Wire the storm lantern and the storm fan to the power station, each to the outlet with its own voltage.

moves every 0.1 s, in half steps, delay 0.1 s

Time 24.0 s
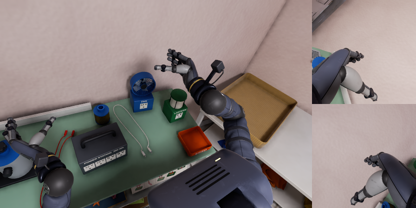C547 R517587381409502542542504591096t515488623i521606624m504606625r487607622l472604602e598639371 L414627337483493598598503517096t515512623i521394624m504394625r487393622l472396602e438703257

hold
Lm500502500
Li498500500m500519499r500511501l500502501
Li496500500m500544485r500542494l502524507
Li495500500m502554462r502563467l506554496
Lm502539457r503549448l507560467
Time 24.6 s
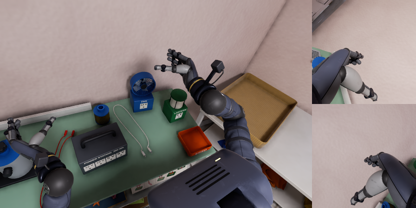C547 R517587381409502542542504591096t515488623i521606624m504606625r487607622l472604602e598639371 L414627337483493598598503517091t515512623i519395624m504419622r487412622l472404606e438703257

Li498500500m502516471l505536455
Ll501509467
Lm500501494l500499485
Lt500499500i500501500m500500495r500499495
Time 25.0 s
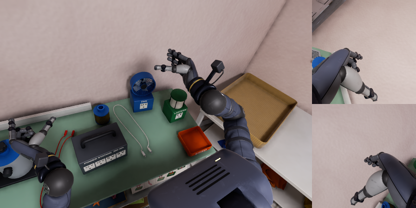C547 R517587381409502542542504591096t515488623i521606624m504606625r487607622l472604602e598639371 L414627337483493598598503517071t515512623i515395624m506457578r490461571l479462564e438703257

L508504502498504503500t500491501i500509501l500499497
L518510508495512509500t500486501i500512501
L525516510493516512500t500486499i500515495
L526516511492518514500t500488493i500514489
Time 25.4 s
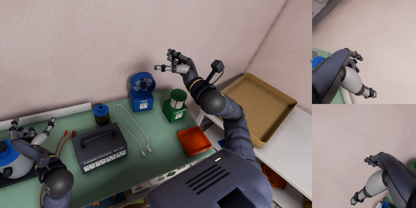C547 R517587381409502542542504591096t515488623i521606624m504606625r487607622l472604602e598639371 L416628337487494599599506513058t515503624i515404625m506457574r490460566l478461559e437704255

L526516511492518514500t500487485i500513484
L525516512492518514500t501490485i501510488
L528516512492518514500t501489489i501510494e482490459
L528516512492518514500t501489496i501509499e479486460
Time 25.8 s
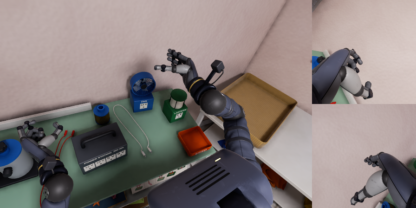C547 R517587381409502542542504591096t515488623i521606624m504606625r487607622l472604602e598639371 L422632340501499600599517500031t516486611i516423609m506457574r490460566l478461559e435703247

L528514512494518515500t501492499i501505500e481486466
L528516512493518512500t500498500i500503500
L528516512493518512500
L528516512492518514500t500501500
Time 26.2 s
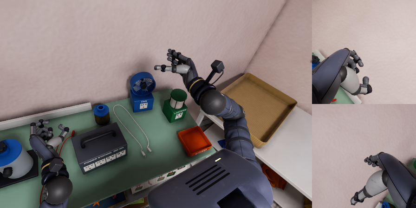C547 R517587381409502542542504591096t515488623i521606624m504606625r487607622l472604602e598639371 L428635342513505599595526486017t517476607i517431608m506457574r490460566l478461559e431700240

L527516513492518514500
L525514512492518514500t500494498i501507498m500500499r500500499l501500499
L526514511494518515500t500497500i500501500m500499500r500499500l501500500
L528516512494518515500t501494498i501505498m500500499r500500499l500500499
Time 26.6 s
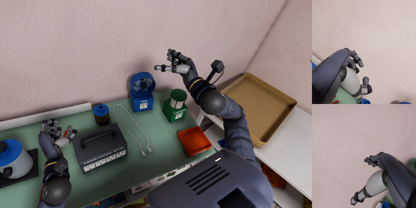C547 R517587381409502542542504591096t515488623i521606624m504606625r487607622l472604602e598639371 L435639345525513596590534472015t517475606i517434607m506457574r490460566l479461559e427696235

L530518513492518514500t500501501i499497501m500500501r500500501l500500501
L529516514492518514500e468466488
L527516513492518514500t500502501
L528518512492518514500i500499500
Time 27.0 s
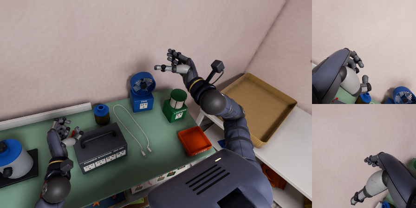C547 R517587381409502542542504591096t515488623i521606624m504606625r487607622l472604602e598639371 L441643348536521591581542458013t517473606i517433608m506457574r490460566l479461559e421691232

L530518513492518514500
L529518514492518514500
L530518515492520514500
L530520515492520514500
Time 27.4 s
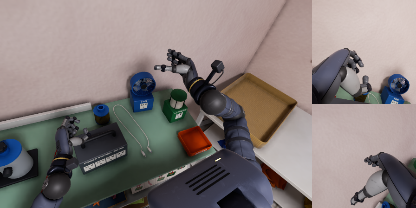C547 R517587381409502542542504591096t515488623i521606624m504606625r487607622l472604602e598639371 L448647350545530584570547446014t517473607i517432608m506457574r490460567l479461560e416684232

L528518512492518514500
L526518511492516514500
L527518513492516514500
L527518513492518514500
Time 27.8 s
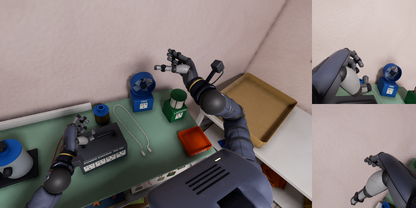C547 R517587381409502542542504591096t515488623i521606624m504606625r487607622l472604602e598639371 L454652353552540575557550434014t517473607i517432608m506457574r490460567l479461560e411678234

L527518513493518512500
L528520512493516512500
L528520512493516512500
L527520513492518514500
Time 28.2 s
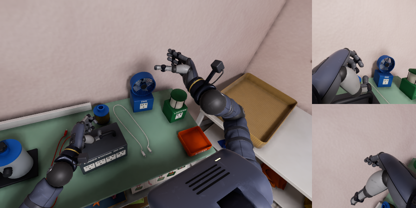C547 R517587381409502542542504591096t515488623i521606624m504606625r487607622l472604602e598639371 L460656355557549566543551425014t517473607i517432608m506457574r490460567l479461560e407672239

L522514510494514510500
hold
hold
hold
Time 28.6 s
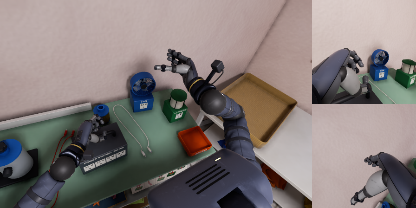C547 R517587381409502542542504591096t515488623i521606624m504606625r487607622l472604602e598639371 L465660357559556559533550420014t517473607i517432608m506457574r490460567l479461560e405669243

hold
L502502501499502502500
L512508507497508505500
L524516511494512510500
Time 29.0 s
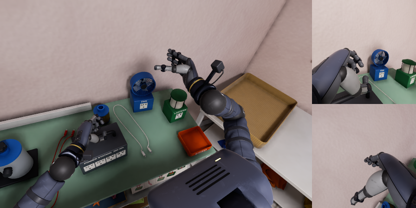C547 R517587381409502542542504591096t515488623i521606624m504606625r487607622l472604602e598639371 L465660357559556558532550420014t517473607i517432608m506457574r490460567l479461560e405668243

L529520514495516513500
L531522514492518514500
L529522514492518514500
L530520513492518514500
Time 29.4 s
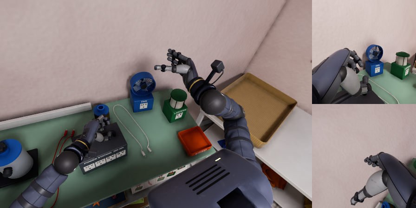C547 R517587381409502542542504591096t515488623i521606624m504606625r487607622l472604602e598639371 L471664359559564549518549415014t517473607i517432608m506457574r490460567l479461560e404665249

L530522513492518514500e498478540
L530522515492516514500e499480541
L530522515492516514500
L531522514492518514500
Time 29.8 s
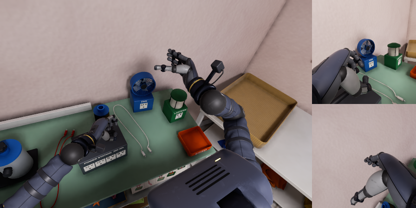C547 R517587381409502542542504591096t515488623i521606624m504606625r487607622l472604602e598639371 L477669362558572537502545411014t517473607i517432608m506457574r490460567l479461560e404661258

L531522514495518513500
L530522513495518513500
L529524514492516514500
L529522514492516514500
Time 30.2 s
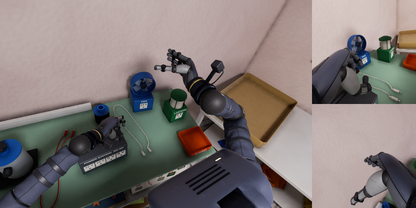C547 R517587381409502542542504591096t515488623i521606624m504606625r487607622l472604602e598639371 L483675365555579526486540409014t517473607i517432608m506457574r490460567l479461560e405659267

L530522513493516512500
L528520512493516512500
L528520512493516512500
L525520512493514512500
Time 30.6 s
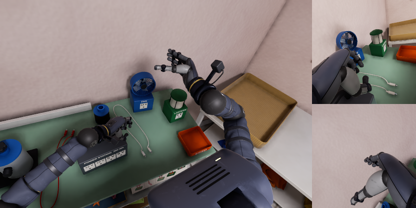C547 R517587381409502542542504591096t515488623i521606624m504606625r487607622l472604602e598639371 L489679367549586515472532410014t517473607i517432608m506457574r490460567l479461560e409658276

L525520512494514510500
L525520510494514510500
L523520509496512511500
L522518510497512510500
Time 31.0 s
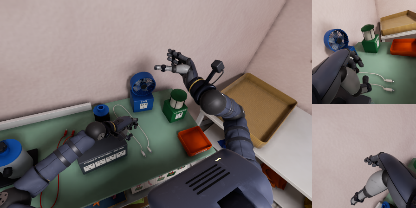C547 R517587381409502542542504591096t515488623i521606624m504606625r487607622l472604602e598639371 L495685369542590505458524412014t517473607i517432608m506457574r490460567l479461560e414657286

L522516510495512509500
L523518509495512509500
L528526512493514512500
L535536516491518516500
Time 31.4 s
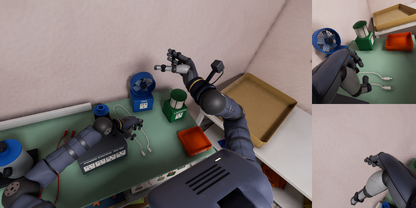C547 R517587381409502542542504591096t515488623i521606624m504606625r487607622l472604602e598639371 L499688371537593499450519415014t517473607i517432608m506457574r490460567l479461560e417657291

L544552521491524520500e552496558
L551568520491526520500e564502562
L542568515491520516500
L526562508494512510500
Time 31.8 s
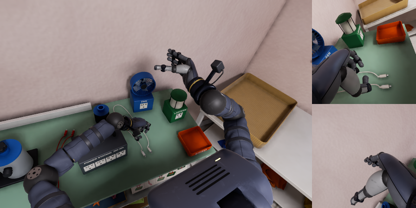C547 R517587381409502542542504591096t515488623i521606624m504606625r487607622l472604602e598639371 L509701375522597486434504425014t517473607i517432608m506457574r490460567l479461560e431658305

L514554499499506506500
L510550494501504503500
L505530496
hold
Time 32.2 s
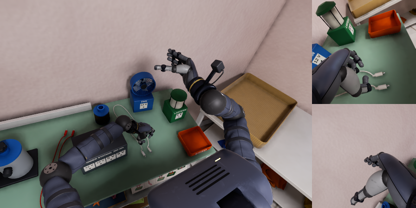C547 R517587381409502542542504591096t515488623i521606624m504606625r487607622l472604602e598639371 L512713374517597483430500429014t517473607i517432608m506457574r490460567l479461560e435662306

L500500500
hold
L501504498499500502500
L511524493494500506500
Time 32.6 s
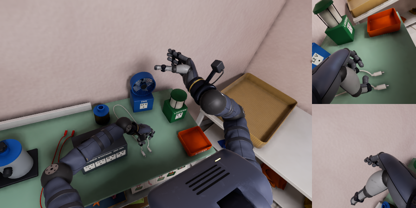C547 R517587381409502542542504591096t515488623i521606624m504606625r487607622l472604602e598639371 L512713374517597483430500429014t517473607i517432608m506457574r490460567l479461560e435662306

L522544485491500511500
L523554483491502511500
L518550485494502510500
L511544488e515506506
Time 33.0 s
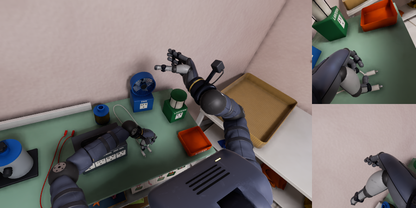C547 R517587381409502542542504591096t515488623i521606624m504606625r487607622l472604602e598639371 L516722372510597478430491429014t517473607i517432608m506457574r490460567l479461560e439664308

L507532492499500502500e507508500
L502518497
hold
hold
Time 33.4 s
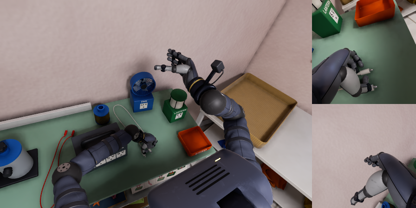C547 R517587381409502542542504591096t515488623i521606624m504606625r487607622l472604602e598639371 L517728370508597477430489430014t517473607i517432608m506457574r490460567l479461560e441666308

hold
L500504500
L500506500
L500506500
hold
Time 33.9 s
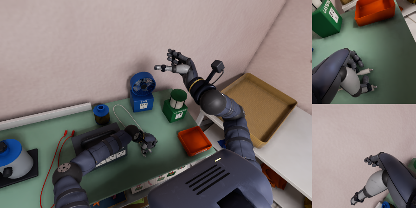C547 R517587381409502542542504591096t515488623i521606624m504606625r487607622l472604602e598639371 L517729370508597477430489430014t517474607i517432608m506457574r490460567l479461560e441667308

hold
hold
L499502502t499500500
L500502504t500496500i501504500
Lt500495500i501505500
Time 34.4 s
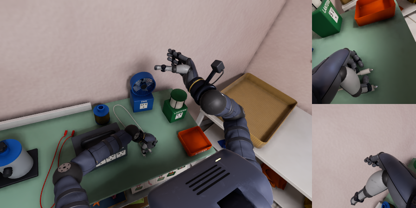C547 R517587381409502542542504591096t515488623i521606624m504606625r487607622l472604602e598639371 L517729371508597477430489430014t518474607i517433608m506457574r490460567l479461560e442667308

Li500505500
Li500505500
Lt499498500i500505500
Lt500498500i501505500
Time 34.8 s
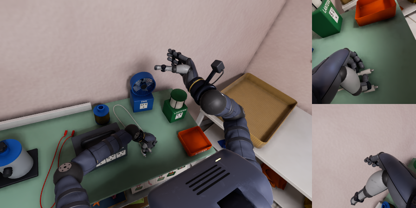C547 R517587381409502542542504591096t515488623i521606624m504606625r487607622l472604602e598639371 L517729371508597477430489430007t518469607i518438608m506457574r490460567l479461560e442667308

Lt500497500i501505500
Lt500497500i501505500
Lt500501500i500501500
Lt500498498i500503498m500500499r500500499l500500499
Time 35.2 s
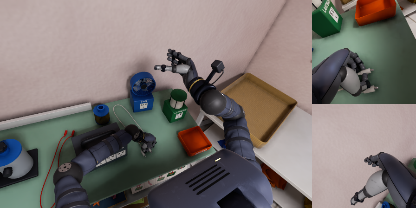C547 R517587381409502542542504591096t515488623i521606624m504606625r487607622l472604602e598639371 L517729371508597477430489430002t518467607i519444609m506457574r490460567l479461560e442667308

L500502500501500498500t500495497i500505497m500500497r500500497l500500497
L502502501508500491500t500495498
L503504502513500482500m500500497r500500497l501500497
L502504501510500487500m500500497r500500497
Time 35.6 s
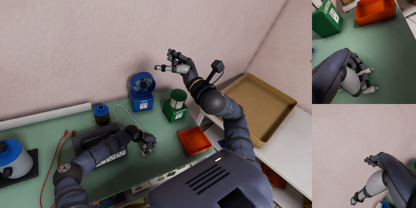C547 R517587381409502542542504591096t515488623i521606624m504606625r487607622l472604602e598639371 L517729371511597479429493429001t518466606i519444608m506457572r490460564l479461557e441668307

Lm500500497r500500497l501499498
Lm500500497r500500497l500500498
hold
Lm500500497r500499498l500499498
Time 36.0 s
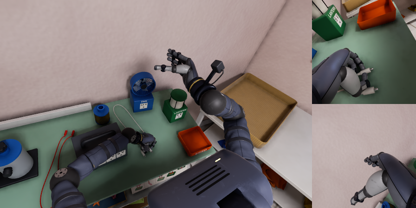C547 R517587381409502542542504591096t515488623i521606624m504606625r487607622l472604602e598639371 L517729371517597483429500429001t518466606i519444608m506457568r490460561l479460555e439670305

hold
Rt518509502i501507497m500503500r500501500
Rt548539497i502520490m500516497r499508497l499502499 Lm500499499r499499499
Rt558569479i504529482m500529491r498521491l496506496
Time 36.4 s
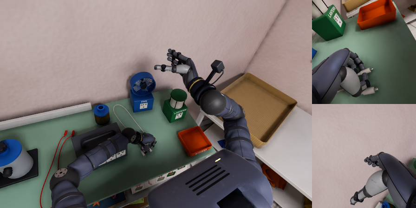C547 R517587381409502542542504591096t520490624i521607624m504607625r487607622l472604602e598639371 L517729371517597483429500429001t518466606i519444608m506457565r491459559l479459553e439670305

Rt534586459i505530476m500536482r497525487l492512490
Rt496576457i503518483m501528481r496525482l491514488
Rt481546472m501514489r497516487l492513487
Rt482520489i501504495m500507494r498509491
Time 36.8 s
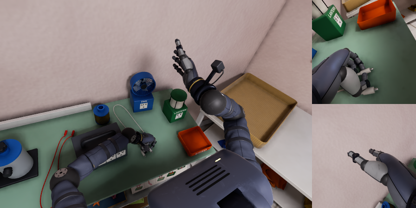C547 R517587381409502542542504591038t572591580i526639602m504649606r483638604l463617592e598639371 L517729371517597483429500429001t518466606i519444608m506456564r490459558l479459553e439670305

Rt489507498i501504495r499504495
R497504501501498498500t494503499r500500499 L500502500t500494497i501507497m500500501
R481530496504490489500t497502499m500501499r500499500l500501499 L500494500t501485492i503515491m500500502l500500501
R465556493509480480500m500501499r500503496 L500484500t503476484i505523483m500500501
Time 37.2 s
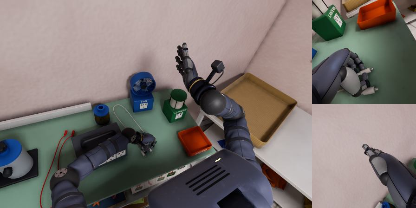C547 R516588381409502540540503591029t557603575i527641601m504654602r483641602l460623586e599641371 L517729371517597483429500429001t518466606i519444608m506456565r490459558l479459553e439670305

R457568494512476475500m500501498 L501462498499498497500t504472480i507525478m500500499r500499499l500500499
R456570493512476472500t499500500e528532491 L500448493498492496500t504471479i507526477
R455570490512474472500t501500500e525526489 L495452481491482495500m500499498r500499498l500499498
R455568490512474475500t500500499m500501498e520522489 L490464469486474492500
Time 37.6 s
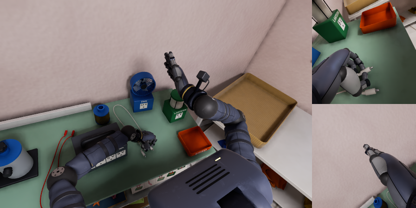C547 R507603379405518525523489597027t555604575i527641601m504652604r483642602l460623585e604648368 L517721370519597482432500426000t519464606i519445608m506456564r490458557l478459552e435666304

R454570492512476475500t500500499m500501498 L490478469486472492500
R453570494512476472500t499500500m500502497 L493486473488476493500
R453570494512476472500 L494490474488478493500
R454568492511476474500m500503496 L493490473486476492500e478496483
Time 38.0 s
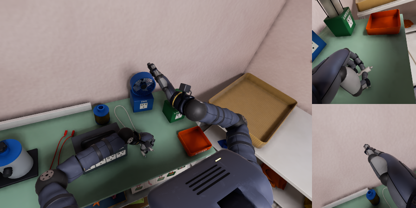C547 R498617376406533511505479598027t555604574i527641601m504651606r483642602l460623585e606651367 L516717364527594478446496416000t519464606i519444608m506455563r490457556l478458551e431666301

R452570491511474474500 L492490470486474492500
R453568489512474472500 L492488470486472492500
R452568491513476473500e484500504 L491490467484470491500
R452568491512476475500e478496506 L490490464484468491500
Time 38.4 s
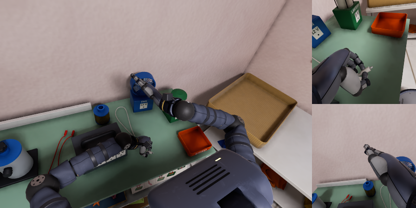C547 R488632374414551498481472594027t555604574i527641601m504651606r483642602l460623585e604654367 L515714358537590475462490408000t519464606i519444609m506455563r490457556l478458551e426666296

R452570491511476474500 L490490462484468491500
R452570491512476472500 L490490464484468491500
R450568490513476473500 L490490464484470491500
R452568491512476475500 L490492464483470490500t502473479i507527476m500500499
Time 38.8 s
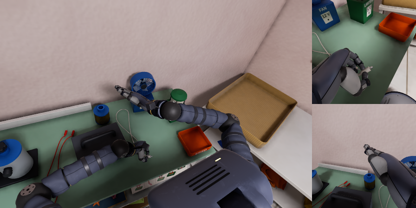C547 R478648372427567489459470586027t555604574i527641600m504651606r483642601l460623585e598653369 L513712351549584476484481403000t519464606i519444609m506455563r490457556l478458551e421667289

R452570491511476474500 L489492466483468490500
R450570490511476474500e449486508 L488492468483468493500
R451568488513476473500 L488492468483468493500
R451568488513476473500 L487494470484470491500
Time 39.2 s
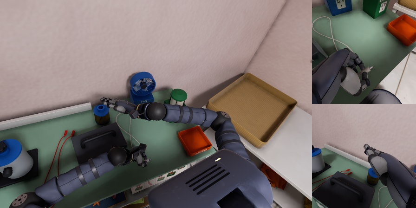C547 R468664370444581483438473574027t555604574i527641600m504651606r483642601l460623585e588652370 L511710344559578479505470405000t519464606i519444609m506455563r490457556l478458551e418670283

R451568488512476475500 L487496470484470491500e486504471
R455564490511478476500 L487496474486470492500e489502475
R473538494506486485500 L493498484491482495500
R492514498 L499500495497494498500
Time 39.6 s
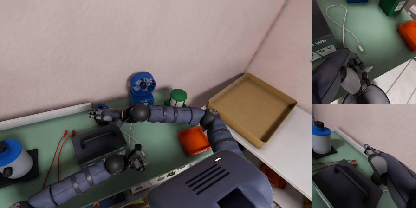C547 R458680367466592483421482558027t555604574i527641600m504651606r483642601l460623585e573650370 L508709337569571486526458413000t519464606i519444609m506455563r490457556l478458551e415671276

hold
hold
hold
hold
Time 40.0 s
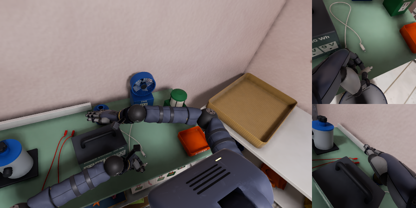C547 R458680367467593482420482558027t555604574i527641600m504651606r483642601l460623585e573650370 L509709337569571486526457413000t519464606i519444609m506455563r490457556l478458551e415671276

hold
R487522495504494493500 L494498490493488496500
R475548490508488486500 L490498478486474492500
R476566482506486485500 L484498475484468491500
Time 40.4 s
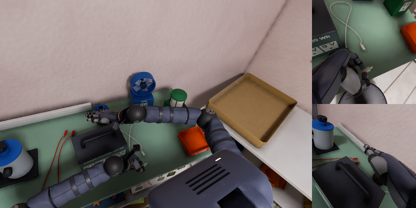C547 R456684367470594483418484555027t555604574i527641600m504651606r483642601l460623585e569651370 L508708336572569488530454417000t519464606i519444609m506455563r490457556l478458551e414672274

R488570477504490489500 L483498477484468491500
R497546485503494495500 L485500478484468491500
R503516495 L487500479484468491500
L486500480484468491500
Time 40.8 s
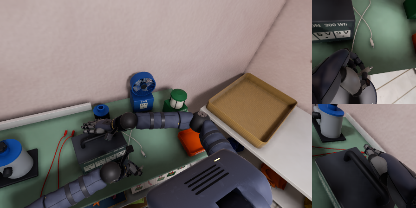C547 R454695363478596484414488549027t555604574i527641600m504651606r483642601l460623585e566654368 L505708332577563497544444430000t519464606i519444609m506455563r490457556l478458551e413674269

L483502481484470491500
L482502483484470491500
Rr500499500 L482504483484468491500
Rr500503496 L483504486484468491500e494500483
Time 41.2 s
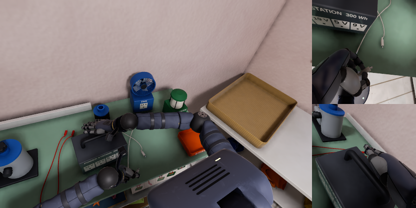C547 R454695363478596484414488549027t555604574i527641600m504651606r483642601l460623585e566654368 L502708328581558509554433448000t519464606i519444609m506455563r490457556l478458551e412675264

L483506486483470493500
L482506487483470493500t502474480i507527475
L482506487486470492500
L483506490486470492500
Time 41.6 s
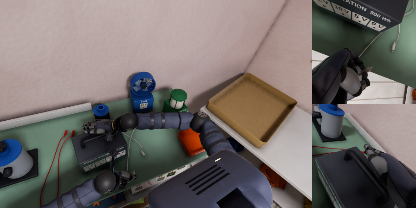C547 R454695363478596484414488549027t555604574i527641600m504651606r483642601l460623585e566654368 L497709325581555523559424473000t519464606i519444609m506455563r490457556l478458551e411676259

L483506490486470492500
L484506491486472492500
L484504491486474492500
L486504492488476493500
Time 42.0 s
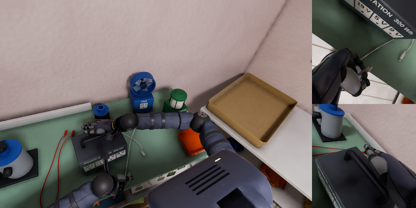C547 R454695363478596484414488549027t555604574i527641600m504651606r483642601l460623585e566654368 L494710324578553533559419491000t518464606i519444609m506455563r490457556l478458551e411677256

L486506492490478494500
L487506495490478494500
L487504495490480494500
L487506495488478493500
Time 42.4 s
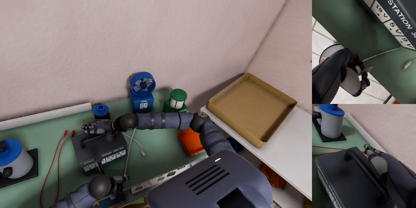C547 R454695363478596484414488549027t555604574i527641600m504651606r483642601l460623585e566654368 L491711323574552542554416508000t518464606i519444609m506455563r490457556l478458551e411677253

L483508497488474493500e512520479
L474518508486470492500e525542473
L468526519486472492500e531548474
L478520515491482495500e522532485
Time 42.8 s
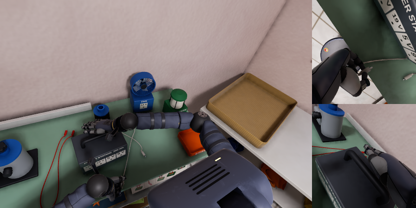C547 R454695363478596484414488549027t555604574i527641600m504651606r483642601l460623585e566654368 L487714323568553550547415525000t518464606i519444609m506455563r490457556l478458551e413682249

hold
hold
hold
hold
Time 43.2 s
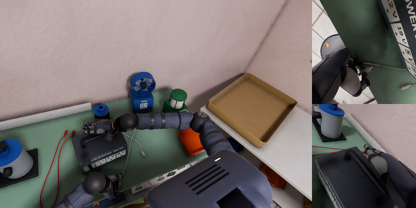C547 R454695363478596484414488549027t555604574i527641600m504651606r483642601l460623585e566654368 L484716325565553554542415532000t518464606i519444609m506455563r490457556l478458551e416686247

hold
Rr500499500
Rr499503496 L499500502
R505506496 L492504518503500502500e510512503
R509514492 L483510537509500505500e520522505
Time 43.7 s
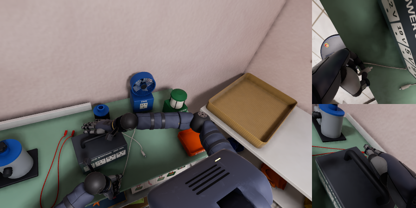C547 R454695363478596484414488549027t555604574i527641600m504651606r483640603l460623585e566654368 L484716325565553554542415532000t518464606i519444609m506455563r490457556l478458551e416686247

R512520491 L480514546510502506500e518520508
R512518491r500503496 L479514548510502506500e511510513
R508514493 L479512548510500506500e504504516
L478510545510500506500t502474481i507528474
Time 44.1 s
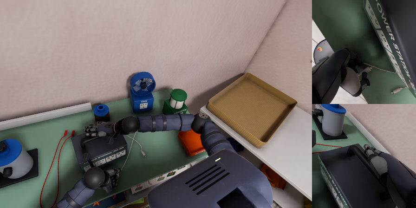C547 R456699361478596485414488549027t555604574i527641600m504651606r482642601l460623585e568656368 L480719334564552556546415526000t518464606i519444609m506455563r490457556l478458551e419689249

L481508537507500504500
L486504529503500502500
L493500517
hold
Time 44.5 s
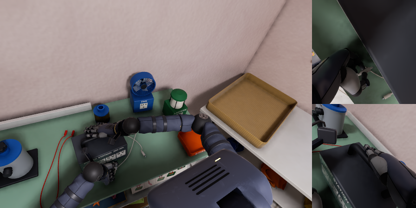C547 R456699361478596484414488549027t555604574i527641600m504651606r483642601l460623585e569657368 L476720342563551559548415522000t518464606i519444609m506455563r490457556l478458551e420689252

hold
hold
hold
hold
R498500499 L496494500498500499500
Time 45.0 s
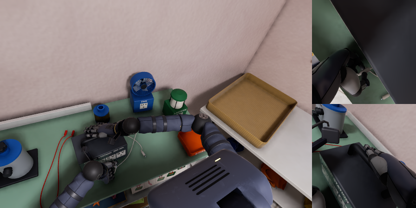C547 R456699361478596484414488549027t555604574i527642600m504651605r483642601l460623585e569657368 L475720343563551559548415522000t518464606i519444609m506455563r490457556l478458551e420690252

R494500499i500501499 L491490499497500498500
L493492500497500498500
Ri500502497
Ri500501498
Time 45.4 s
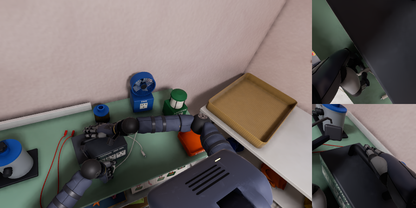C547 R456699361478596484414488549028t555604574i527642599m504651605r483642601l460623585e568657368 L474719343563551558547415523000t518464606i519444609m506455563r490457556l478458551e419689253

hold
Ri500500499
hold
Ri500501499
Ri500504495
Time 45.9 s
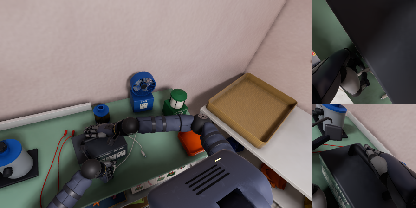C547 R456699361478596484414488549026t555604574i526640602m504651605r483642601l460623585e568657368 L474719343563551558547415523000t517464606i519444609m506455563r490457556l478458551e419689253

R501502498 L500498500
R502508497e500498500 L497498501497500501500
R503514495 L495498504
R504516493 L496500507498500499500
R504518493 L496500507
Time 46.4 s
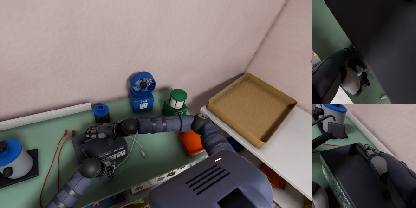C547 R456700360477596484414487549026t555604573i526640601m504651605r483642601l460623585e568657368 L474719344563552557548416524000t517464606i519444609m506455563r490457556l478458551e419688254

R504520493 L496500507
R504520493t500499503 L496500507
L495500509
Rt501498504 L494498510
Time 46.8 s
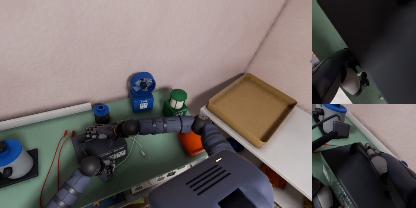C547 R456701360476596484414487549024t555606571i526640601m504651605r483642601l460623585e569658368 L473719345563552557547415525000t517464606i519444609m506455563r490457556l478458551e419688255

L494498510
Rt502497505 L493496512
Rt502496505 L492496514
L492496514t505475482i508529472
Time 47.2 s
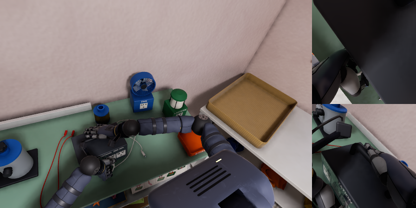C547 R456701360476596484414486550025t557605571i526640601m504651605r483642601l460623585e569658368 L473719345564552557547415525000t516463606i518443609m506455563r490457556l478458551e419688255

Rt500497506 L491494516
Rt497497507 L492494518
L491494520
hold
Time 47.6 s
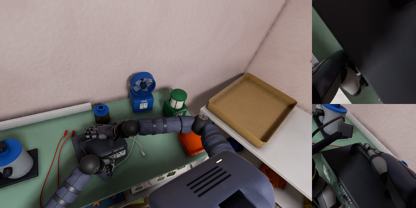C547 R456700360476596484414487550025t556605572i526640601m504651605r483642601l460623585e569658368 L473719346564552557547415525000t515463606i518443609m506455563r490457556l478458551e419688256

Rt501496507 L490494517
Rt500496507 Lt508475480i507529476
Rt500496507
Rt501496506
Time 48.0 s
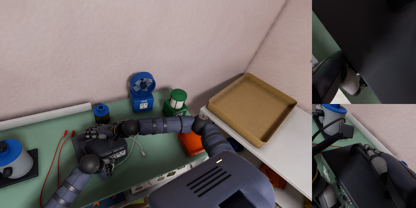C547 R456700359476596484414486550026t555604574i526640601m504651605r483642601l460623585e568658368 L472719346564552557547415525000t514462605i518443609m506455563r490457556l478458551e419688256

hold
Rt502496505 L493494517
hold
R506528497 L494492518
Rt503495506
R507528495t503495506 L494490518
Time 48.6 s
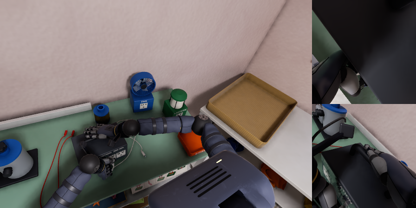C547 R456700360476596484414486550026t555605574i526640601m504651605r483642601l460623585e569658368 L472719346564552557547416526000t514462605i518442609m506455563r490457556l478458551e420688256

Rr500499500
Rt502495506r500503496 L494494518
L491500516
Rt503495506
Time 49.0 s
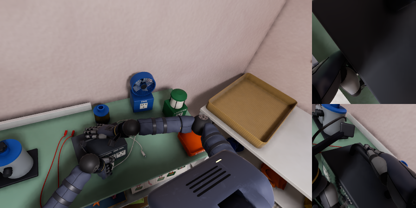C547 R456700360475596484414486550026t555604574i526640601m504651605r483641603l460623585e569658368 L472718347563552557547415525000t515462605i518442609m506455563r490457556l478458551e420688257

L492498509
Rt502495506
L494498510
hold
Rt502494507
Rt501495507
hold
Rt502494507
R505520496t502495507 L496498507t504485490i504518489
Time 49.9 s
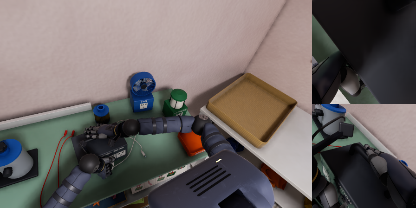C547 R456700360476596484415487550027t555604574i526641601m504651605r483642601l460623585e569658368 L472718347563552557547415525000t515462605i518442609m506455563r490457556l478458551e419688256

R503508499 L500500500t500498499i500502499
R499490506t502495506 L496494491t500501500i500499500
R492470514t501496505 L484482479t500502500i500497500
R489446519t501498502 L480472463t500503499i500497499
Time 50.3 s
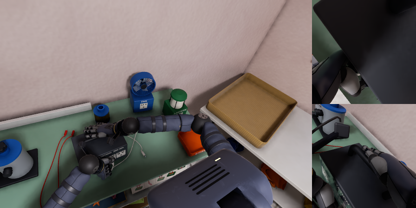C547 R455699361478596484414488550031t557600580i526641601m504651605r483642601l460623585e568657368 L471718346563552557547415525001t515464606i518441609m506455563r490457556l478458551e419688255

R489428519t499503498e486454508 L491462444t500507500i499494499m500501502r500501502l500501501
R492436514t498504496e493458508 L508458431t501509502i499492500m500502506l501502503
R496466507t498504495 L522454422t501507501i499494499m500502507r500502506l501502506
Rt499503496 L525462433m500501507r500501504l500500504
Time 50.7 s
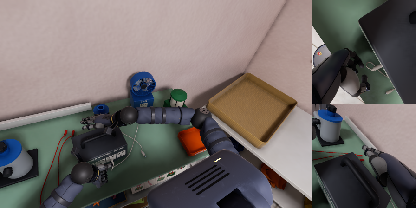C547 R453686365478596484414488549029t556602577i526641601m504651605r483642601l460623585e566649369 L470709333563552558547415525012t516472607i517434608m506457567r490459558l478460553e414683247

Rr500499500 L516480465t501501500m500500505l500500502
Rr499503496 L505496491t501500500m500499504r500500502l500500502
Rt501500500
Lr500500502
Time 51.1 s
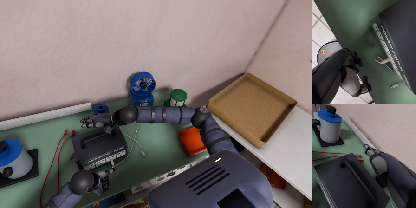C547 R453686365478596484414488549027t557604574i526641600m504651605r483641602l460623585e566648370 L473705326563552557547415525015t517474607i517432607m506456574r490459563l478460558e412681242

Rt501500500 Lr500500502l501500501
R504500500t499500500r500503496 L497496498r500500502
R537500517t499500500 L470474492499502502500r500500502e478466485
R572500535t499500500 L437448485500502504500l500501501
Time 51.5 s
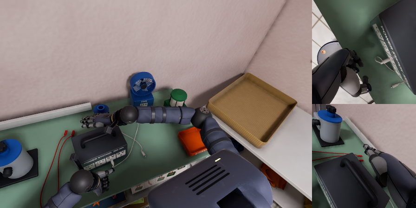C547 R456686366478596485414488549027t556604574i526641600m504651605r483642601l460623585e569648370 L470703326563552557547416525015t517474606i517432607m506456574r490460565l479460559e411678241

R594500545 L422436483499504506500
R594500541 L420438486499506506500
R561500526 L414446501498508511500
R522500510 L411458518497510517500
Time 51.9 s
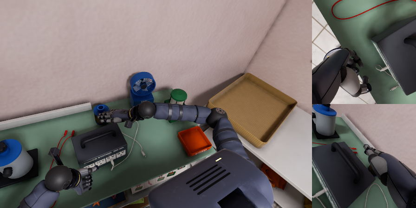C547 R473686374477596485414487549027t556604574i526641600m504651605r483642601l460623585e584649371 L455692323563555555552418524015t517474606i517432607m506456574r490460566l478461559e405667235

L415472532498512520500
L421484540497514521500
L425492549497516526500
L427494559497518529500
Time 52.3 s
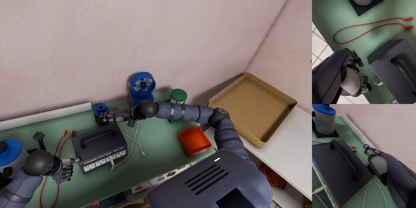C547 R474686374478596484414488549027t556604574i526641600m504651605r483642601l460623585e586649371 L435687331558567546568429519015t517474606i517432607m506456574r490460566l478461559e403662241

L427500566496518530500
L430508570496518530500
L436514571496518530500
L444518574496518530500
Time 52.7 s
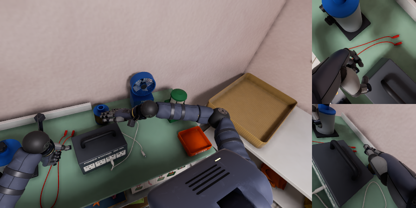C547 R474686374478596484414488549027t556604574i526641600m504651605r483642601l460623585e586648371 L420688345548580536583445510015t517474606i517432607m506456574r490460566l478461559e404663255

L451528578498518531500
L457538586497520533500
L467546589497520533500e524500574
L478552591498518531500e528502572
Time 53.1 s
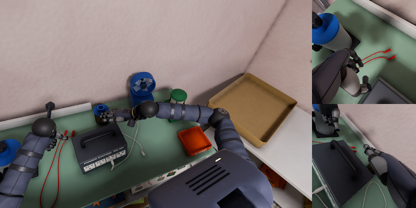C547 R474686374478596485414488549027t556604574i526641600m504652605r483642601l460623585e586648371 L410694360536589528593462499015t517474606i517432607m506456574r490460566l478461559e407663266

L483554585497516529500
L490556577499514525500
L496564567500512521500
L500570556500510516500
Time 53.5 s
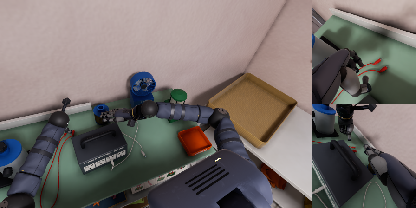C547 R474686374478596484414488549027t556604574i526641600m504652605r483642601l460623585e586649371 L406706377522595523597480488015t517474606i517432607m506456574r490460566l478461559e413664281

L503550534501506510500
L504522514501502505500
Rm500503497
hold
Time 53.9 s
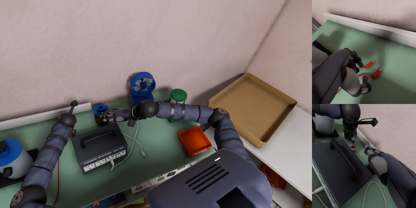C547 R474686374478596484414488549028t556604574i526641600m504652604r483642601l460623585e586649371 L406714383517596521598486485015t517474606i517432607m506456574r490460566l478461559e419667287

Rm500502497 L498502499503500499500
Ri501502497 L482504494513498498500
Rm500499500 L462506485525496496500
L452506479531496495500
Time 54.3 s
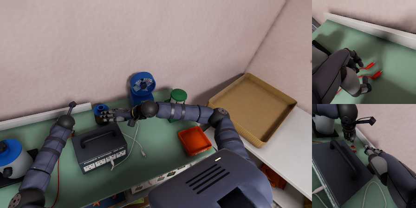C547 R474686374478596484414488549028t556604574i527641600m504654601r483642601l460623585e586649371 L403715382518594530598486485015t517474606i517432607m506456574r490460566l478461559e416669282

L452506479531498495500e471510437
Ri500503496 L469504489521498496500
hold
hold
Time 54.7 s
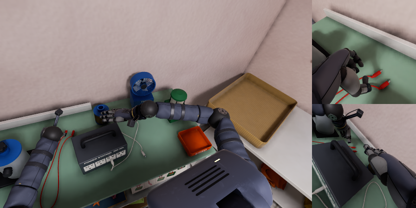C547 R474686374478596484414488549028t556604574i527641601m504653602r483642601l460623585e586649371 L396716380520587544598486484015t517474606i517432607m506456574r490460566l478461559e413670274

hold
L505518515
L508538530
L511548537
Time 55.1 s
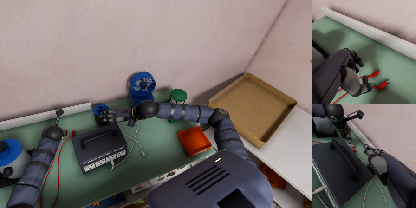C547 R474686374478596485414488549028t556604574i526641601m504653602r483642601l460623585e586649371 L397718382520587544598486484015t517474606i517432607m506456574r490460566l478461559e413671275

L510544531
L505538519502500501500
L501530510
L498516503
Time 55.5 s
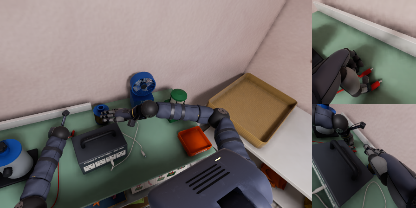C547 R474686374478596484414488549028t556604574i526641600m504653602r483642601l460623585e586649371 L398728388520587544598486484015t517474606i517432607m506456574r490460566l478461559e420674282

hold
hold
Rr500499500 Lt500496500i500504501
Rr500503496 L501500498t501495500
Li501505500
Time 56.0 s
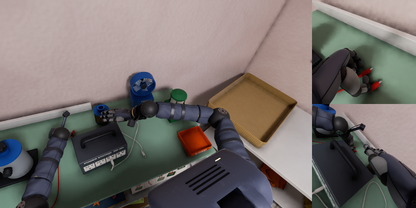C547 R474686374478596484414488549028t556604574i526641600m504653602r483640603l460623585e586649371 L398729388520587545598486484012t517472606i517434608m506456574r490460566l478461559e420675282

Lt500498500i501505500
Lt500499500i501505500
Lt500498500i501505500
Lt500497500i500505500
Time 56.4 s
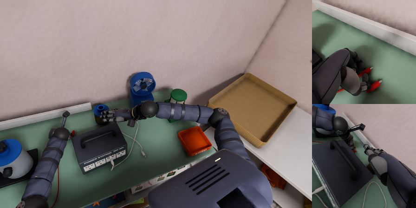C547 R474686374478596484414488549028t556604574i526641600m504653602r483642601l460623585e586649371 L398729388520587545598486484006t518469607i518439608m506456574r490460566l478461559e420675282

Lt500502500i500505500
Li500503500
Lt500498499i500502499r500500499
Lt500495498i500502497m500500497r500500497l501500497
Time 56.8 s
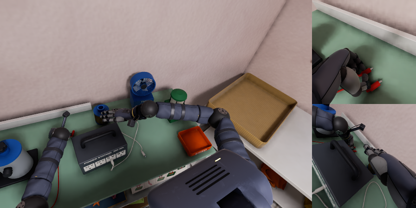C547 R474686374478596484414488549028t556604574i526641600m504653602r483642601l460623585e586649371 L398729388520587545598486484004t518469607i519445608m506456574r490460566l478461559e420675282

hold
Lt500496499i501504498m500500497r500500497
Lm500500497r500500497l501499497
Lt501498499m500500497
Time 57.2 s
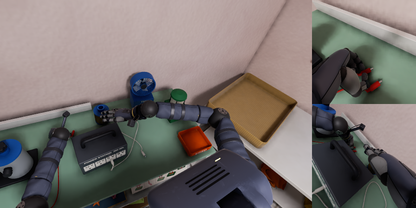C547 R474686374478596484414488549028t556604574i526641600m504653602r483642601l460623585e586649371 L398729388520587545598486484002t517466606i519444608m507456571r490460563l479461556e420675282

R495500497 Lt501495497i501506497m500500497r500499497l500499498
R464504482e462496501 L500492500t501487493i502513492
R429506466 L500480500t502479487i504520486m500500498l500499499
R412506456 L498460496t502481488i503518487m500500497r500499498l500499498
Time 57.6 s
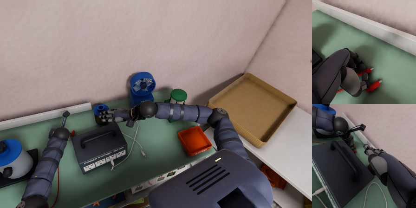C547 R469686372478596484414488549028t556604574i526641600m504653602r483642601l460623585e579648371 L398727388520587545598486484001t517466607i520444608m507456567r490459559l479460554e420674282

R410506455 L499448486499498497500t502485491i502514491r500499497
R412506456 L503454463500494493500t502486491i502513491m500500497l500499498e470484464
R417506457 L506470437501490487500m500499498r499499498e465492441
R424510459r500499500 L506488413501488482500t502484490i503514490e464498419
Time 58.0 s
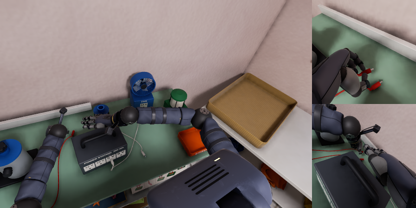C547 R452688364478596484413488549028t556604574i526641600m504653602r483642601l460623585e564650369 L398719385521587545598484486001t517466607i519444608m507456564r490458557l478459552e416672278

R439516462r500503496 L510496399500486479500t503482488i503517488e465500408
R466530467 L516500392501484478500t503479486i504519486e468496403
R490540473r499505494 L523498391501482475500t504476483i505521483
R502528485 L533498394501482475500t504474481i505523481
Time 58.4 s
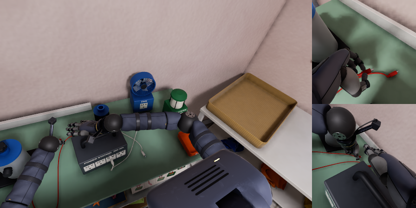C547 R439691356478596484413488549028t556604574i526641600m504653602r483641602l460623585e551651364 L401717365527583549595471496002t517466607i519444608m507455563r490457556l478458551e408671259

R503510495 L542500399501482475500t505472478i507525479
L547502407501484478500t504473480i507525478
Rr500499500 L553502413501484478500
L560500417500484477500e491462428
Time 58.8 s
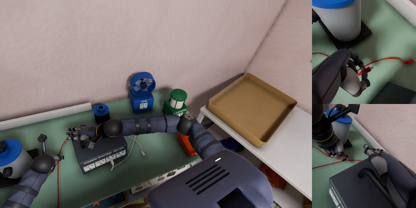C547 R439695354478596484414488549028t556604574i526641600m504653602r482642601l460623585e551654364 L410717341535576554588453509000t519464606i519444608m507455563r490457556l478458551e405666236

Rr500503496 L564500417500484477500e492454433
L567502423501484478500
L568502431500486479500
L569500440499488481500
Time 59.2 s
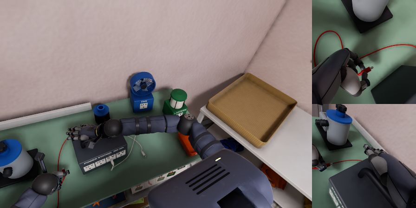C547 R439695354478596484414488549028t556604574i526641600m504653602r483641603l460623585e551654364 L422716326539571559579441518000t519464606i519444608m507455563r490457556l478458551e404660225

L573500450501488482500
L589500466502490485500
L603500481501490487500
L597502503501494491500
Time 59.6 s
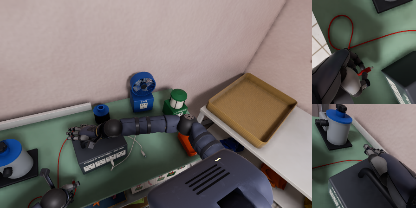C547 R439695354478596484414488549028t556604574i526641600m504653602r483641602l460623585e551654364 L439716316542565563569432524000t519464606i519444608m507455563r490457556l478458551e404656220

L579506520499496495500
L546514533
L516522537501500498500
L501516526
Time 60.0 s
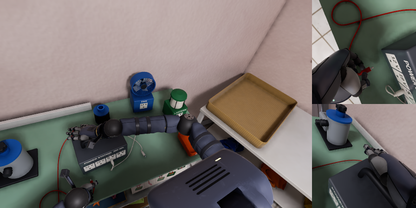C547 R439695354478596484414488549028t556604574i526641600m504653602r483641602l460623585e551654364 L456718320543563565565429527000t519464606i519444608m507455563r490457556l478458551e409674230

hold
hold
hold
hold
Lt503474481i507526477
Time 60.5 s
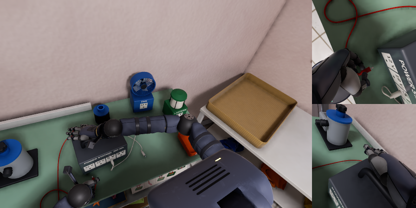C547 R439695354478596484414488549028t556604574i526641600m504653602r483641602l460623585e551654364 L455720322543563565565428526000t519464606i519444608m507455563r490457556l478458551e410675231

R501502498 L499500502498500499500
R503514495i500500499 L490498517492504498500
R505528491 L479496536487508495500
R504524493i500500499 L477496540488508493500
Ri500504495 L482498531493504496500
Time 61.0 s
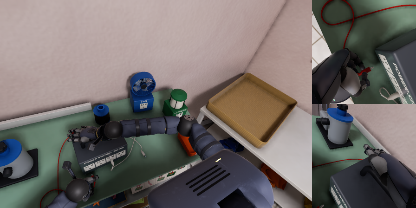C547 R440699352478596484414488549027t556604574i526639602m504653602r483641602l460623585e552656363 L453719327547565559564428528000t518464606i519444608m507455563r490457556l478458551e409676237

L491498516
hold
hold
Ri501503496
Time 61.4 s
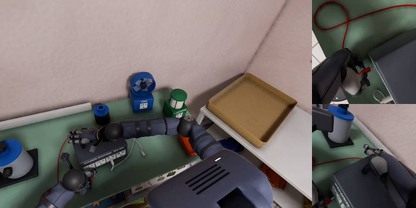C547 R440699352478596484414488549028t556604574i526640601m504653602r483641602l460623585e552656363 L451719330548566558563428529000t518464606i519444608m507455563r490457556l478458551e410676239

hold
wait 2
R501506498 L498502503498500499500
R503512495 L494502506497502498500
R504516493e502502501 L495502509
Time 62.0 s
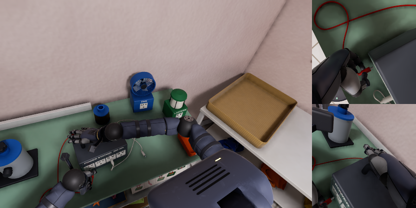C547 R440700352478596485414488549028t556604574i527640601m504653602r483642602l460623585e552657363 L451719330548566557563428530000t518464606i519444608m507455563r490457556l478458551e410676239

R503514495 L496500507
R502510497 L497500505
R502508497 L496498507
Rr500503495 L495500509
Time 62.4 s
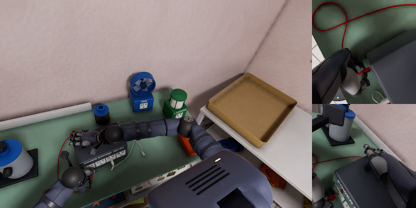C547 R440702351478596485414488549028t556604574i527640601m504653602r483642601l460623585e552657363 L450719331549566556563428530000t518464606i519444608m507455563r490457556l478458551e410677240

L494500510
Rr499503495 L495500509
R501506498r499503494 L494498510
Rr500500499 L493498512
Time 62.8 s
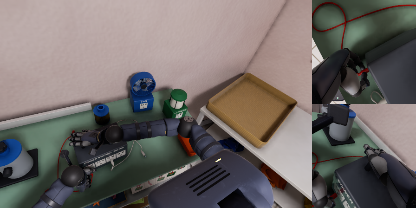C547 R441702351478596485413488549028t556604574i527640601m504653602r483643601l460623585e552657363 L450719332550566556563428530000t518464606i519444608m507455563r490457556l478458551e410677241

Rr500501498 L492498514
Rr500501499 L493498512
Rr500501499 L493496512
L492496514
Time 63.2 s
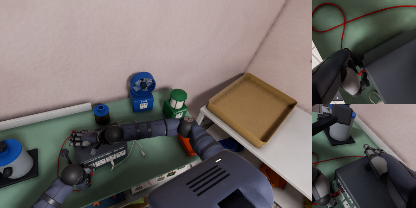C547 R441702351478596485413488548028t556604574i527641601m504653602r482645597l460623585e552657363 L449719333550566556563428530000t517464606i518444608m507455563r490457556l478458551e410677242

L491496516
Lt504475482i507526476
hold
hold
R498496503 L498498503t502486492i503515490
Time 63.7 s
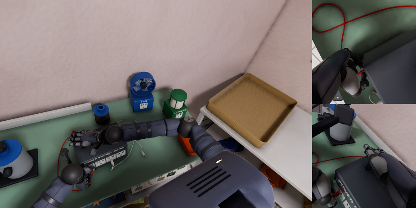C547 R441702351478596484413488548028t556604574i527641601m504653602r482645597l460623585e552657363 L449719333550567556562428530000t516464606i518444608m507455563r490457556l478458551e410677242

R495482509 L500498493t501500500i500501500
R490462517 L494488483t500501500i500499500
R488446521 L486474471t499502500i499497500
R489432519 L488462461t499503499i499496499
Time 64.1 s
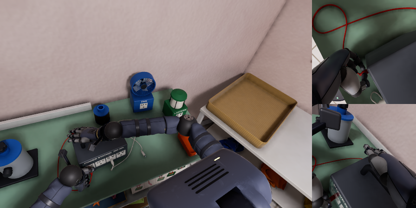C547 R439695354478596484414488549028t556604574i527641601m504653602r482645597l460623585e551654364 L448716330549566556563428530002t517466606i518443609m507455563r490457556l478458551e408674238

R491430516 L495458453t500509500i499490499m500501504r500500503l501502502
R494454510 L507452444t501507501m500501506r500501504l500501503
L515452442m500500506r500502507l501502506
L513468461m500500506l500501504
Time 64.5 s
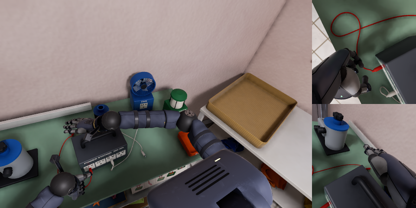C547 R438686356478596484414488549028t556604574i527641601m504653602r482645597l460623585e550649364 L448707319549566556563428530014t517474607i517433608m507456568r490459561l478460555e405665229

L504488486m500500505r500499503l500500502
Lr500500502l500500502
L499502502m500500502r500500502l501501502
Ll501501502
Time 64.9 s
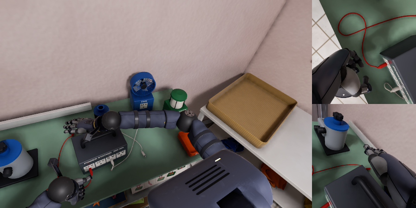C547 R438686356478596484414488549028t556604574i527641601m504653602r482645597l460623585e550649364 L449705317549566556563428530015t517474607i517433608m507456573r490459565l478461558e404663228

Lr500501501
E493500
Lt500500499 E471499
E439497
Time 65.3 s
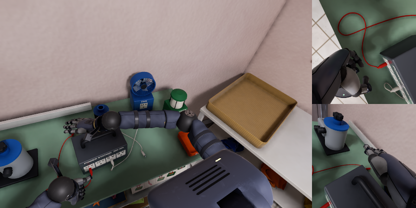C547 R438686356478596484414488549028t556604574i527641600m504653602r482645597l460623585e550649364 L449705317549566556563428530015t517474607i517433608m507456574r490460566l479461559e404663228

E405495
E378494
E362494
E358494
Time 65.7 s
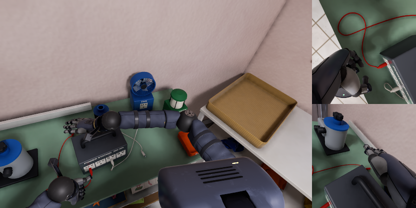C547 R438686356478596484414488549028t556604574i527641600m504653602r482645597l460623585e550649364 L449705317549566556563428530014t517474606i517433608m507456574r490460566l479461559e404663228

E369494
E392495
E426496
hold
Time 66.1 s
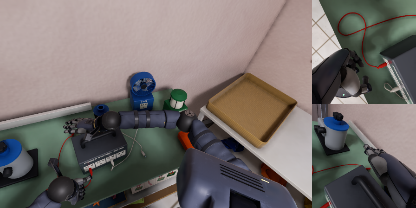C547 R438686356478596484414488549028t556604574i527641600m504653602r482645597l460623585e550649364 L449705317549566556563428530014t517474606i517433608m507456574r490460566l479461559e404663228

hold
hold
hold
hold
hold
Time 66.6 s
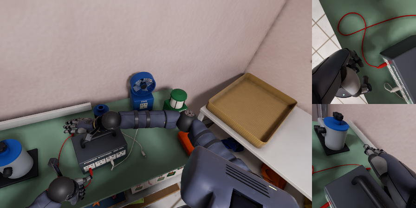C547 R438686356478596484414488549028t556604574i527641600m504653602r482645597l460623585e550649364 L449705317549566556563428530014t517474606i517433608m507456574r490460566l479461559e404663228

hold
R500470500e498474504 L481462490
R500440500e496460505 L461426481
R502426499 L452410477
R502434499 L454412476
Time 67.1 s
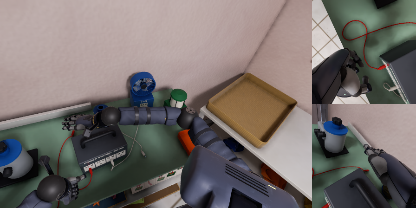C547 R438676356478596484414488549028t556604574i527641600m504653602r482645597l460623585e549643365 L442693314549566556563428530014t517474606i517433608m507456574r490460566l479461559e402652223

R500458500 L453412479
L453412479
R500500500 L453412479
L457418481500500500500
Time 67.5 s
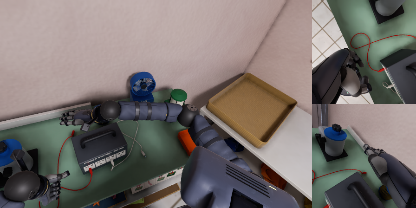C547 R438671356478596484414488549028t556604574i527641600m504653602r482645597l460623585e549640365 L432674309549566556563428530014t517474606i517433608m507456574r490460566l479461559e403635214

L474450487
L491482496
hold
hold
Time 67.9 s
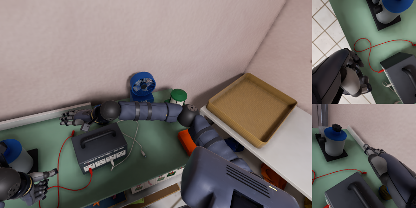C547 R438671356478596484414488549028t556604574i527641600m504653602r482645597l460623585e549640365 L429667308549566556563428530014t517474606i517433608m507456574r490460566l479461559e404631211

hold
hold
B500500498
B500500494
B500500486
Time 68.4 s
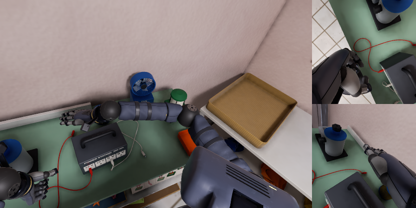C547 R438671356478596484414488549028t556604574i527641600m504653602r482645597l460623585e549640365 L429668308549566556563428530014t517474606i517433608m507456574r490460566l479461559e404631211

B500500478
R504498502 B500500471
B500500464
L501500502 B500500458
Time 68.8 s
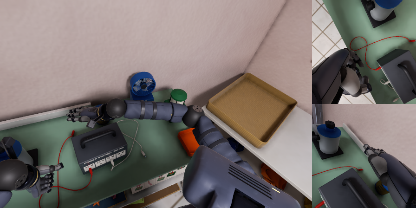C547 R444671362477596486417488554028t556604574i527641600m504653602r482645597l460623585e556640364 L432668314552566553564428526014t517474606i517433608m507456574r490460566l479461559e402631219

B500500451
R501500502 L501500502 B500500446
B500500440
Ri500500499 B500500435
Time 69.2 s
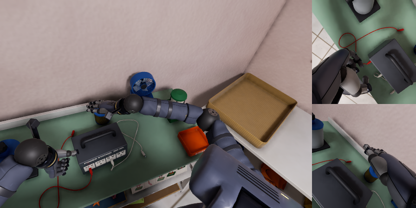C547 R464671376475596490427488567028t556604574i527641600m504653602r482645597l460623585e577640359 L444668331560566544568428515014t517474606i517433608m507456574r490460566l479461559e399632246

R503500500 B500500430
Ri500500499 L503498500 B500500427
Ri500504495 B500500423
B500500420
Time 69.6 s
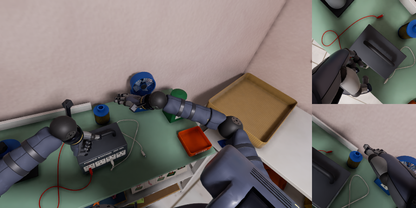C547 R492671389473596495442488581027t556604574i526639603m504653602r482645597l460623585e599640349 L463668349568566531570428501014t517474606i517433608m507456574r490460566l479461559e401632276

B500500417
R501500498500502500500 B500500416
B500500415
B500500414
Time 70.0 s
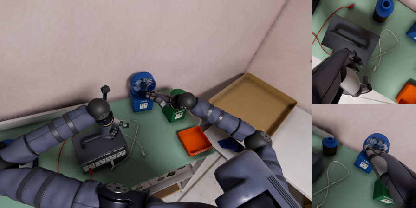C547 R527671396473596502464488593028t556604574i526640601m504653602r482645597l460623585e622640330 L490668365574566513568428484014t517474606i517433608m507456574r490460566l479461559e412632310

L500500500 B500500414
R502498501 B500500415
B500500417
B500500419
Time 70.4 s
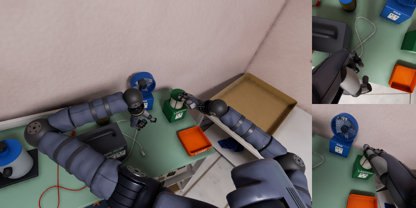C547 R560671395474596508486488598028t556604574i526640601m504653602r482645597l460623585e636640313 L516668373575566496562428469014t517474606i517433608m507456574r490460566l479461559e425633333

B500500422
B500500425
B500500429
R498500500 B500500433
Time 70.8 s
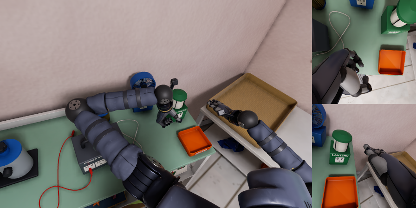C547 R597671385477596514512488599028t556604574i526640601m504653602r482645597l460623585e649640283 L549668374571567477552428454014t517474606i517433608m507456574r490460566l479461559e453633362

B500500438
B500500444
B500500450
L498500499 B500500456
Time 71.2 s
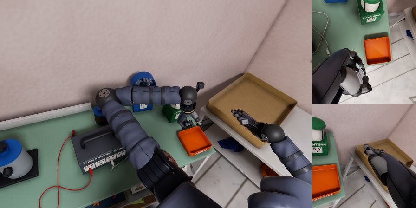C547 R620671372480596518529488595028t556604574i526641601m504653602r482645597l460623585e653640264 L571668371566567465543428445014t517474606i517433608m507456574r490460566l479461559e474633375

B500500462
R497500499 B500500470
R498500501500498500500 B500500477
R498500501 B500500484
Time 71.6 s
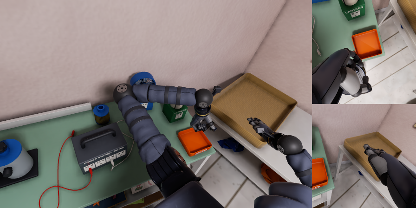C547 R632671364482596520538488592028t556604574i526641601m504653602r482645597l460623585e654640255 L582668367562567458538428441014t517474606i517433608m507456574r490460566l479461559e484632379

R496500502 L496500502 B500500491
B503500497
B512500500
L503500501 B526500500
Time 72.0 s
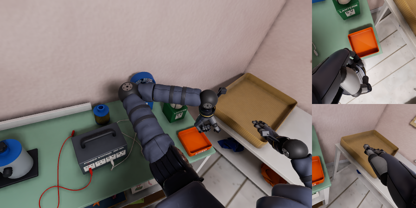C547 R635671361482596521541488591028t556604574i526641601m504653602r482645597l460623585e656640252 L586667366561566457536428440014t517474606i517433608m507456574r490460566l479461559e489631382

B541500500
R511506506 B552500500
B558500500
B560500500
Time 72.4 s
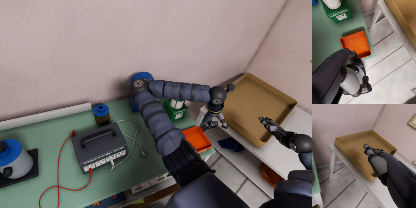C547 R648671369483596521541488591028t556604574i526641601m504653602r482645597l460623585e668640259 L599668373561566457536428440014t517474606i517433608m507456574r490460566l479461559e501631389

B558500500
B552500500
B543500500
B530500500
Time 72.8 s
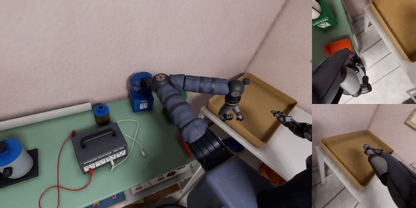C547 R672671383482596521541488591028t556604574i526641601m504653602r482645597l460623585e693640274 L623668387561567456536428440014t517474606i517433608m507456574r490460566l479461559e526631403

B515500500
B503500503
B499500509
B499500517
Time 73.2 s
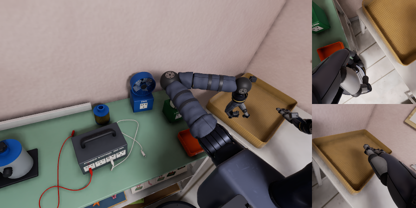C547 R677671386482596520541488591028t556604574i526641601m504653602r482645597l460623585e696640276 L628668390560567456536428440014t517474606i517433608m507456574r490460566l479461559e529632405

B500500525
L502502504 B500500533
R499500503 B500500540
B500500547
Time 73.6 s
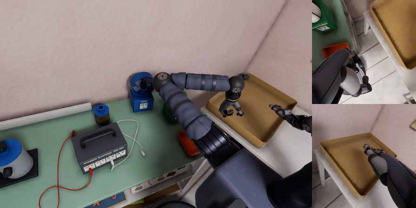C547 R669671392481596519534488593028t556604574i526641600m504653602r482645597l460623585e696640284 L620668393563567461540428443014t517474606i517433608m507456574r490460566l479461559e520631401

B500500554
R498500501 L498500501 B500500560
B500500566
B500500570
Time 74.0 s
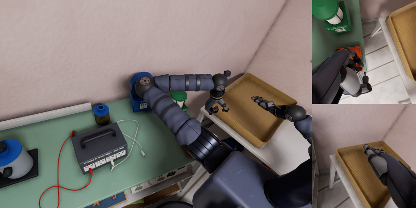C547 R649671404478596516519488597028t556604574i526641600m504653602r482645597l460623585e692640302 L600668398569566471548428450014t517474606i517433608m507456574r490460566l479461559e501630390

B500500574
R498498498 B500500578
B500500581
B500500583
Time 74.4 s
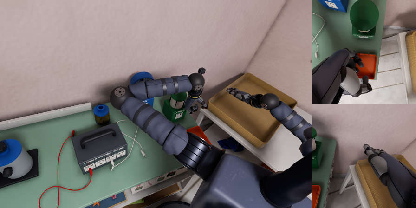C547 R615671417475596510495488599028t556604574i526641600m504653602r482645597l460623585e681640332 L569668399574566489559428463014t517474606i517433608m507456574r490460566l479461559e472630363

B500500584
L498500498 B500500585
B500500585
B500500584
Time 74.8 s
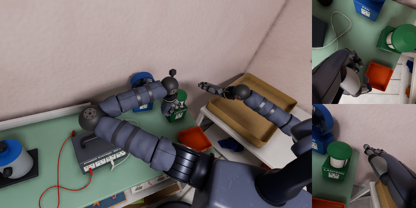C547 R583671421473596504473488596028t556604574i526641600m504653602r482645597l460623585e668640349 L542668393575566505566428477014t517474606i517433608m507456574r490460566l479461559e457630341

B500500581
B500500579
B500500575
B500500572
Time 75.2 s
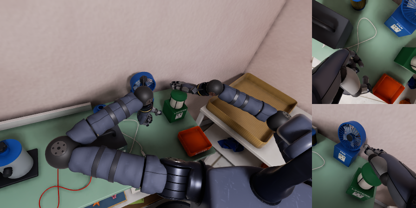C547 R543671416473596497448488585028t556604574i526641600m504653602r482645597l460623585e642640372 L512668378570566525569428496014t517474606i517433608m507456574r490460566l479461559e443629301

B500500566
L502498501 B500500561
B500500555
B500500549
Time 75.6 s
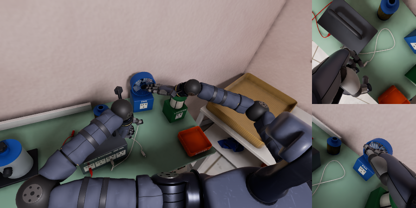C547 R517671406474596492433488573028t556604574i526641600m504653602r482645597l460623585e623640382 L493668363564566538569428509014t517474606i517433608m507456574r490460566l479461559e441630275

R503500500 L503500500 B500500542
B500500534
R503500503 L501500501 B500500526
R503500503 L501500501 B500500519
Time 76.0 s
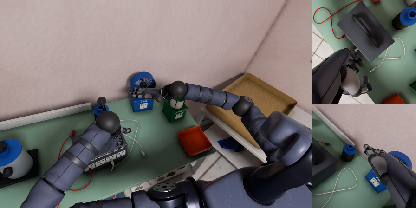C547 R502671398475596489425488565028t556604574i526641600m504653602r482645597l460623585e612640385 L483668352559566546567428517014t517474606i517433608m507456574r490460566l479461559e441630261

B500500511
R503500500 L501500502
hold
hold
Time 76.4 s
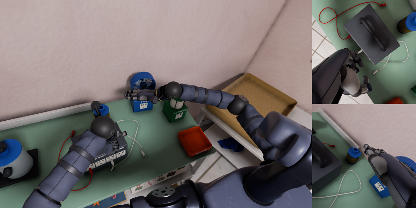C547 R498671396476596488423488563028t556604574i526641600m504653602r482645597l460623585e609640386 L481668349558566547567428519014t517474606i517433608m507456574r490460566l479461559e441631258

hold
hold
hold
E512502
E537505
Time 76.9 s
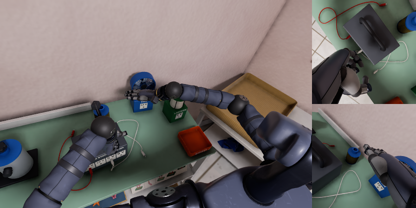C547 R499671396475596488423488563028t556604574i526641600m504653602r482645597l460623585e610640386 L481668350558566547567428519014t517474606i517433608m507456574r490460566l479461559e441631258

E571510
E604514
E629517
E642518
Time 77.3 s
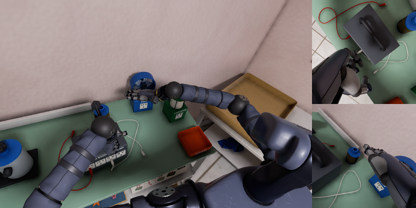C547 R499671396475596488423488563028t556604574i526641600m504653602r482645597l460623585e610640386 L481668350558566547567428519014t517474606i517433608m507456574r490460566l479461559e441631258

Ri500500499 E641518
E627517
Ri500500499 E602514
Ri501504495 E566509
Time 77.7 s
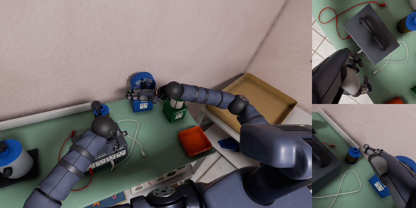C547 R499671396475596488423488563027t556604574i526639602m504653602r482645597l460623585e610640386 L481668350558566547567428519014t517474606i517433608m507456574r490460566l479461559e441631258

hold
hold
hold
hold
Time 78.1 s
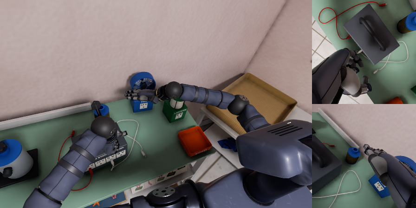C547 R499671396475596488423488563028t556604574i527640601m504653602r482645597l460623585e610640386 L481668350558566547567428519014t517474606i517433608m507456574r490460566l479461559e441631258

hold
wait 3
L503500499500504500500
L505500498500510500500
L509500499501518503500
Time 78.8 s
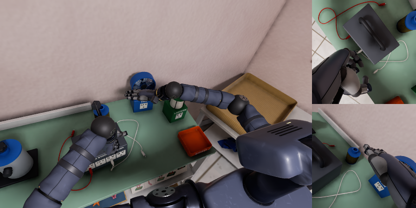C547 R499671396475596488423488563028t556604574i527640601m504653602r482645597l460623585e610640386 L482668349559566546567428518014t517474606i517433608m507456574r490460566l479461559e441631258

L511500498501524503500
L514500497501530503500
L517500496501536503500
L519500495503542503500
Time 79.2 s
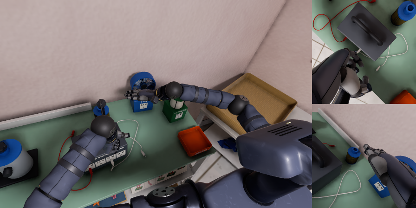C547 R499671396475596488423488563028t556604574i527640601m504653602r482645597l460623585e610640386 L485668348566567532571430501014t517474606i517433608m507456574r490460566l479461559e441633260

L521500495506548502500
L524500494506552502500
L524500492507556503500e498510510
Re499498502 L523500490509562504500e499502508
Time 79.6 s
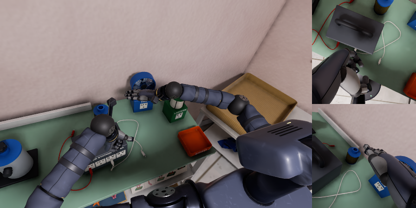C547 R499671396475596488423488563028t556604574i527641601m504653602r482645597l460623585e610640386 L489668346573568512568431476014t517474606i517433608m507456574r490460566l479461559e441635261

L524500488511566504500e496504509
L522498487513568505500e497508514
L522498487513570505500
Re499500502 L520498488516572504500e498506516
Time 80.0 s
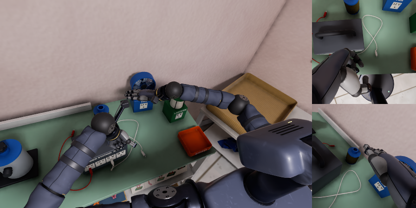C547 R499671396475596488423488563028t556604574i527641601m504653602r482645597l460623585e610640386 L494668343569571482550437440014t517474606i517433608m507456574r490460566l479461559e440636263

L518498488518572505500e494500515
L514496486520572503500e499502515
L513498488520572503500e498506516
L510498491520570503500e497502518
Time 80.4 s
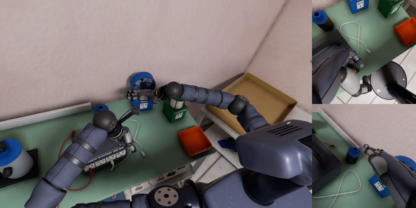C547 R499671396475596488423488563028t556604574i527641601m504653602r482645597l460623585e610640386 L497668339547577458506449414014t517474606i517433608m507456574r490460566l479461559e440638268

L509498493522568504500e498502516
L508498495523566502500e498500516
L506498496521564502500e498498516
L503498497521560502500
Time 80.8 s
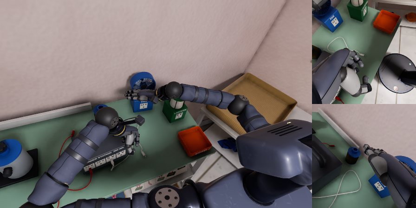C547 R499671396475596488423488563028t556604574i527641601m504653602r482645597l460623585e610640386 L498668337523585453464463414014t517474606i517433608m507456574r490460566l479461559e440638272

L503498499519556501500e498498516
L502498501519550501500
L503498503517544500500
L504498501515538501500e498498510
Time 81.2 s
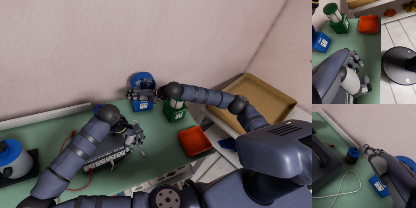C547 R499671396475596488423488563028t556604574i527641601m504653602r482645597l460623585e610640386 L498667338506591460435473429014t517474606i517433608m507456574r490460566l479461559e439638275

L502498501513532501500
L501498503511526500500
L501500503509520499500e500494506
L501500503506514500500
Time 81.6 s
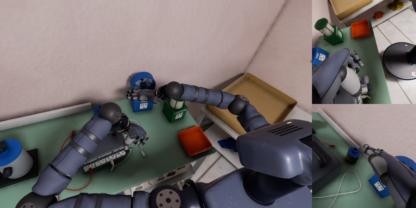C547 R499671396475596488423488563028t556604574i527641600m504653602r482645597l460623585e610640386 L498667338499594467422478441014t517474606i517433608m507456574r490460566l479461559e439638276

hold
L501500498500502500500
hold
hold
hold
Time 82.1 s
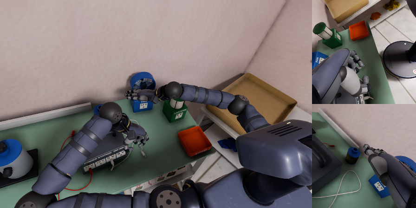C547 R499671396475596488423488563028t556604574i527641600m504653602r482645597l460623585e610640386 L498667339497595469420479444014t517474606i517433608m507456574r490460566l479461559e439637277

L507530526
L515560551
L517574562
L516574564
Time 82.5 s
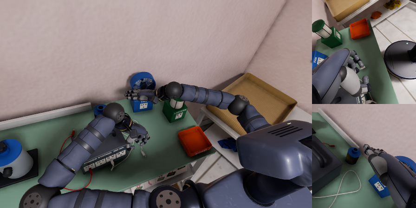C547 R499671396475596488423488563028t556604574i527641600m504653602r482645597l460623585e610640386 L499676345497595468420479444014t517474606i517433608m507456574r490460566l479461559e440639282

L517574562
L518574558
L516574558
L516572560
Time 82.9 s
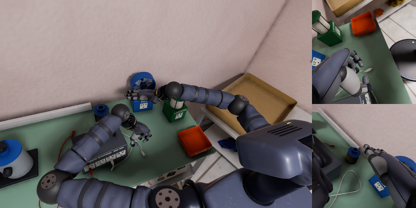C547 R499671396475596488423488563028t556604574i527641600m504653602r482645597l460623585e610640386 L503694360497595468420479444014t517474606i517433608m507456574r490460566l479461559e443649297

L515568555e519526546
L512564546
L510568530
L508570514
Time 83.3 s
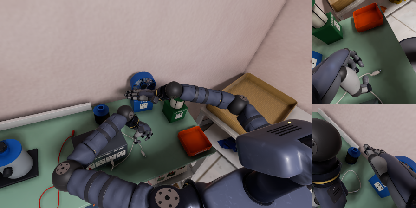C547 R499671396475596488423488563028t556604574i527641600m504653602r482645597l460623585e610640386 L506708370497595468420479445014t517474606i517433608m507456574r490460566l479461559e447655306

L503546503
L500516500
hold
hold
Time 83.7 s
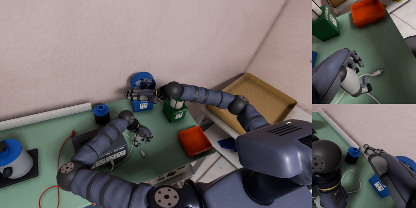C547 R499671396475596488423488563028t556604574i527641600m504653602r482645597l460623585e610640386 L506714370497595468420479444014t517474606i517433608m507456574r490460566l479461559e448658306

hold
hold
L502522488500502500500
L505544476
L504554472
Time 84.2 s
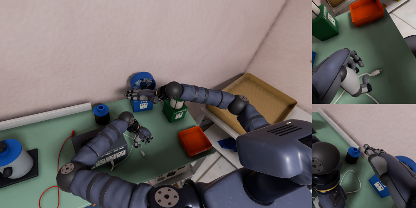C547 R499671396475596488423488563028t556604574i527641600m504653602r482645597l460623585e610640386 L507718369497595468419479445014t517474606i517433608m507456574r490460566l479461559e448658305

L503548475
L504540484
L504532491
L503518497
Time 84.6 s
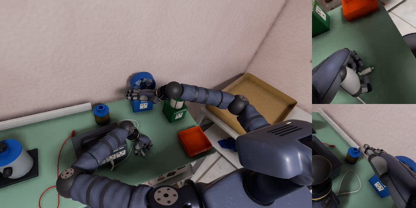C547 R499671396475596488423488563028t556604574i527641600m504653602r482645597l460623585e610640386 L507727365497595468419479445014t517474606i517433608m507456574r490460566l479461559e448662302

hold
L501500498
Lt500496500i500504500
Lt500495500
Li500505500
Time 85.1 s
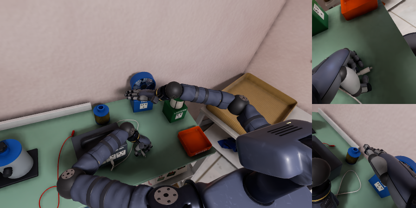C547 R499671396475596488423488563028t556604574i527641600m504653602r482645597l460623585e610640386 L508729364497595469419479445011t517472606i518435607m507456574r490460566l479461559e448663302

Li500505500
Ri500500499 Lt500498500
Lt500498500i501505500
Ri500500499 Lt500497500i500505500
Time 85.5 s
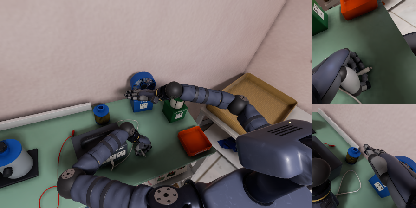C547 R499671396475596488423488563028t556604574i526640601m504653602r482645597l460623585e610640386 L508729364497595468419479445005t517468606i518440608m507456574r490460566l479461559e448663302

Ri500504495 Lt500497500i500505500
Lt500497500i501505500
Lt500500499i500502499
Lt501497498i501503497m500500497r500499498l500499498
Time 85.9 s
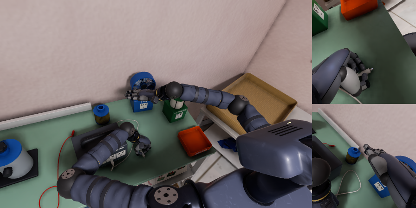C547 R499671396475596488423488563028t556604574i526640601m504653602r482645597l460623585e610640386 L508728364497595468419479445001t517467607i519444609m507456574r490460566l479461559e448663302

Lr500500497l501500497
Lt501495498i501504498m500500497r500500497l501500497
Lt500496498m500500497r500500497l501499498
Lm500500497r500500497l500500498
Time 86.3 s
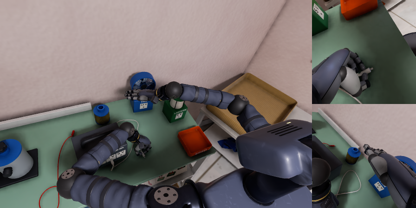C547 R499671396475596488423488563028t556604574i526640601m504653602r482645597l460623585e610640386 L508729364497595468419479445001t518466607i519444608m507456570r490460562l479461556e448663302

Lm500500497r500500497l500500498
hold
L504500501501500498500m500500497r500499498l500499498
L520500510505500493500
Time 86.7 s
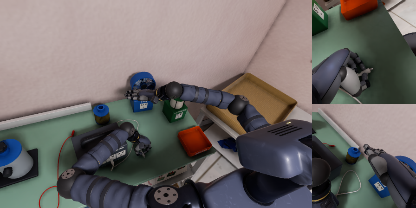C547 R499671396475596488423488563028t556604574i526640601m504653602r482645597l460623585e610640386 L508729364497595469419480445001t518466607i519444608m507456567r490460559l479460553e448663302

L538502517509500487500
L544504519514500482500m500499499r500499499l500499499
L538506517514500480500
L522506511511500483500
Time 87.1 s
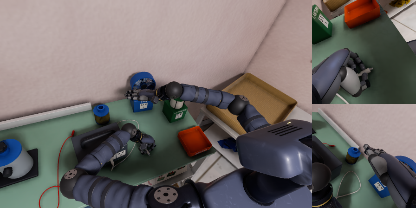C547 R499671396475596488423488563028t556604574i526640601m504653602r482645597l460623585e610640386 L515729368507597476418492444001t518466606i519444608m507455565r490459558l478459552e450665302

L507506503508500490500
L500506500504500495500e498498495
hold
hold
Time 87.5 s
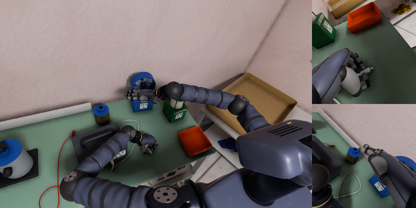C547 R499671396475596488423488563028t556604574i526640601m504653602r482645597l460623585e610640386 L518729369514597480417500444001t518466606i519444608m507455565r490458558l478459552e450667301

hold
R539504521 L500496500t501489495i502511494m500501501r500500501l501500501
R578506543498498499500 L501484498t502480488i504519487
R599508555496498499500 L504462501498498499500t504472480i506526478r500499500
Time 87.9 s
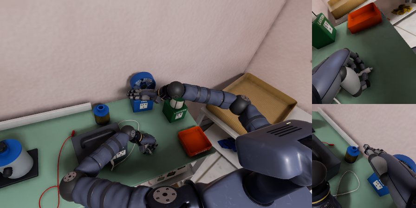C547 R504671399476596488423488563028t556604574i526641601m504653602r482645597l460623585e612641387 L517729369514597480417500444001t518466606i520444608m507456565r490458558l479459553e450666301

R598508553496498499500 L507444505496492499500i506526477m500499499r500499498l500500499
R592510555496496499500e580506503 L512442509491482496500t504471479i507526477m500499498
R586512561496496499500e575502499 L517452513486472492500l500499499
R582514566496496499500e559506497 L518466514486472492500i507527476l500499499
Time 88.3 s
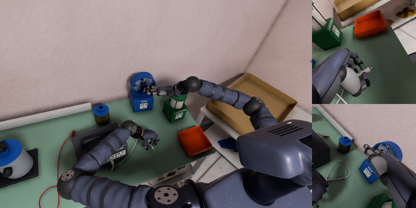C547 R526674412477596485421491561028t556604574i526641601m504653602r482645597l460623585e635643388 L520717370519595476425499434000t518464606i518444609m507455564r490458557l478459552e448663302

R577516568496496499500 L519474512488476493500
R571516570494496498500 L517478511490478494500
R566518573495496496500 L517478513488476493500
R558518572495496496500 L518476514486472492500
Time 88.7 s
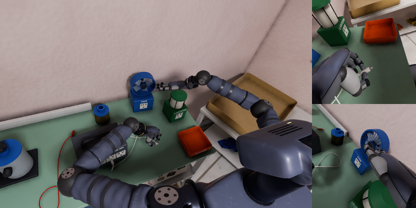C547 R540677425478596481420493559028t556604574i526641601m504653602r482645597l460623585e642645387 L524712372527592473436496423000t518464607i519444609m507455563r490457557l478458551e448662303

R551518569494496498500 L520476514486470492500
R538520568494494498500 L520476514486470492500
R522522566497494497500 L520474514484468492500
R485524554497494497500 L520474514484468492500e501488513
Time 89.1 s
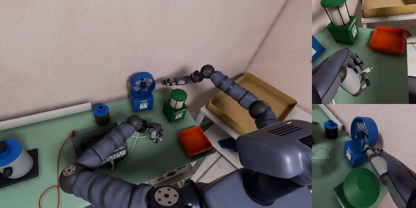C547 R550682442481595476417498556028t556604574i526641601m504653602r482645597l460623585e638647388 L529706376541586470456489411000t518464607i519444609m507455563r490457557l478458551e449661306

R457526535497496497500 L521476512484468492500
R461538506497498497500 L521476512484468492500
R488544487 L523476513484468492500
R505530487 L525476514486468492500
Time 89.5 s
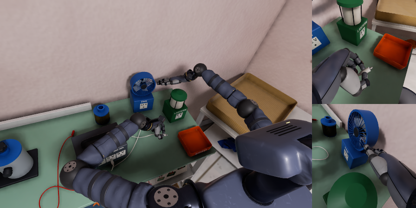C547 R544689444484595473416501554028t556604574i526641601m504653602r482645597l460623585e627649388 L534700379553580471477480405000t518464607i519444609m507455563r490457557l478458551e450659309

L525480514483468494500
L523484513483468494500
R496500499 L521484512484468492500
L521484512484468492500
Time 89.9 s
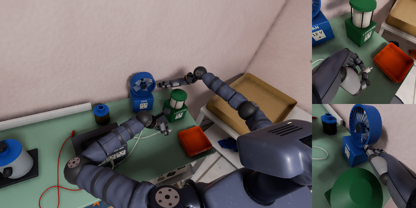C547 R545690444483595474416500554028t556604574i526641600m504653602r482645597l460623585e628650387 L539697382562574475496471404000t518464607i519444609m507455563r490457557l478458551e451659311

L521486512486470492500
L514492508491482495500
hold
hold
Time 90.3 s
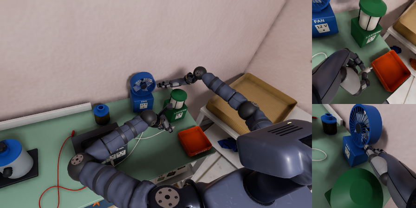C547 R545690444483595474416500554028t556604574i526641600m504653602r482645597l460623585e628650387 L543694384569569480511463408000t518464607i519444609m507455563r490457557l478458551e453660315

hold
L509496505493486497500
L520492510487472495500
L525490512486468492500
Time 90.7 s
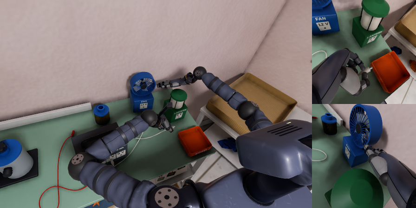C547 R545690444484595474416500554028t556604574i526641600m504653602r482645597l460623585e628650387 L544694385572568482516459410000t518464607i519444609m507455563r490457557l478458551e453660315

L524492511484468492500
L521494512484468492500e518500526
L524496511484468492500
L524498511484468492500
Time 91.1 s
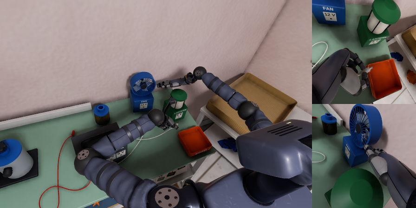C547 R545690444484595474416500554028t556604574i526641600m504653602r482645597l460623585e628650387 L549692388578562493534448421000t518464607i519444609m507455563r490457557l478458551e457661320

L525498512484468492500t503473479i507527475m500500499r499499499
L524500511484468492500
L524502511484468492500
L524504511484468492500
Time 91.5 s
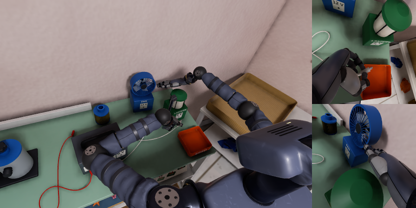C547 R545690444483595474416500554028t556604574i526641600m504653602r482645597l460623585e628650387 L554692391582556505547437438000t518464606i519444609m507455563r490457556l478458551e461663325

L525504512483468494500
L525506512483468494500
L525508512486468492500
L524510509486468492500
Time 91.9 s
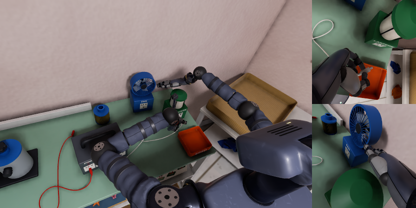C547 R545690444483595474416500554028t556604574i526641600m504653602r482645597l460623585e628650387 L560693394583553520556427461000t518464606i519444609m507455563r489457556l478458551e469667332

L524508509486470492500e530506522
L522508510486470492500
L522506511486472492500
L522508509486474492500
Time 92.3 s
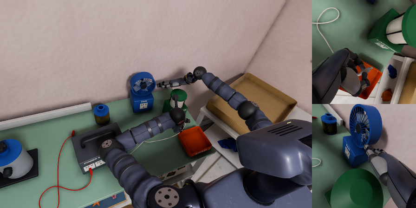C547 R545690444483595474416500554028t556604574i526641600m504653602r482645597l460623585e628650387 L564695397580551531558421480000t518464606i519444609m507455563r489457556l478458551e474668335

L521508508488476493500
L519508507489478496500e534522511
L516506508489478496500e540532507
L518506509490478494500e544540502
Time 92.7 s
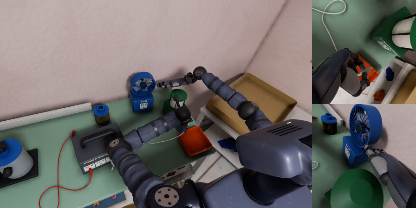C547 R545690444483595474416500554028t556604574i526641600m504653602r482645597l460623585e628650387 L569696399576551541556417499000t518464606i519444609m507455563r489457556l478458551e483674338

L519512507490478494500e560560493
L522530509488474493500e586586477
L524544511486470492500e597588466
L517534506491480496500e565554476
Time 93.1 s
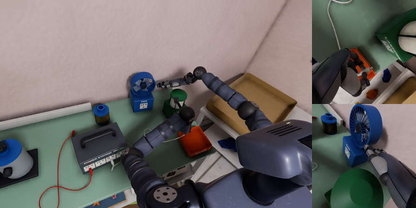C547 R545690444484595474416500554028t556604574i526641600m504653602r482645597l460623585e628650387 L572701401571551549551415515000t518464606i519444609m507455563r489457556l478458551e494685336

Le525518490
hold
hold
Ri500500499
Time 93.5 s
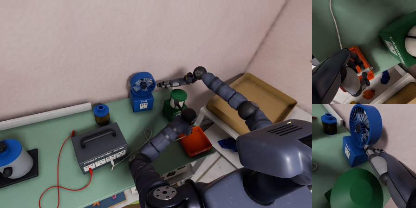C547 R545690444483595474416500554028t556604574i526641600m504653602r482645597l460623585e628650387 L574704402568552551549415520000t518464606i519444609m507455563r489457556l478458551e503692333

hold
R501504496i500500499 L495502513499498502500
R504510491i501504495 L482506536499494508500
R506516490 L475508553499494513500
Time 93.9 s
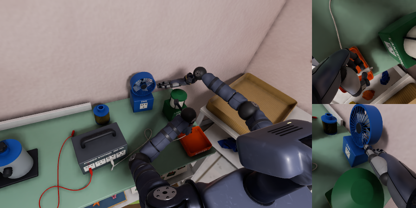C547 R545691443483595474416500554027t556604574i526639603m504653602r482645597l460623585e628650387 L573704404567553552550416521000t518464606i519444609m507455563r489457556l478458551e503691334

R510518491 L473510558499494515500
R507514492 L475514555499494515500
R503506493 L478522545499494513500t502473480i507528474
L484534530499494508500
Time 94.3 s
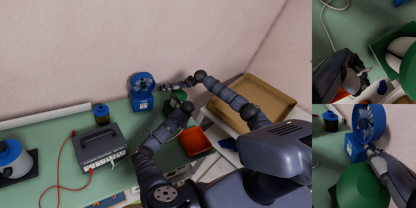C547 R546694441483595474416500554028t556604574i527640601m504653602r482645597l460623585e632653387 L566708417558561555558422524000t518464607i519444609m507455563r489457556l478458551e506685340

L492548514e501504498
Re501492503 L499550504
L500540500
L501524498
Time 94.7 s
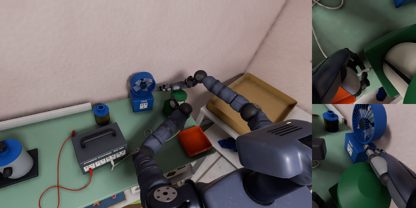C547 R546694441484595474416500554028t556604574i527640601m504653602r482645597l460623585e632652387 L565717419556562555559423526000t518464607i519444609m507455563r489457556l478458551e506686339

L501510498
hold
hold
R501506496
R503512493 L497500503500498500500
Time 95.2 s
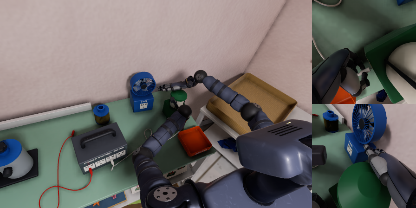C547 R546694441483595474416500554028t556604574i527640601m504653602r482645597l460623585e632652387 L565719419556562555559423526000t518464607i519444609m507455563r489457556l478458551e506688338

R505514493 L496500505
R505512493t501500500 L497498507
R503514493 L497498507
R505516493t499501500 L497500507
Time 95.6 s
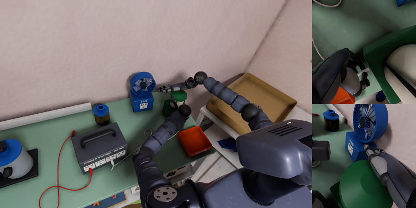C547 R547696440483595473416500554028t556604574i527640601m504653602r482645597l460623585e634653387 L565719420556562556559423526000t517464606i519444609m507455563r489457556l478458551e507687339

L497500507
Rt499500500 L496500509
Rt501500500 L496500511
Rt500500501 L494498510
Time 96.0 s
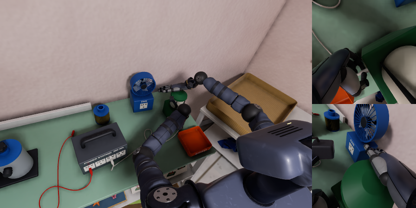C547 R547696440484595473416501554027t555604574i527640601m504653602r482645597l460623585e633653387 L565719421556561556559423526000t516463606i519443609m507455563r489457556l478458551e507687339

L493498512t504475482i507528473
Rt500500501 L493498512
Rt499500500 L493498512
L493498512
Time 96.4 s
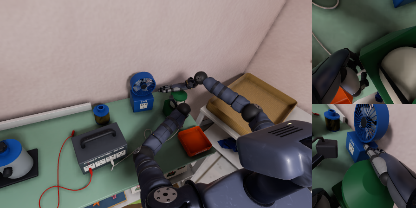C547 R547695439484595473416501554028t556604575i527641601m504653602r482645597l460623585e633653387 L564719422556562556559423526000t516463606i518443609m507455563r489457556l478458551e507686340

L493498512
L492496514
R501518496t499500500
L491498512500500500500
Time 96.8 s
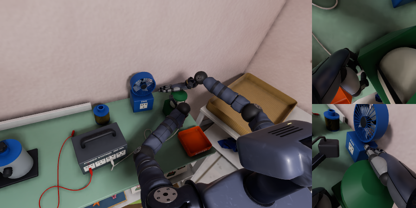C547 R547695440484595473416502554027t554604574i527641601m504653602r482645597l460623585e633653387 L564719422556562555558423526000t516463606i518443609m507455563r489457556l478458551e507686340

Rt499501500
hold
Rt501500500
R504520495t502499500
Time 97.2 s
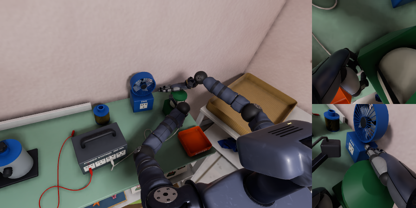C547 R547695440484595472416501554027t554605574i527641601m504653602r482645597l460623585e633653387 L564719423556562555558423527000t516463606i518443609m507455563r489457556l478458551e507686340

R504522495 L495500509
R505524493t502499500
Rt502499500 L492502510
hold
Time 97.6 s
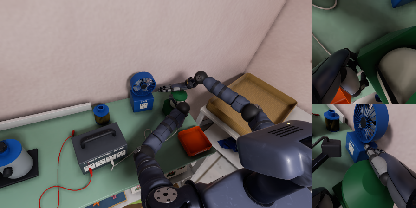C547 R547695439484595473416501554027t555604574i527641601m504653602r482645597l460623585e633653387 L564719423556562555558423527000t516463606i518443609m507455563r489457556l478458551e508686340

L491500512
hold
Rt501500501 L492498514
hold
Rt501499501 L491498513
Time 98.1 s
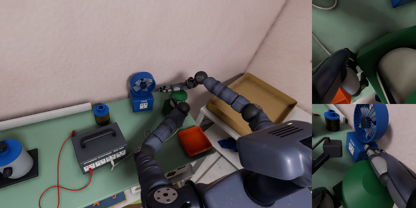C547 R547695439484595472416501554028t556604574i527641601m504653602r482645597l460623585e633653387 L564719423556562555558423527000t516463606i518443609m507455563r489457556l478458551e508685340

Rt502499500 L491498512t506475483
R504526495t501499500
Rt501500500
hold
hold
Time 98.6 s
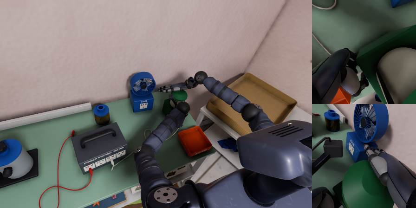C547 R547695439484595472416501554028t556604574i527641600m504653602r482645597l460623585e633653387 L564719423556562555558423527000t516463606i518443609m507455563r489457556l478458551e508685340

L492500510
Rt499500500
hold
L491502512
hold
Rt499500500
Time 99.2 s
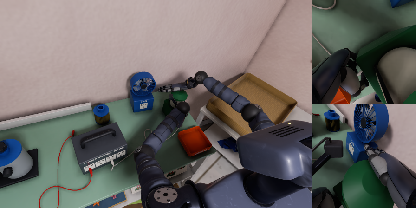C547 R547695439484595473416501554028t555604574i527641600m504653602r482645597l460623585e633653387 L564719423556562555558423526000t516463606i519443609m507455563r489457556l478458551e508685340

L492500514
Rt499501500 L492498514
hold
Rt501500500 L491498513
Rt502499500
hold
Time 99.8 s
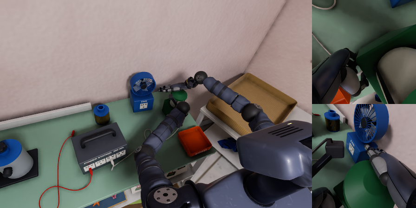C547 R547695439484595472416501554027t554605574i527641600m504653602r482645597l460623585e633653387 L564719424556562555558423527000t516463606i519443609m507455563r489457556l478458551e508685341

Rt502499500
hold
Rt502499501
hold
hold
Rt501499500 L491500512
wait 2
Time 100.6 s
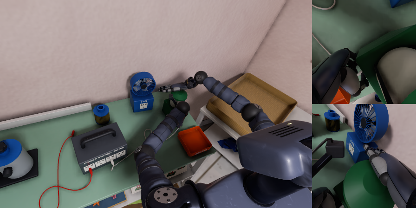C547 R547695439484595473416501554028t556603575i527641600m504653602r482645597l460623585e633653387 L564719424556562555558423527000t516463606i519443609m507455563r489457556l478458551e508685341

Rt501500500 L491502512
hold
L491500512
Rt499500500 L493500512
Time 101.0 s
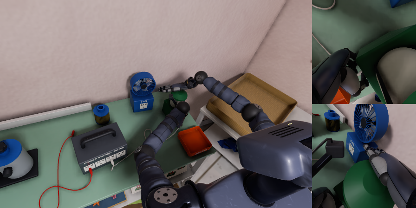C547 R547695439484595473416501554028t557603574i527641600m504653602r482645597l460623585e633653387 L564719424556562555558423526000t516463606i519443609m507455563r489457556l478458551e508685341

Rt500499500 L492498514
Rt499500500
L491498512
hold
hold
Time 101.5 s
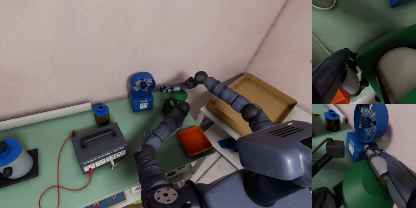C547 R547695439484595472416501554028t555604574i527641600m504653602r482645597l460623585e633653387 L564719424556562555558423527000t516463606i518443609m507455563r489457556l478458551e508685341

Rt500500501 L492500514t507475483i508528472
hold
Rt501499500
hold
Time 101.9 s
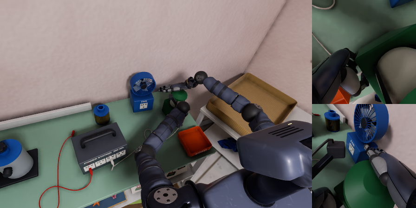C547 R547695439484595473416501554028t555604575i527641600m504653602r482645597l460623585e633653387 L564719424556562555558423526000t516463606i518443608m507455563r489457556l478458551e508685341

hold
Ri500500499
Rt504499500 L491500512
Ri500500499
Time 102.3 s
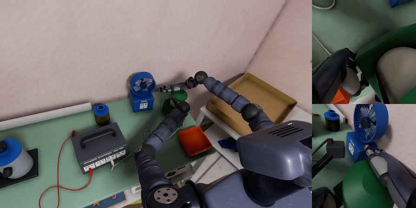C547 R547695439484595472416501554028t555604574i526640601m504653602r482645597l460623585e633653387 L564719424556562555558423526000t516463606i518443608m507455563r489457556l478458551e508685341

Rt502499500i500504495
Rt498500500 L491502513
hold
Rt499500500 L491500513
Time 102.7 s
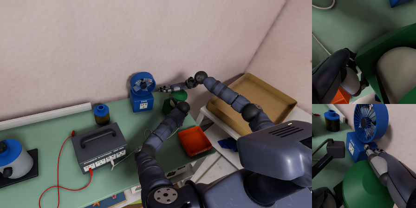C547 R547695439484595472416501554028t554604574i526640601m504653602r482645597l460623585e633653387 L564719424556562555558423526000t516463606i518443608m507455563r489457556l478458551e508685341

Rt499501500 L492498514
L491498513
Rt499501500
Rt497501500
Rt498500500
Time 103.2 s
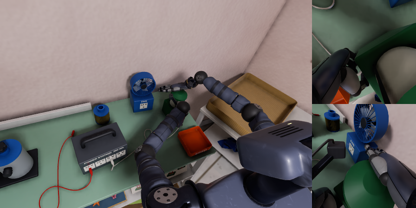C547 R547695439484595472416501554026t551605574i526640601m504653602r482645597l460623585e633652387 L564719424556562555558423526000t516463606i518443608m507455563r489457556l478458551e509685341

hold
Lt507475484i508528473
hold
Rt500500501
hold
L491500512
Rt500499500
Rt499500500
Rt499500500 L491502512
Rt499501500
hold
L493500512
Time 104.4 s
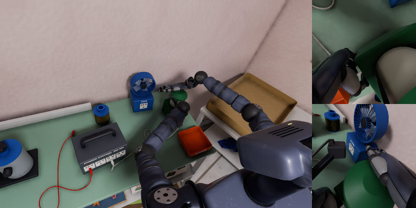C547 R547695439484595473416501554026t549606574i526640601m504653602r482645597l460623585e633652387 L564719425556561555558423526000t516463606i518443608m507455563r489457556l478458551e509685341

Rt501499500 L493498512
Rt502498501
Rt502499501 L491498512
Rt500500501
hold
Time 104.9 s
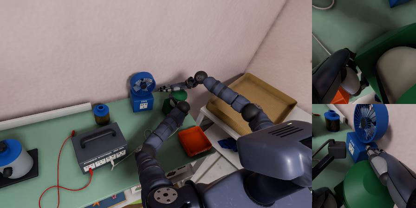C547 R547695439484595472416501554026t551605575i526640601m504653602r482645597l460623585e633652387 L564719425556562555558423526000t516463606i518443608m507455563r489457556l478458551e509685341

Rt500499500
Rt502499500
Rt502499500
Rt500501500
R503528497 L494500510t506481489i506523481
R501518503t500500499 L499498504t502493497i502509495
R498502510t499500499 L504496495t500501500i500499500
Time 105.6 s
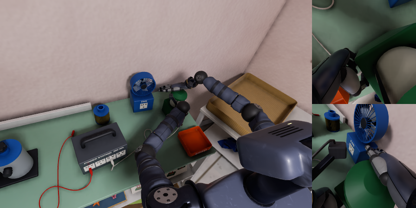C547 R547695439484595472416502554026t551606575i526641601m504653602r482645597l460623585e632652387 L564719425556561556558423526000t517464606i518443608m507455563r489457556l478458551e509685341

R494484517503500503500t501499500 L497486486t499502500i499498500
R489464524t503498500 L487476478t499503501i499497500e474498494
R487450527t503499501 L481468471t499504500i499496500
R484452524 L482464469t500508501i499491500m500501505r500502503l501502503
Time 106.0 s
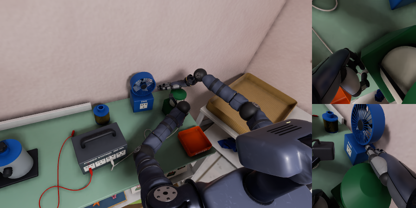C547 R545690444483595473416501554027t552604574i526641601m504653602r482645597l460623585e627648388 L563715422556562556558423526004t517466607i518440608m507455563r489457556l478458551e505685340

R490472515t501500500 L488454465i499493499m500501506r500501503l500501503
Rt502500500 L497446464t501504499m500500506r500502506l501502505
L500464477t501501499m499500506r500501504l500501503
Lm499500505
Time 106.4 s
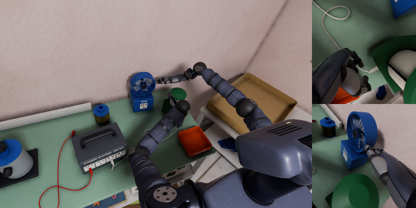C547 R543685447483595473416500554028t555604574i526641601m504653602r482645597l460623585e624646388 L561705414556561555558423526014t517473606i517433608m507456569r490459561l478460555e501685339

L500500500r500500502l500500502
Lm500500502r500500502
L500500500r500500502
Lr500500502l501500502
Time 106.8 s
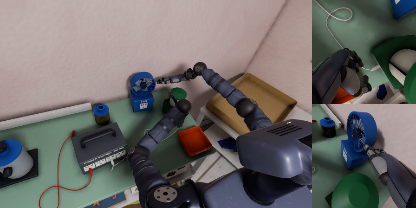C547 R543685447483595474416500554028t556604574i526641601m504653602r482645597l460623585e624646388 L560705414556562555558423526014t517473606i517432608m506456573r490459564l478460558e501685339

L482488495499502504500
L450468489497504507500
L426452486496506509500e448474501
L416448485494506510500r500501501e444468500
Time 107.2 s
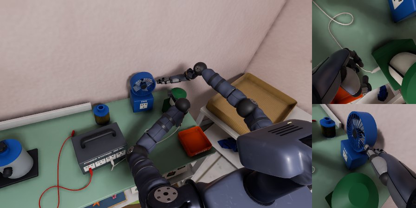C547 R544685447483595474416500554028t556604574i526641601m504653602r482645597l460623585e624646388 L556702413555564554561425526014t517473606i517432608m506456574r490459565l479461559e498684339

L414450484494506510500e446468496
L410456483494508510500e443470491
L406462483493508512500e441472486
L404470482495508513500e441470481
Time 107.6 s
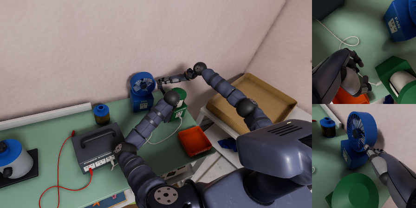C547 R544685446483595474416500554028t556604574i526641601m504653602r482645597l460623585e624646388 L537692409553570549568431526014t517473606i517432608m506456574r490460566l479460559e486677338

L410480483495508513500e432458476
L416486485494506510500e427446474
L418490485494506510500e426440469
L416494485494508510500e434446466
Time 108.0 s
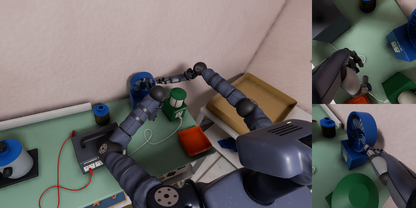C547 R543685446483595474416500554028t556604574i526641601m504653602r482645597l460623585e624646388 L518687406549576543575438525014t517473606i517432608m506456574r490460566l479460559e472668333

L412496483494508510500e442450462
L408498482493506512500e447456458
L407500481495506513500e456468457
L407502481495508513500e465480458
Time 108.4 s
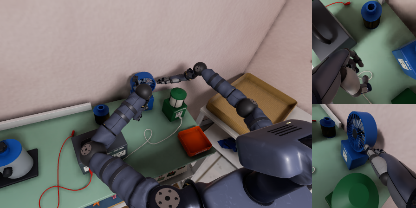C547 R543685447483595474416500554028t556604574i526641601m504653602r482645597l460623585e624646388 L499686402544582537581446523014t517473606i517432608m506456574r490460566l479460559e459657325

L407500481493508512500e470486461
L406500483493508512500e472484461
L406500483495508513500e474482462
L407502481495506513500
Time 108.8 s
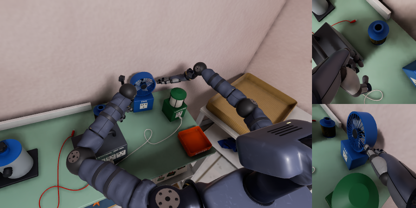C547 R543685446483595474416500554028t556604574i526641601m504653602r482645597l460623585e624646388 L478687398539587531587454520014t517473606i517432608m506456574r490460566l479460559e452653316

L408502482496506511500
L410504483494508510500
L412506483493508512500
L418510484496506511500
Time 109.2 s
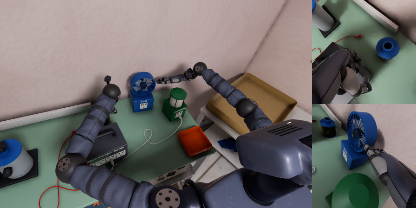C547 R543685446483595474416500554028t556604574i526641601m504653602r482645597l460623585e624646388 L456687393532592524592463516014t517473606i517432608m506456574r490460566l479460559e447650308

L418512484496506511500
L414518484496506511500
L412526483495506513500e491492479
L408534482495508513500e493498480
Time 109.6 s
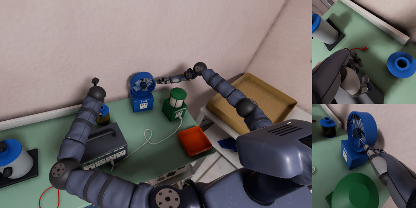C547 R543685446483595474416500554028t556604574i526641601m504653602r482645597l460623585e624646388 L437691390526595519595471513014t517473606i517432608m506456574r490460566l479460559e445649303

L408540482495508513500e496506483
L415548482496506511500e498510489
L424548486496506511500e500512494
L436546488496504509500
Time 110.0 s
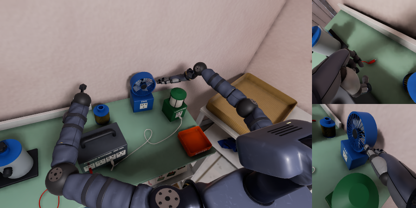C547 R543685446483595474416500554028t556604574i526641601m504653602r482645597l460623585e624646388 L418700386519597514598480509014t517473606i517432608m506456574r490460566l479460559e444651300

L450552491497504507500
L463564496497504507500
L477556498
L490528498
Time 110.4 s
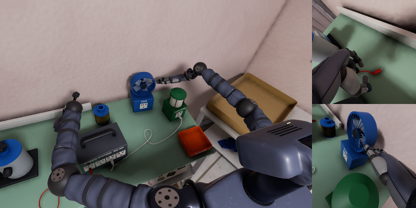C547 R543685446483595474416500554028t556604574i526641601m504653602r482645597l460623585e624646388 L408711384514598511599485506014t517473606i517432608m506456574r490460566l479460559e445654301

L498506499
hold
hold
Le498490499
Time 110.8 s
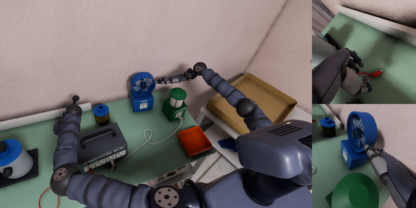C547 R544685446483595474416500554028t556604574i526641601m504653602r482645597l460623585e624646388 L407714384514598511599486506014t517473606i517432608m506456574r490460566l479460559e446655301

Le496480500
Le495474502
Le496474500
L500498500e495472507
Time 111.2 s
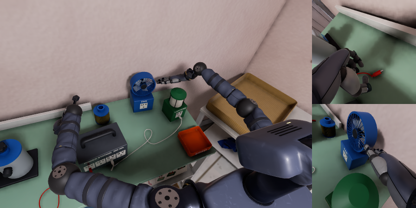C547 R543685446483595474416500554028t556604574i526641601m504653602r482645597l460623585e624646388 L407714384514598511599486506014t517473606i517432608m506456574r490460566l479460559e445652302

Le496472505
Le497474507
Le499476504
hold
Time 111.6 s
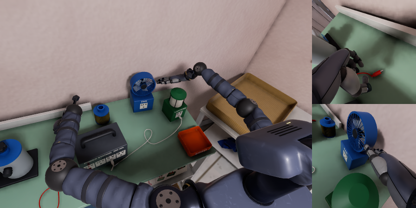C547 R543685447483595474416500554028t556604574i526641601m504653602r482645597l460623585e624646388 L407714384513598511599486506014t517473606i517432608m506456574r490460566l479460559e444646303

hold
hold
L504526506
L508548512
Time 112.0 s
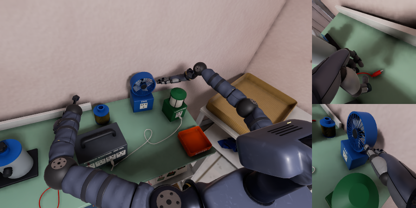C547 R543685446483595474416500554028t556604574i526641601m504653602r482645597l460623585e624646388 L407715384514598511599486506014t517473606i517432608m506456574r490460566l479460559e445645304

L510556513
L506550513
L503540510
L502530507e509508514
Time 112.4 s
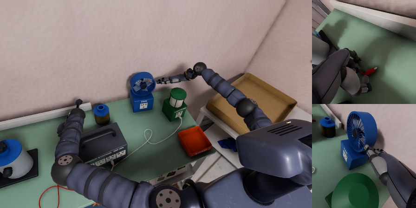C547 R543685447483595474416500554028t556604574i526641601m504653602r482645597l460623585e624646388 L408725387514598511599486506014t517473606i517432608m506456574r490460566l479460559e447649308

L501518503
hold
hold
Lt500496500i500504500
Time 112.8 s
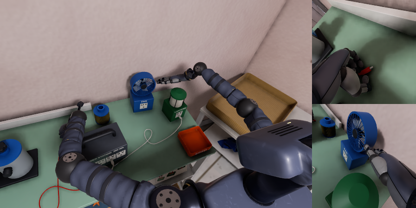C547 R544685446483595474416500554028t556604574i526641601m504653602r482645597l460623585e624646388 L409729387513598511599486506014t517473606i517433607m506456574r490460566l479460559e448650310

Lt500495500
Li500504500
Li500504501
Lt500499500i500504501
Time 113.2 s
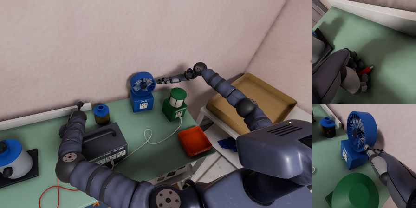C547 R543685446483595474416500554028t556604574i526641601m504653602r482645597l460623585e624646388 L409729387513598511599486506007t517469606i518437607m506456574r490460566l479460559e448650310

Lt500498500i500504500
Lt500497500i501505500
Lt500497500i500505500
Lt500497500i500505500
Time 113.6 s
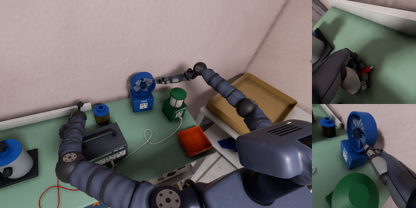C547 R543685446483595474416500554028t556604574i526641601m504653602r482645597l460623585e624646388 L409729387514598511599486506002t517466606i518442608m506456574r490460566l479460559e448650310

Lt500500499i500501499r500500499
Lt501498498i501503498m500500498r500500497l500500498
Lm500500497
Lt501496498i501504498m500500497r500500497l501500497
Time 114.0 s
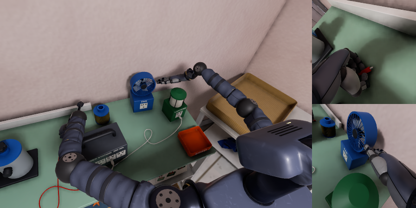C547 R543685446483595474416500554028t556604574i526641601m504653602r482645597l460623585e624646388 L409729387514598511599486506001t518466606i519443607m506456572r490460564l478460558e448651310

Lt500496499m500500497r500500497
Lm500500497r500500497l501499498
Lm500500497r500500497l500500498
Lm500500497l500500498
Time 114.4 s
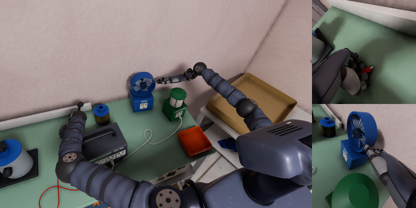C547 R543685446483595474416500554028t556604574i526641601m504653602r482645597l460623585e624646388 L409729387514598511599486506001t518466606i519443607m506456568r490460561l479460555e448651310

L494500500502502501500
L458500488513504505500m500500497r500499498l500499498
L422502474523508507500
L419502471529510507500
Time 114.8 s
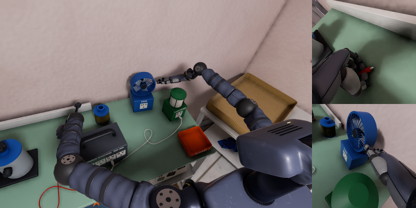C547 R544685447483595474416500554028t556604574i526641601m504653602r482645597l460623585e624646388 L400729386511597519599488502001t518466606i519443607m506456565r490460558l478459553e446651305

L438502478532510506500m500499500r500498499
L468502488532512506500
L489502496532512506500
L498504499532512506500
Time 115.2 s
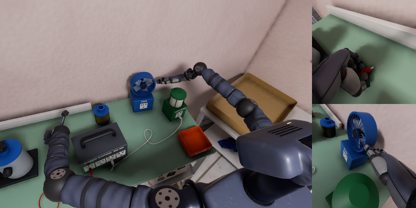C547 R544685446483595474416500554028t556604574i526641601m504653602r482645597l460623585e624646388 L392729383510592538599492492001t518466606i519444607m506455565r490458557l478459552e444652297

L499504497529510503500
L501504498519508501500
hold
hold
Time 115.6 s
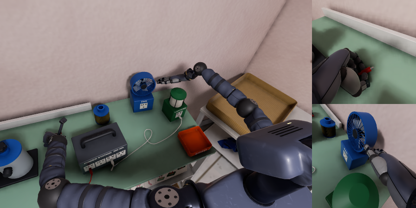C547 R544685446483595474416500554028t556604574i526641601m504653602r482645597l460623585e624646388 L392729384511585552599497485001t518466606i519443607m506455565r490458557l478459552e442653289

hold
L500494500t501489495i502510495m500501501r500500501l500500501
L500482500t502480488i503518488
L501460498t504472480i505525479
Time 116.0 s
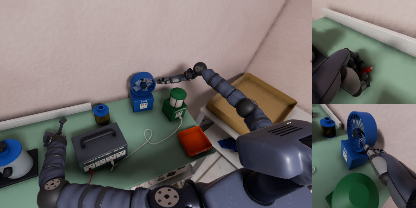C547 R543685446483595474416500554028t556604574i526641601m504653602r482645597l460623585e624646388 L392728383511585552599497485000t518465606i521444608m506456565r490458558l478459553e442653289

L505442493500500496500i504526478m500499498r499499499l500499499e489468479
L507440475494498487500r499499498e489460468
L515448456491500479500m500499498l500499498e491462456
L522458438487500472500
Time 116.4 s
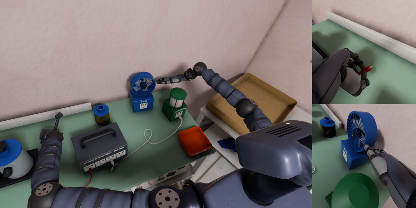C547 R544685447483595474416500554028t556604574i526641601m504653602r482645597l460623585e624646388 L394716379518585549598488486000t518462605i519443608m506455564r489457557l478458552e440645281

L525462428485502466500
L529462425486502465500
L531460426485504466500
L534460423486508471500
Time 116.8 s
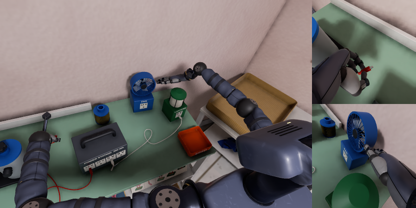C547 R543685446483595474416500554028t556604574i526641601m504653602r482645597l460623585e624646388 L400708363538583540592464487000t518462605i519443609m506455563r489457556l478458551e440639269

L538460423488510476500
L542460424491514484500
L547460424494518489500
L550460425496522494500
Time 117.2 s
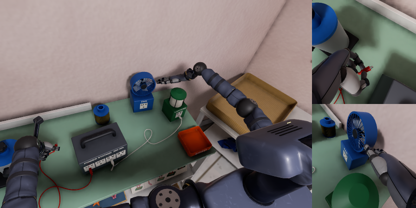C547 R543685446483595474416500554028t556604574i526641601m504653602r482645597l460623585e624646388 L410699346552580530585451482000t518462605i519443609m506455563r489457556l478458551e442634255

L554462427498526499500e525482424
L558462428500530506500e534482419
L562462429503532510500e537486420
L566462435503530510500e543482422
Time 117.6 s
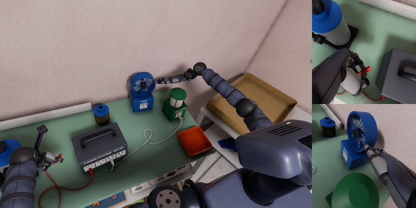C547 R543685446483595474416500554028t556604574i526641601m504653602r482645597l460623585e624646388 L420692332554581521582454467000t518462605i519443609m506455563r489457556l478458551e447631243

L570466446503528508500e544482431
L572472459502526505500e539486444
L574474475500522504500e532492457
L577480489499516502500e521494474
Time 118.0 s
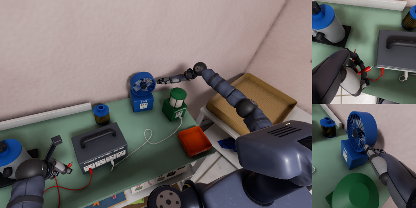C547 R543685446483595474416500554028t556604574i526641601m504653602r482645597l460623585e624647388 L435685321553584512577459450000t518462605i519443609m506455563r489457556l478458551e456627228

R503500499502500501500 L578486502499510497500e510500485
R511496494512506502500 L577490517498504495500
R523494485524512505500 L575496527496502494500
R530494477532514506500 L581498540493498491500
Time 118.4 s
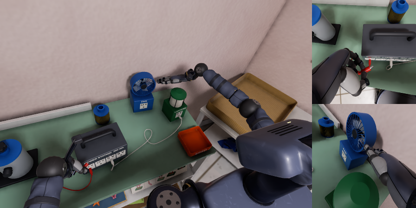C547 R545684445481597483418494557028t556604574i526641601m504653602r482645597l460623585e634648388 L454682323555584507573457446000t518462605i519443609m506455563r489457556l478458551e457626226

R528492472534516507500 L588500551492494488500
R510490468535516509500e578500487 L588504560492492486500
R489492462535514509500 L587508564492490486500
R466492455534514507500 L584508565492488486500
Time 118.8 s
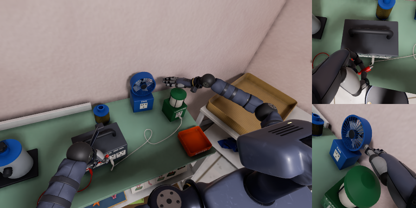C547 R549683441475597508425476562028t556604574i526641601m504653602r482645597l460623585e648649386 L471683333561579506571449452000t518462605i519443609m506455563r489457556l478458551e451627236

R448494452532514506500 L579510567492488486500
R427494450531514508500 L574512569492486486500
R411492448533514509500 L568514573492484486500
R399492444534514507500 L562518578492482486500
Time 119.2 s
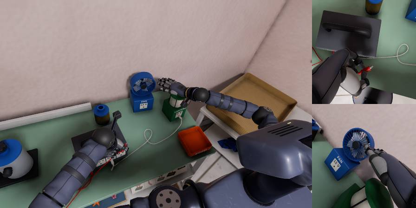C547 R536681431472590533433457561028t556604574i526641601m504653602r482645597l460623585e647654385 L488685348567573507570439462000t518462605i519443609m506455563r489457556l478458551e442633257

R399492444534516507500e398546493 L557520580492480486500
R428494459524512505500 L552522582492480486500e501526610
R470496482512504502500 L548524587494478487500
L544526592494476487500
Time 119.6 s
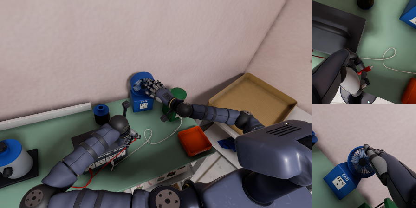C547 R518679422473581552441443557028t556604574i526641601m504653602r482645597l460623585e628664384 L500689366573567513568430476000t518462605i519443609m506455563r489457556l478458551e440641281

L541530593492474486500
R502500501500500500500 L532532596492472486500
L525536597492472486500
L522536599493472484500
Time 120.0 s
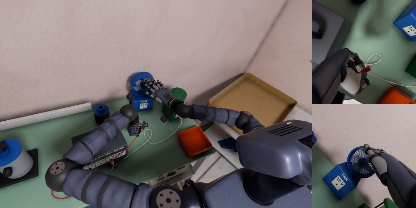C547 R519679422473580553441443557028t556604574i526641601m504653602r482645597l460623585e628664384 L508696387576560524563423493000t518462605i519443609m506455563r489457556l478458551e444647302

L525534597495470485500t505474480i507528477
L524532588494472487500
L520532576495478490500
L514540559497482492500
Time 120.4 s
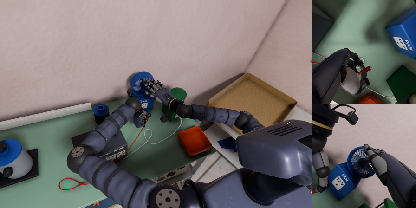C547 R519679422473580553441443557028t556604574i526641601m504653602r482645597l460623585e628664383 L513703407576554536555417509000t518462605i518443609m506455563r489457556l478458551e453653318

L509552542498486495500e529518530
L506542524499492497500
hold
hold
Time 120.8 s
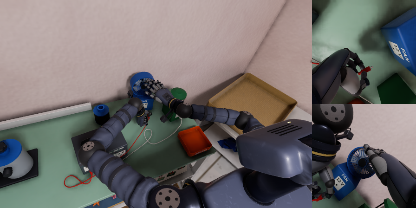C547 R519679422473580553441443557028t556604574i526641601m504653602r482645597l460623585e628664383 L515711415575552541551415514000t518462605i518443609m506455563r489457556l478458551e459657326

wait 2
L500500500
Rl500501498
Rt499496504i496489510m500488512r500496504 L500500500
Rt500483511i491457526m499448524r501471520l501489510
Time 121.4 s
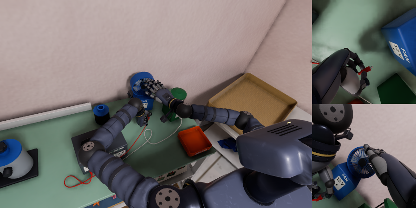C547 R519679422473580553441443557025t555603576i525637604m504650605r482644598l460623586e628664383 L515711415575552541551415514000t518462605i518443609m506455563r489457556l478458551e459658326

Rt492469513i491427524m500406503r505421515l507451519
Rt480459506i496429510m502411461r507405475l515423494
Rt470460496i500456499r506435448l514434463
Rt478472494i501483497l517474457
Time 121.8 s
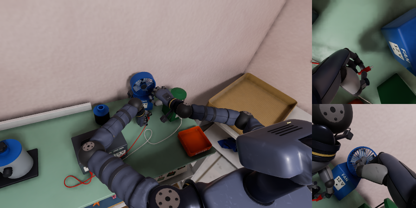C547 R519679422473580553441443557000t535561586i517556627m506545585r489542584l474543583e628664383 L515711415575552541551415514000t518462605i518443609m506455563r489457556l478458551e459658326

Rt488487495i500496499m500498493l504496477
Rt495496497i501496499m500499494r500500496
R496506509t498498499m500500495r500500498l500500498
R485524533t498498499
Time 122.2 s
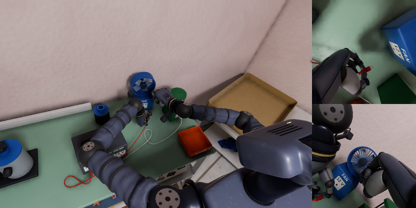C547 R519679422473580553441443557000t523546582i517551625m506543576r490540567l478539561e628664383 L515711415575552541551415514000t518462605i518443609m506455563r489457556l478458551e459658326

R474540556500502500500
R470548566t499499498
R472548562t499500499
R478546552e466506493
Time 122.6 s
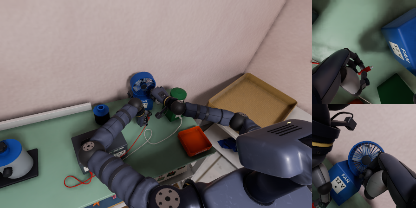C547 R514688434473581553441443557000t522544581i517548625m506544574r490540566l478539560e622666382 L515711415575552541551415514000t518462605i518443609m506455563r489457556l478458551e459658326

R483542538
R490538526
R494534515
R498524506
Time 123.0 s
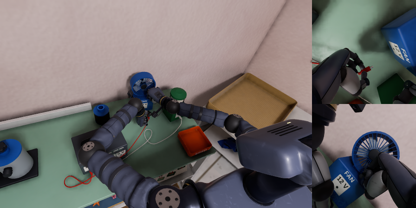C547 R510698442473581553441443557000t521544580i517548625m506544574r490540566l478539560e615668380 L515711415575552541551415514000t518462605i518443609m506455563r489457556l478458551e459658326

R500518500
R501516496
R501522498i500498499
R501526498i500497499
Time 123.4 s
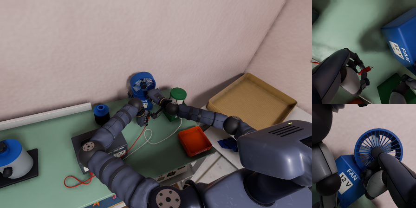C547 R510699442473580554442442557000t521544580i517551626m506544574r490540566l478539560e615670379 L515711415575552541551415514000t518462606i518443609m506455563r489457556l478458551e459658326

R500530500
Ri501494498
Ri501493498
R499528504i501494498
Ri501494498
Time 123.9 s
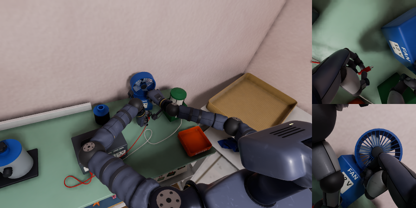C547 R510699441472579554442441556000t521544580i516553626m506544574r490540566l478539560e615671379 L515711414575552541551415514000t518462606i518443609m506455563r489457556l478458551e459658326

Ri501491497 L495506509500498500500
Ri502490497 L490518526504494501500
L486530542506492502500
L486532548506492502500
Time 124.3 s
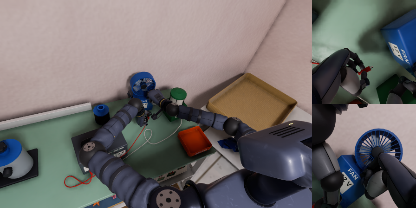C547 R510699441472579554442441556000t521544580i517552626m506544574r490540566l478539560e615671379 L514712417574552544551415514000t518462605i518443609m506455563r489457556l478458551e460658326

Ri502489496 L485526550504494501500
L485520550
Ri502487495 L485516546
Ri502488496 L487510538
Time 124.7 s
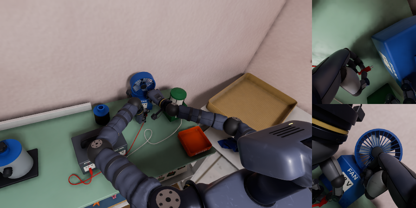C547 R510699441472579554442441556000t521544580i517552626m506544574r490540566l478539560e615671379 L511718426572551548551415514000t518462605i518443609m506455563r489457556l478458551e466661331

L491506529
Ri502487495 L494502517
Ri502485494 L497502507502498501500
hold
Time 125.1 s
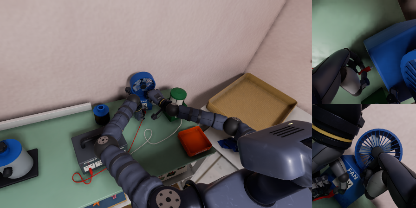C547 R510699441472579554442441556000t521544580i516553626m506544574r490540566l478539560e615671379 L509718432571551548551415514000t518462605i518443609m506455563r489457556l478458551e470661335

Ri503483494
Ri503482493
hold
Ri502482493 L498506506
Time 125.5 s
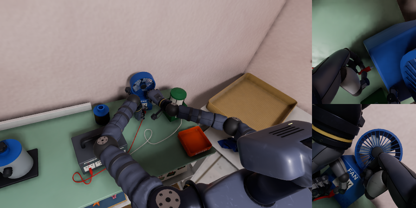C547 R510699442472579555442441556000t521544580i519552626m506544574r490540566l478539560e615671379 L509718432571551549552415513000t518462605i518443609m506455563r489457556l478458551e470661335

Ri500482492 L497506507
hold
Ri501484493
hold
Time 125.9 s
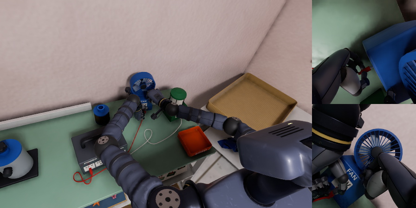C547 R510699442472579554442441556000t521544580i518548625m506544574r490540566l478539560e615671379 L509719433571551549552415513000t518462605i518443609m506455563r489457556l478458551e470662335

hold
Ri504483492 L499504504
Ri504482492
hold
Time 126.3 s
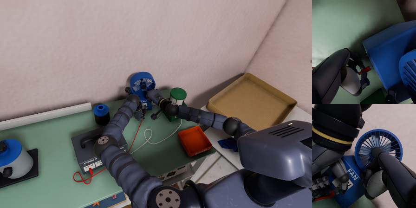C547 R510699441471579554442441556000t521544580i517550625m506544574r490540566l478539560e615671379 L509719433571551549552415513000t518462605i518443609m506455563r489457556l478458551e470662335

hold
Ri504481492
hold
Ri505480491
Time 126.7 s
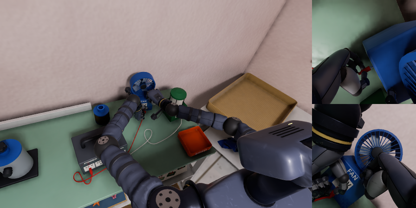C547 R510699441471579554442441556000t521544580i517550625m506544574r490540566l478539560e615671379 L509719433571551549552415513000t518462605i518443609m506455563r489457556l478458551e470662335

Ri504481492
hold
L497500503496502499500
Ri504483493 L495498502494504498500
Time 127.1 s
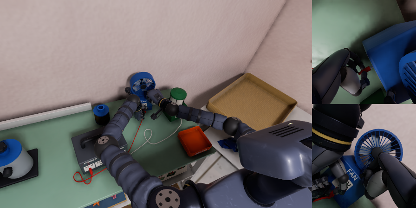C547 R509699441472579554442441556000t521544580i517548625m506544574r490540566l478539560e615671379 L509719432571551548551415514000t518462606i518443609m506455563r489457556l478458551e470662335

L496498505496504499500
L497502507
L498502512
L498502512
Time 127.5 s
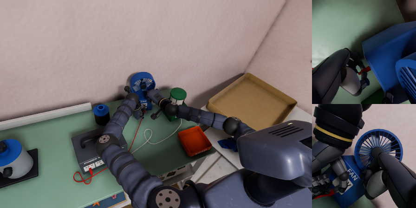C547 R509699441472579554442441556000t521544580i517548625m506544574r490540566l478539560e615671379 L508719433573551546551415514000t518462606i518443609m506455563r489457556l478458551e471661336

L498502512
L497500514
L496500516
L496500516
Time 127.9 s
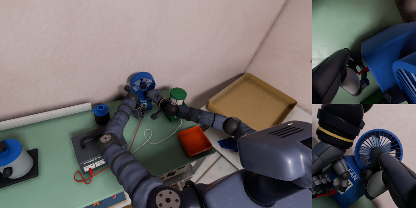C547 R510699441472579554442441556000t521544580i517548625m506544574r490540566l478539560e615671379 L508718434573552546551415515000t517462605i518442609m506455563r489457556l478458551e473661337

L496500516
L495500518
L495498519
L494498521
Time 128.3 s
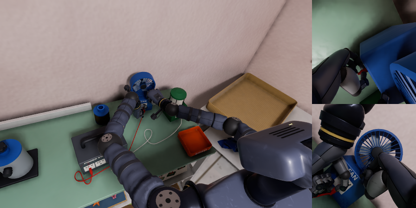C547 R510699441472579554442441556000t521544580i517549625m506544574r490540566l478539560e615671379 L508718435573552546551415515000t517462605i518442609m506455563r489457556l478458551e473661338

Ri504484493 L497498520
Ri503484493 L497498518
hold
Ri504482491
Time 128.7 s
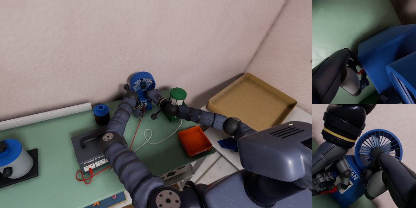C547 R510699441472579554442441556000t521544580i517551625m506544574r490540566l478539560e615671379 L507718436572552546551415515000t517462605i518442609m506455563r489457556l478458551e474661339

Ri504480491
Ri504480491
Ri505477489
hold
hold
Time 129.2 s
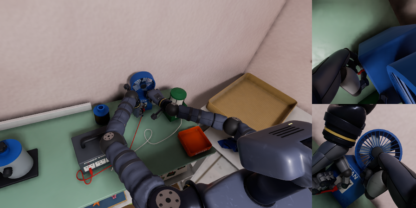C547 R510699442472579555442441556000t521544580i516552626m506544574r490540566l478539560e615671379 L507718437572552546551415515000t517462605i518442609m506455563r489457556l478458551e475661339

Ri506475488
R503524499 L499500508t505474480
R502506501i506474488 L501502503t504482488i505520485m500501502r500500502l501501502
R504484501i506474487 L500500496t501499497i501503495m500502507r500500504l501501503
R511464498i506478488e515472517 L484488485t500510501i499491499m500500508r501502509l501502507
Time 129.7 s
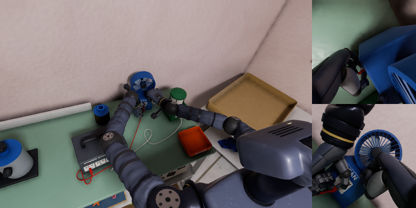C547 R510698442473580553442442557000t521544580i519537620m506544574r490540566l478539560e615670380 L507718436573551546551415514000t517463606i518442608m506456566r490457558l478459553e474661339

R523446490i501496498e531468520 L467474474t500512501i499489499m500500508
R547438473i498511506e557474518 L453456460t500511502e445474464
R570444463i498509505e580484514 L450446451t500504500i500497500m500500502
R582448459i499507503e589484509 L448436446m500500501l500501501
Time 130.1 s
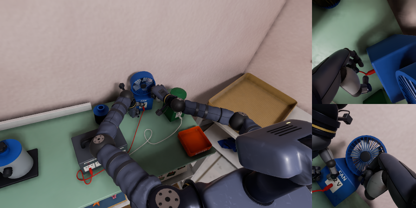C547 R517688439473580553441442557000t521544580i519541622m506544574r490540566l478539560e622665383 L500712431572551546551415514016t517475607i517432607m506456574r490459566l479460558e467658334

R585450458i499505502e588480506 L449434442t500499500i500501500
R585450458i500502501e585478501 L446430441
R575454462e576478497 L446432439
R545472477i500502501 L446430439
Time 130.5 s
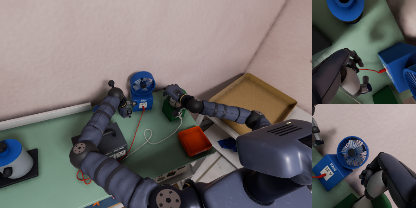C547 R536676429473580553442442557000t521544580i518546624m506544574r490540566l478539560e645660383 L487695416572551546551415514015t517474607i517432607m506456574r490459566l478461559e452650318

R516490491 L453438445
R500500500 L469464469
hold
L502502501
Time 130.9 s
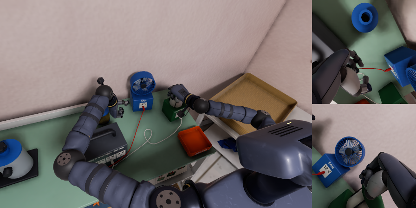C547 R538674428473580553441443557000t521544580i518547624m506544574r490540566l478539560e647660383 L480687409572551546551415514014t517474607i517432607m506456574r490459566l478461559e447646311

hold
R502494494 L504494495
R508472479 L508472479
R516448465 L514450465
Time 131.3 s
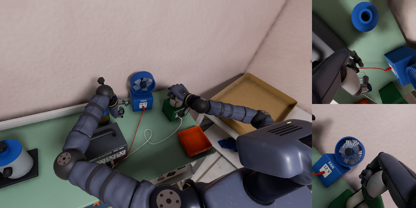C547 R539674427473580553441443557000t521544580i518547624m506544574r490540566l478539560e647659383 L481686408573551546551415514014t517474607i517432607m506456574r490459566l478461559e447646310

R521436457 L518438458
R523436457 L521436457
R520438459e510464506 L521436457
R516446463e506464507 L519444462
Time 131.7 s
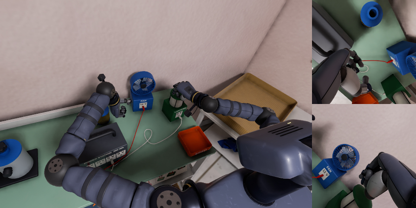C547 R543659417473580553441442557000t521544580i518547624m506544574r490540566l478539560e650652384 L485671398572552546551415514014t517474607i517432607m506456574r490459566l478461559e444641303

R511466476 L509466478
L503490493
hold
hold
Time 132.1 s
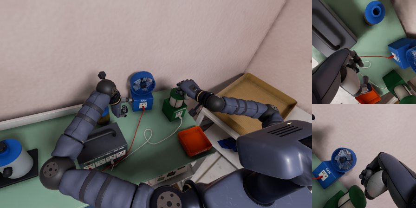C547 R545654414473580553441443557000t521544580i518547624m506544574r490540566l478539560e651650385 L486667395572551546551415514014t517474607i517432607m506456574r490459566l478461559e443640302

hold
hold
L501498496
R498500499 L501496496
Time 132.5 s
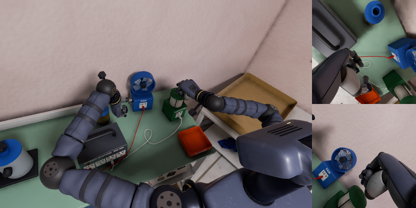C547 R545655414473580553441443557000t521544580i518547624m506544574r490540566l478539560e651650385 L486667395573551546551415514014t517474607i517432607m506456574r490459566l478461559e443640302

hold
hold
L501500498
hold
hold
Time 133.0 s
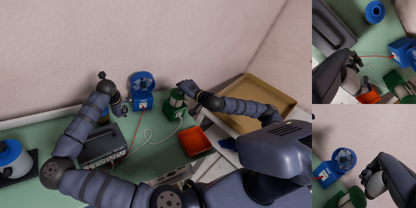C547 R545655414473580553441443557000t521544580i518547624m506544574r490540566l478539560e650650385 L487666395573551546551415514014t517474607i517432607m506456574r490459566l478461559e443639301

hold
hold
hold
hold
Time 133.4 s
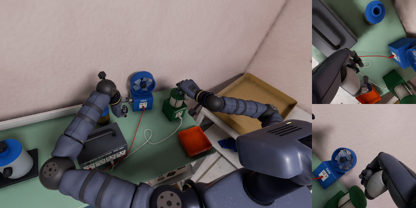C547 R545655414473580553441443557000t521544580i518547624m506544574r490540566l478539560e650650385 L487666395573551546551415514014t517474607i517432607m506456574r490459566l478461559e443639301

L500500500
hold
hold
hold
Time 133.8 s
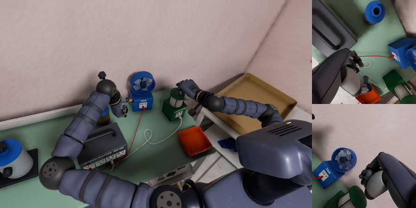C547 R545655414473580553441443557000t521544580i518547624m506544574r490540566l478539560e650650385 L487666395573551546551415514014t517474607i517432607m506456574r490459566l478461559e443639301

done
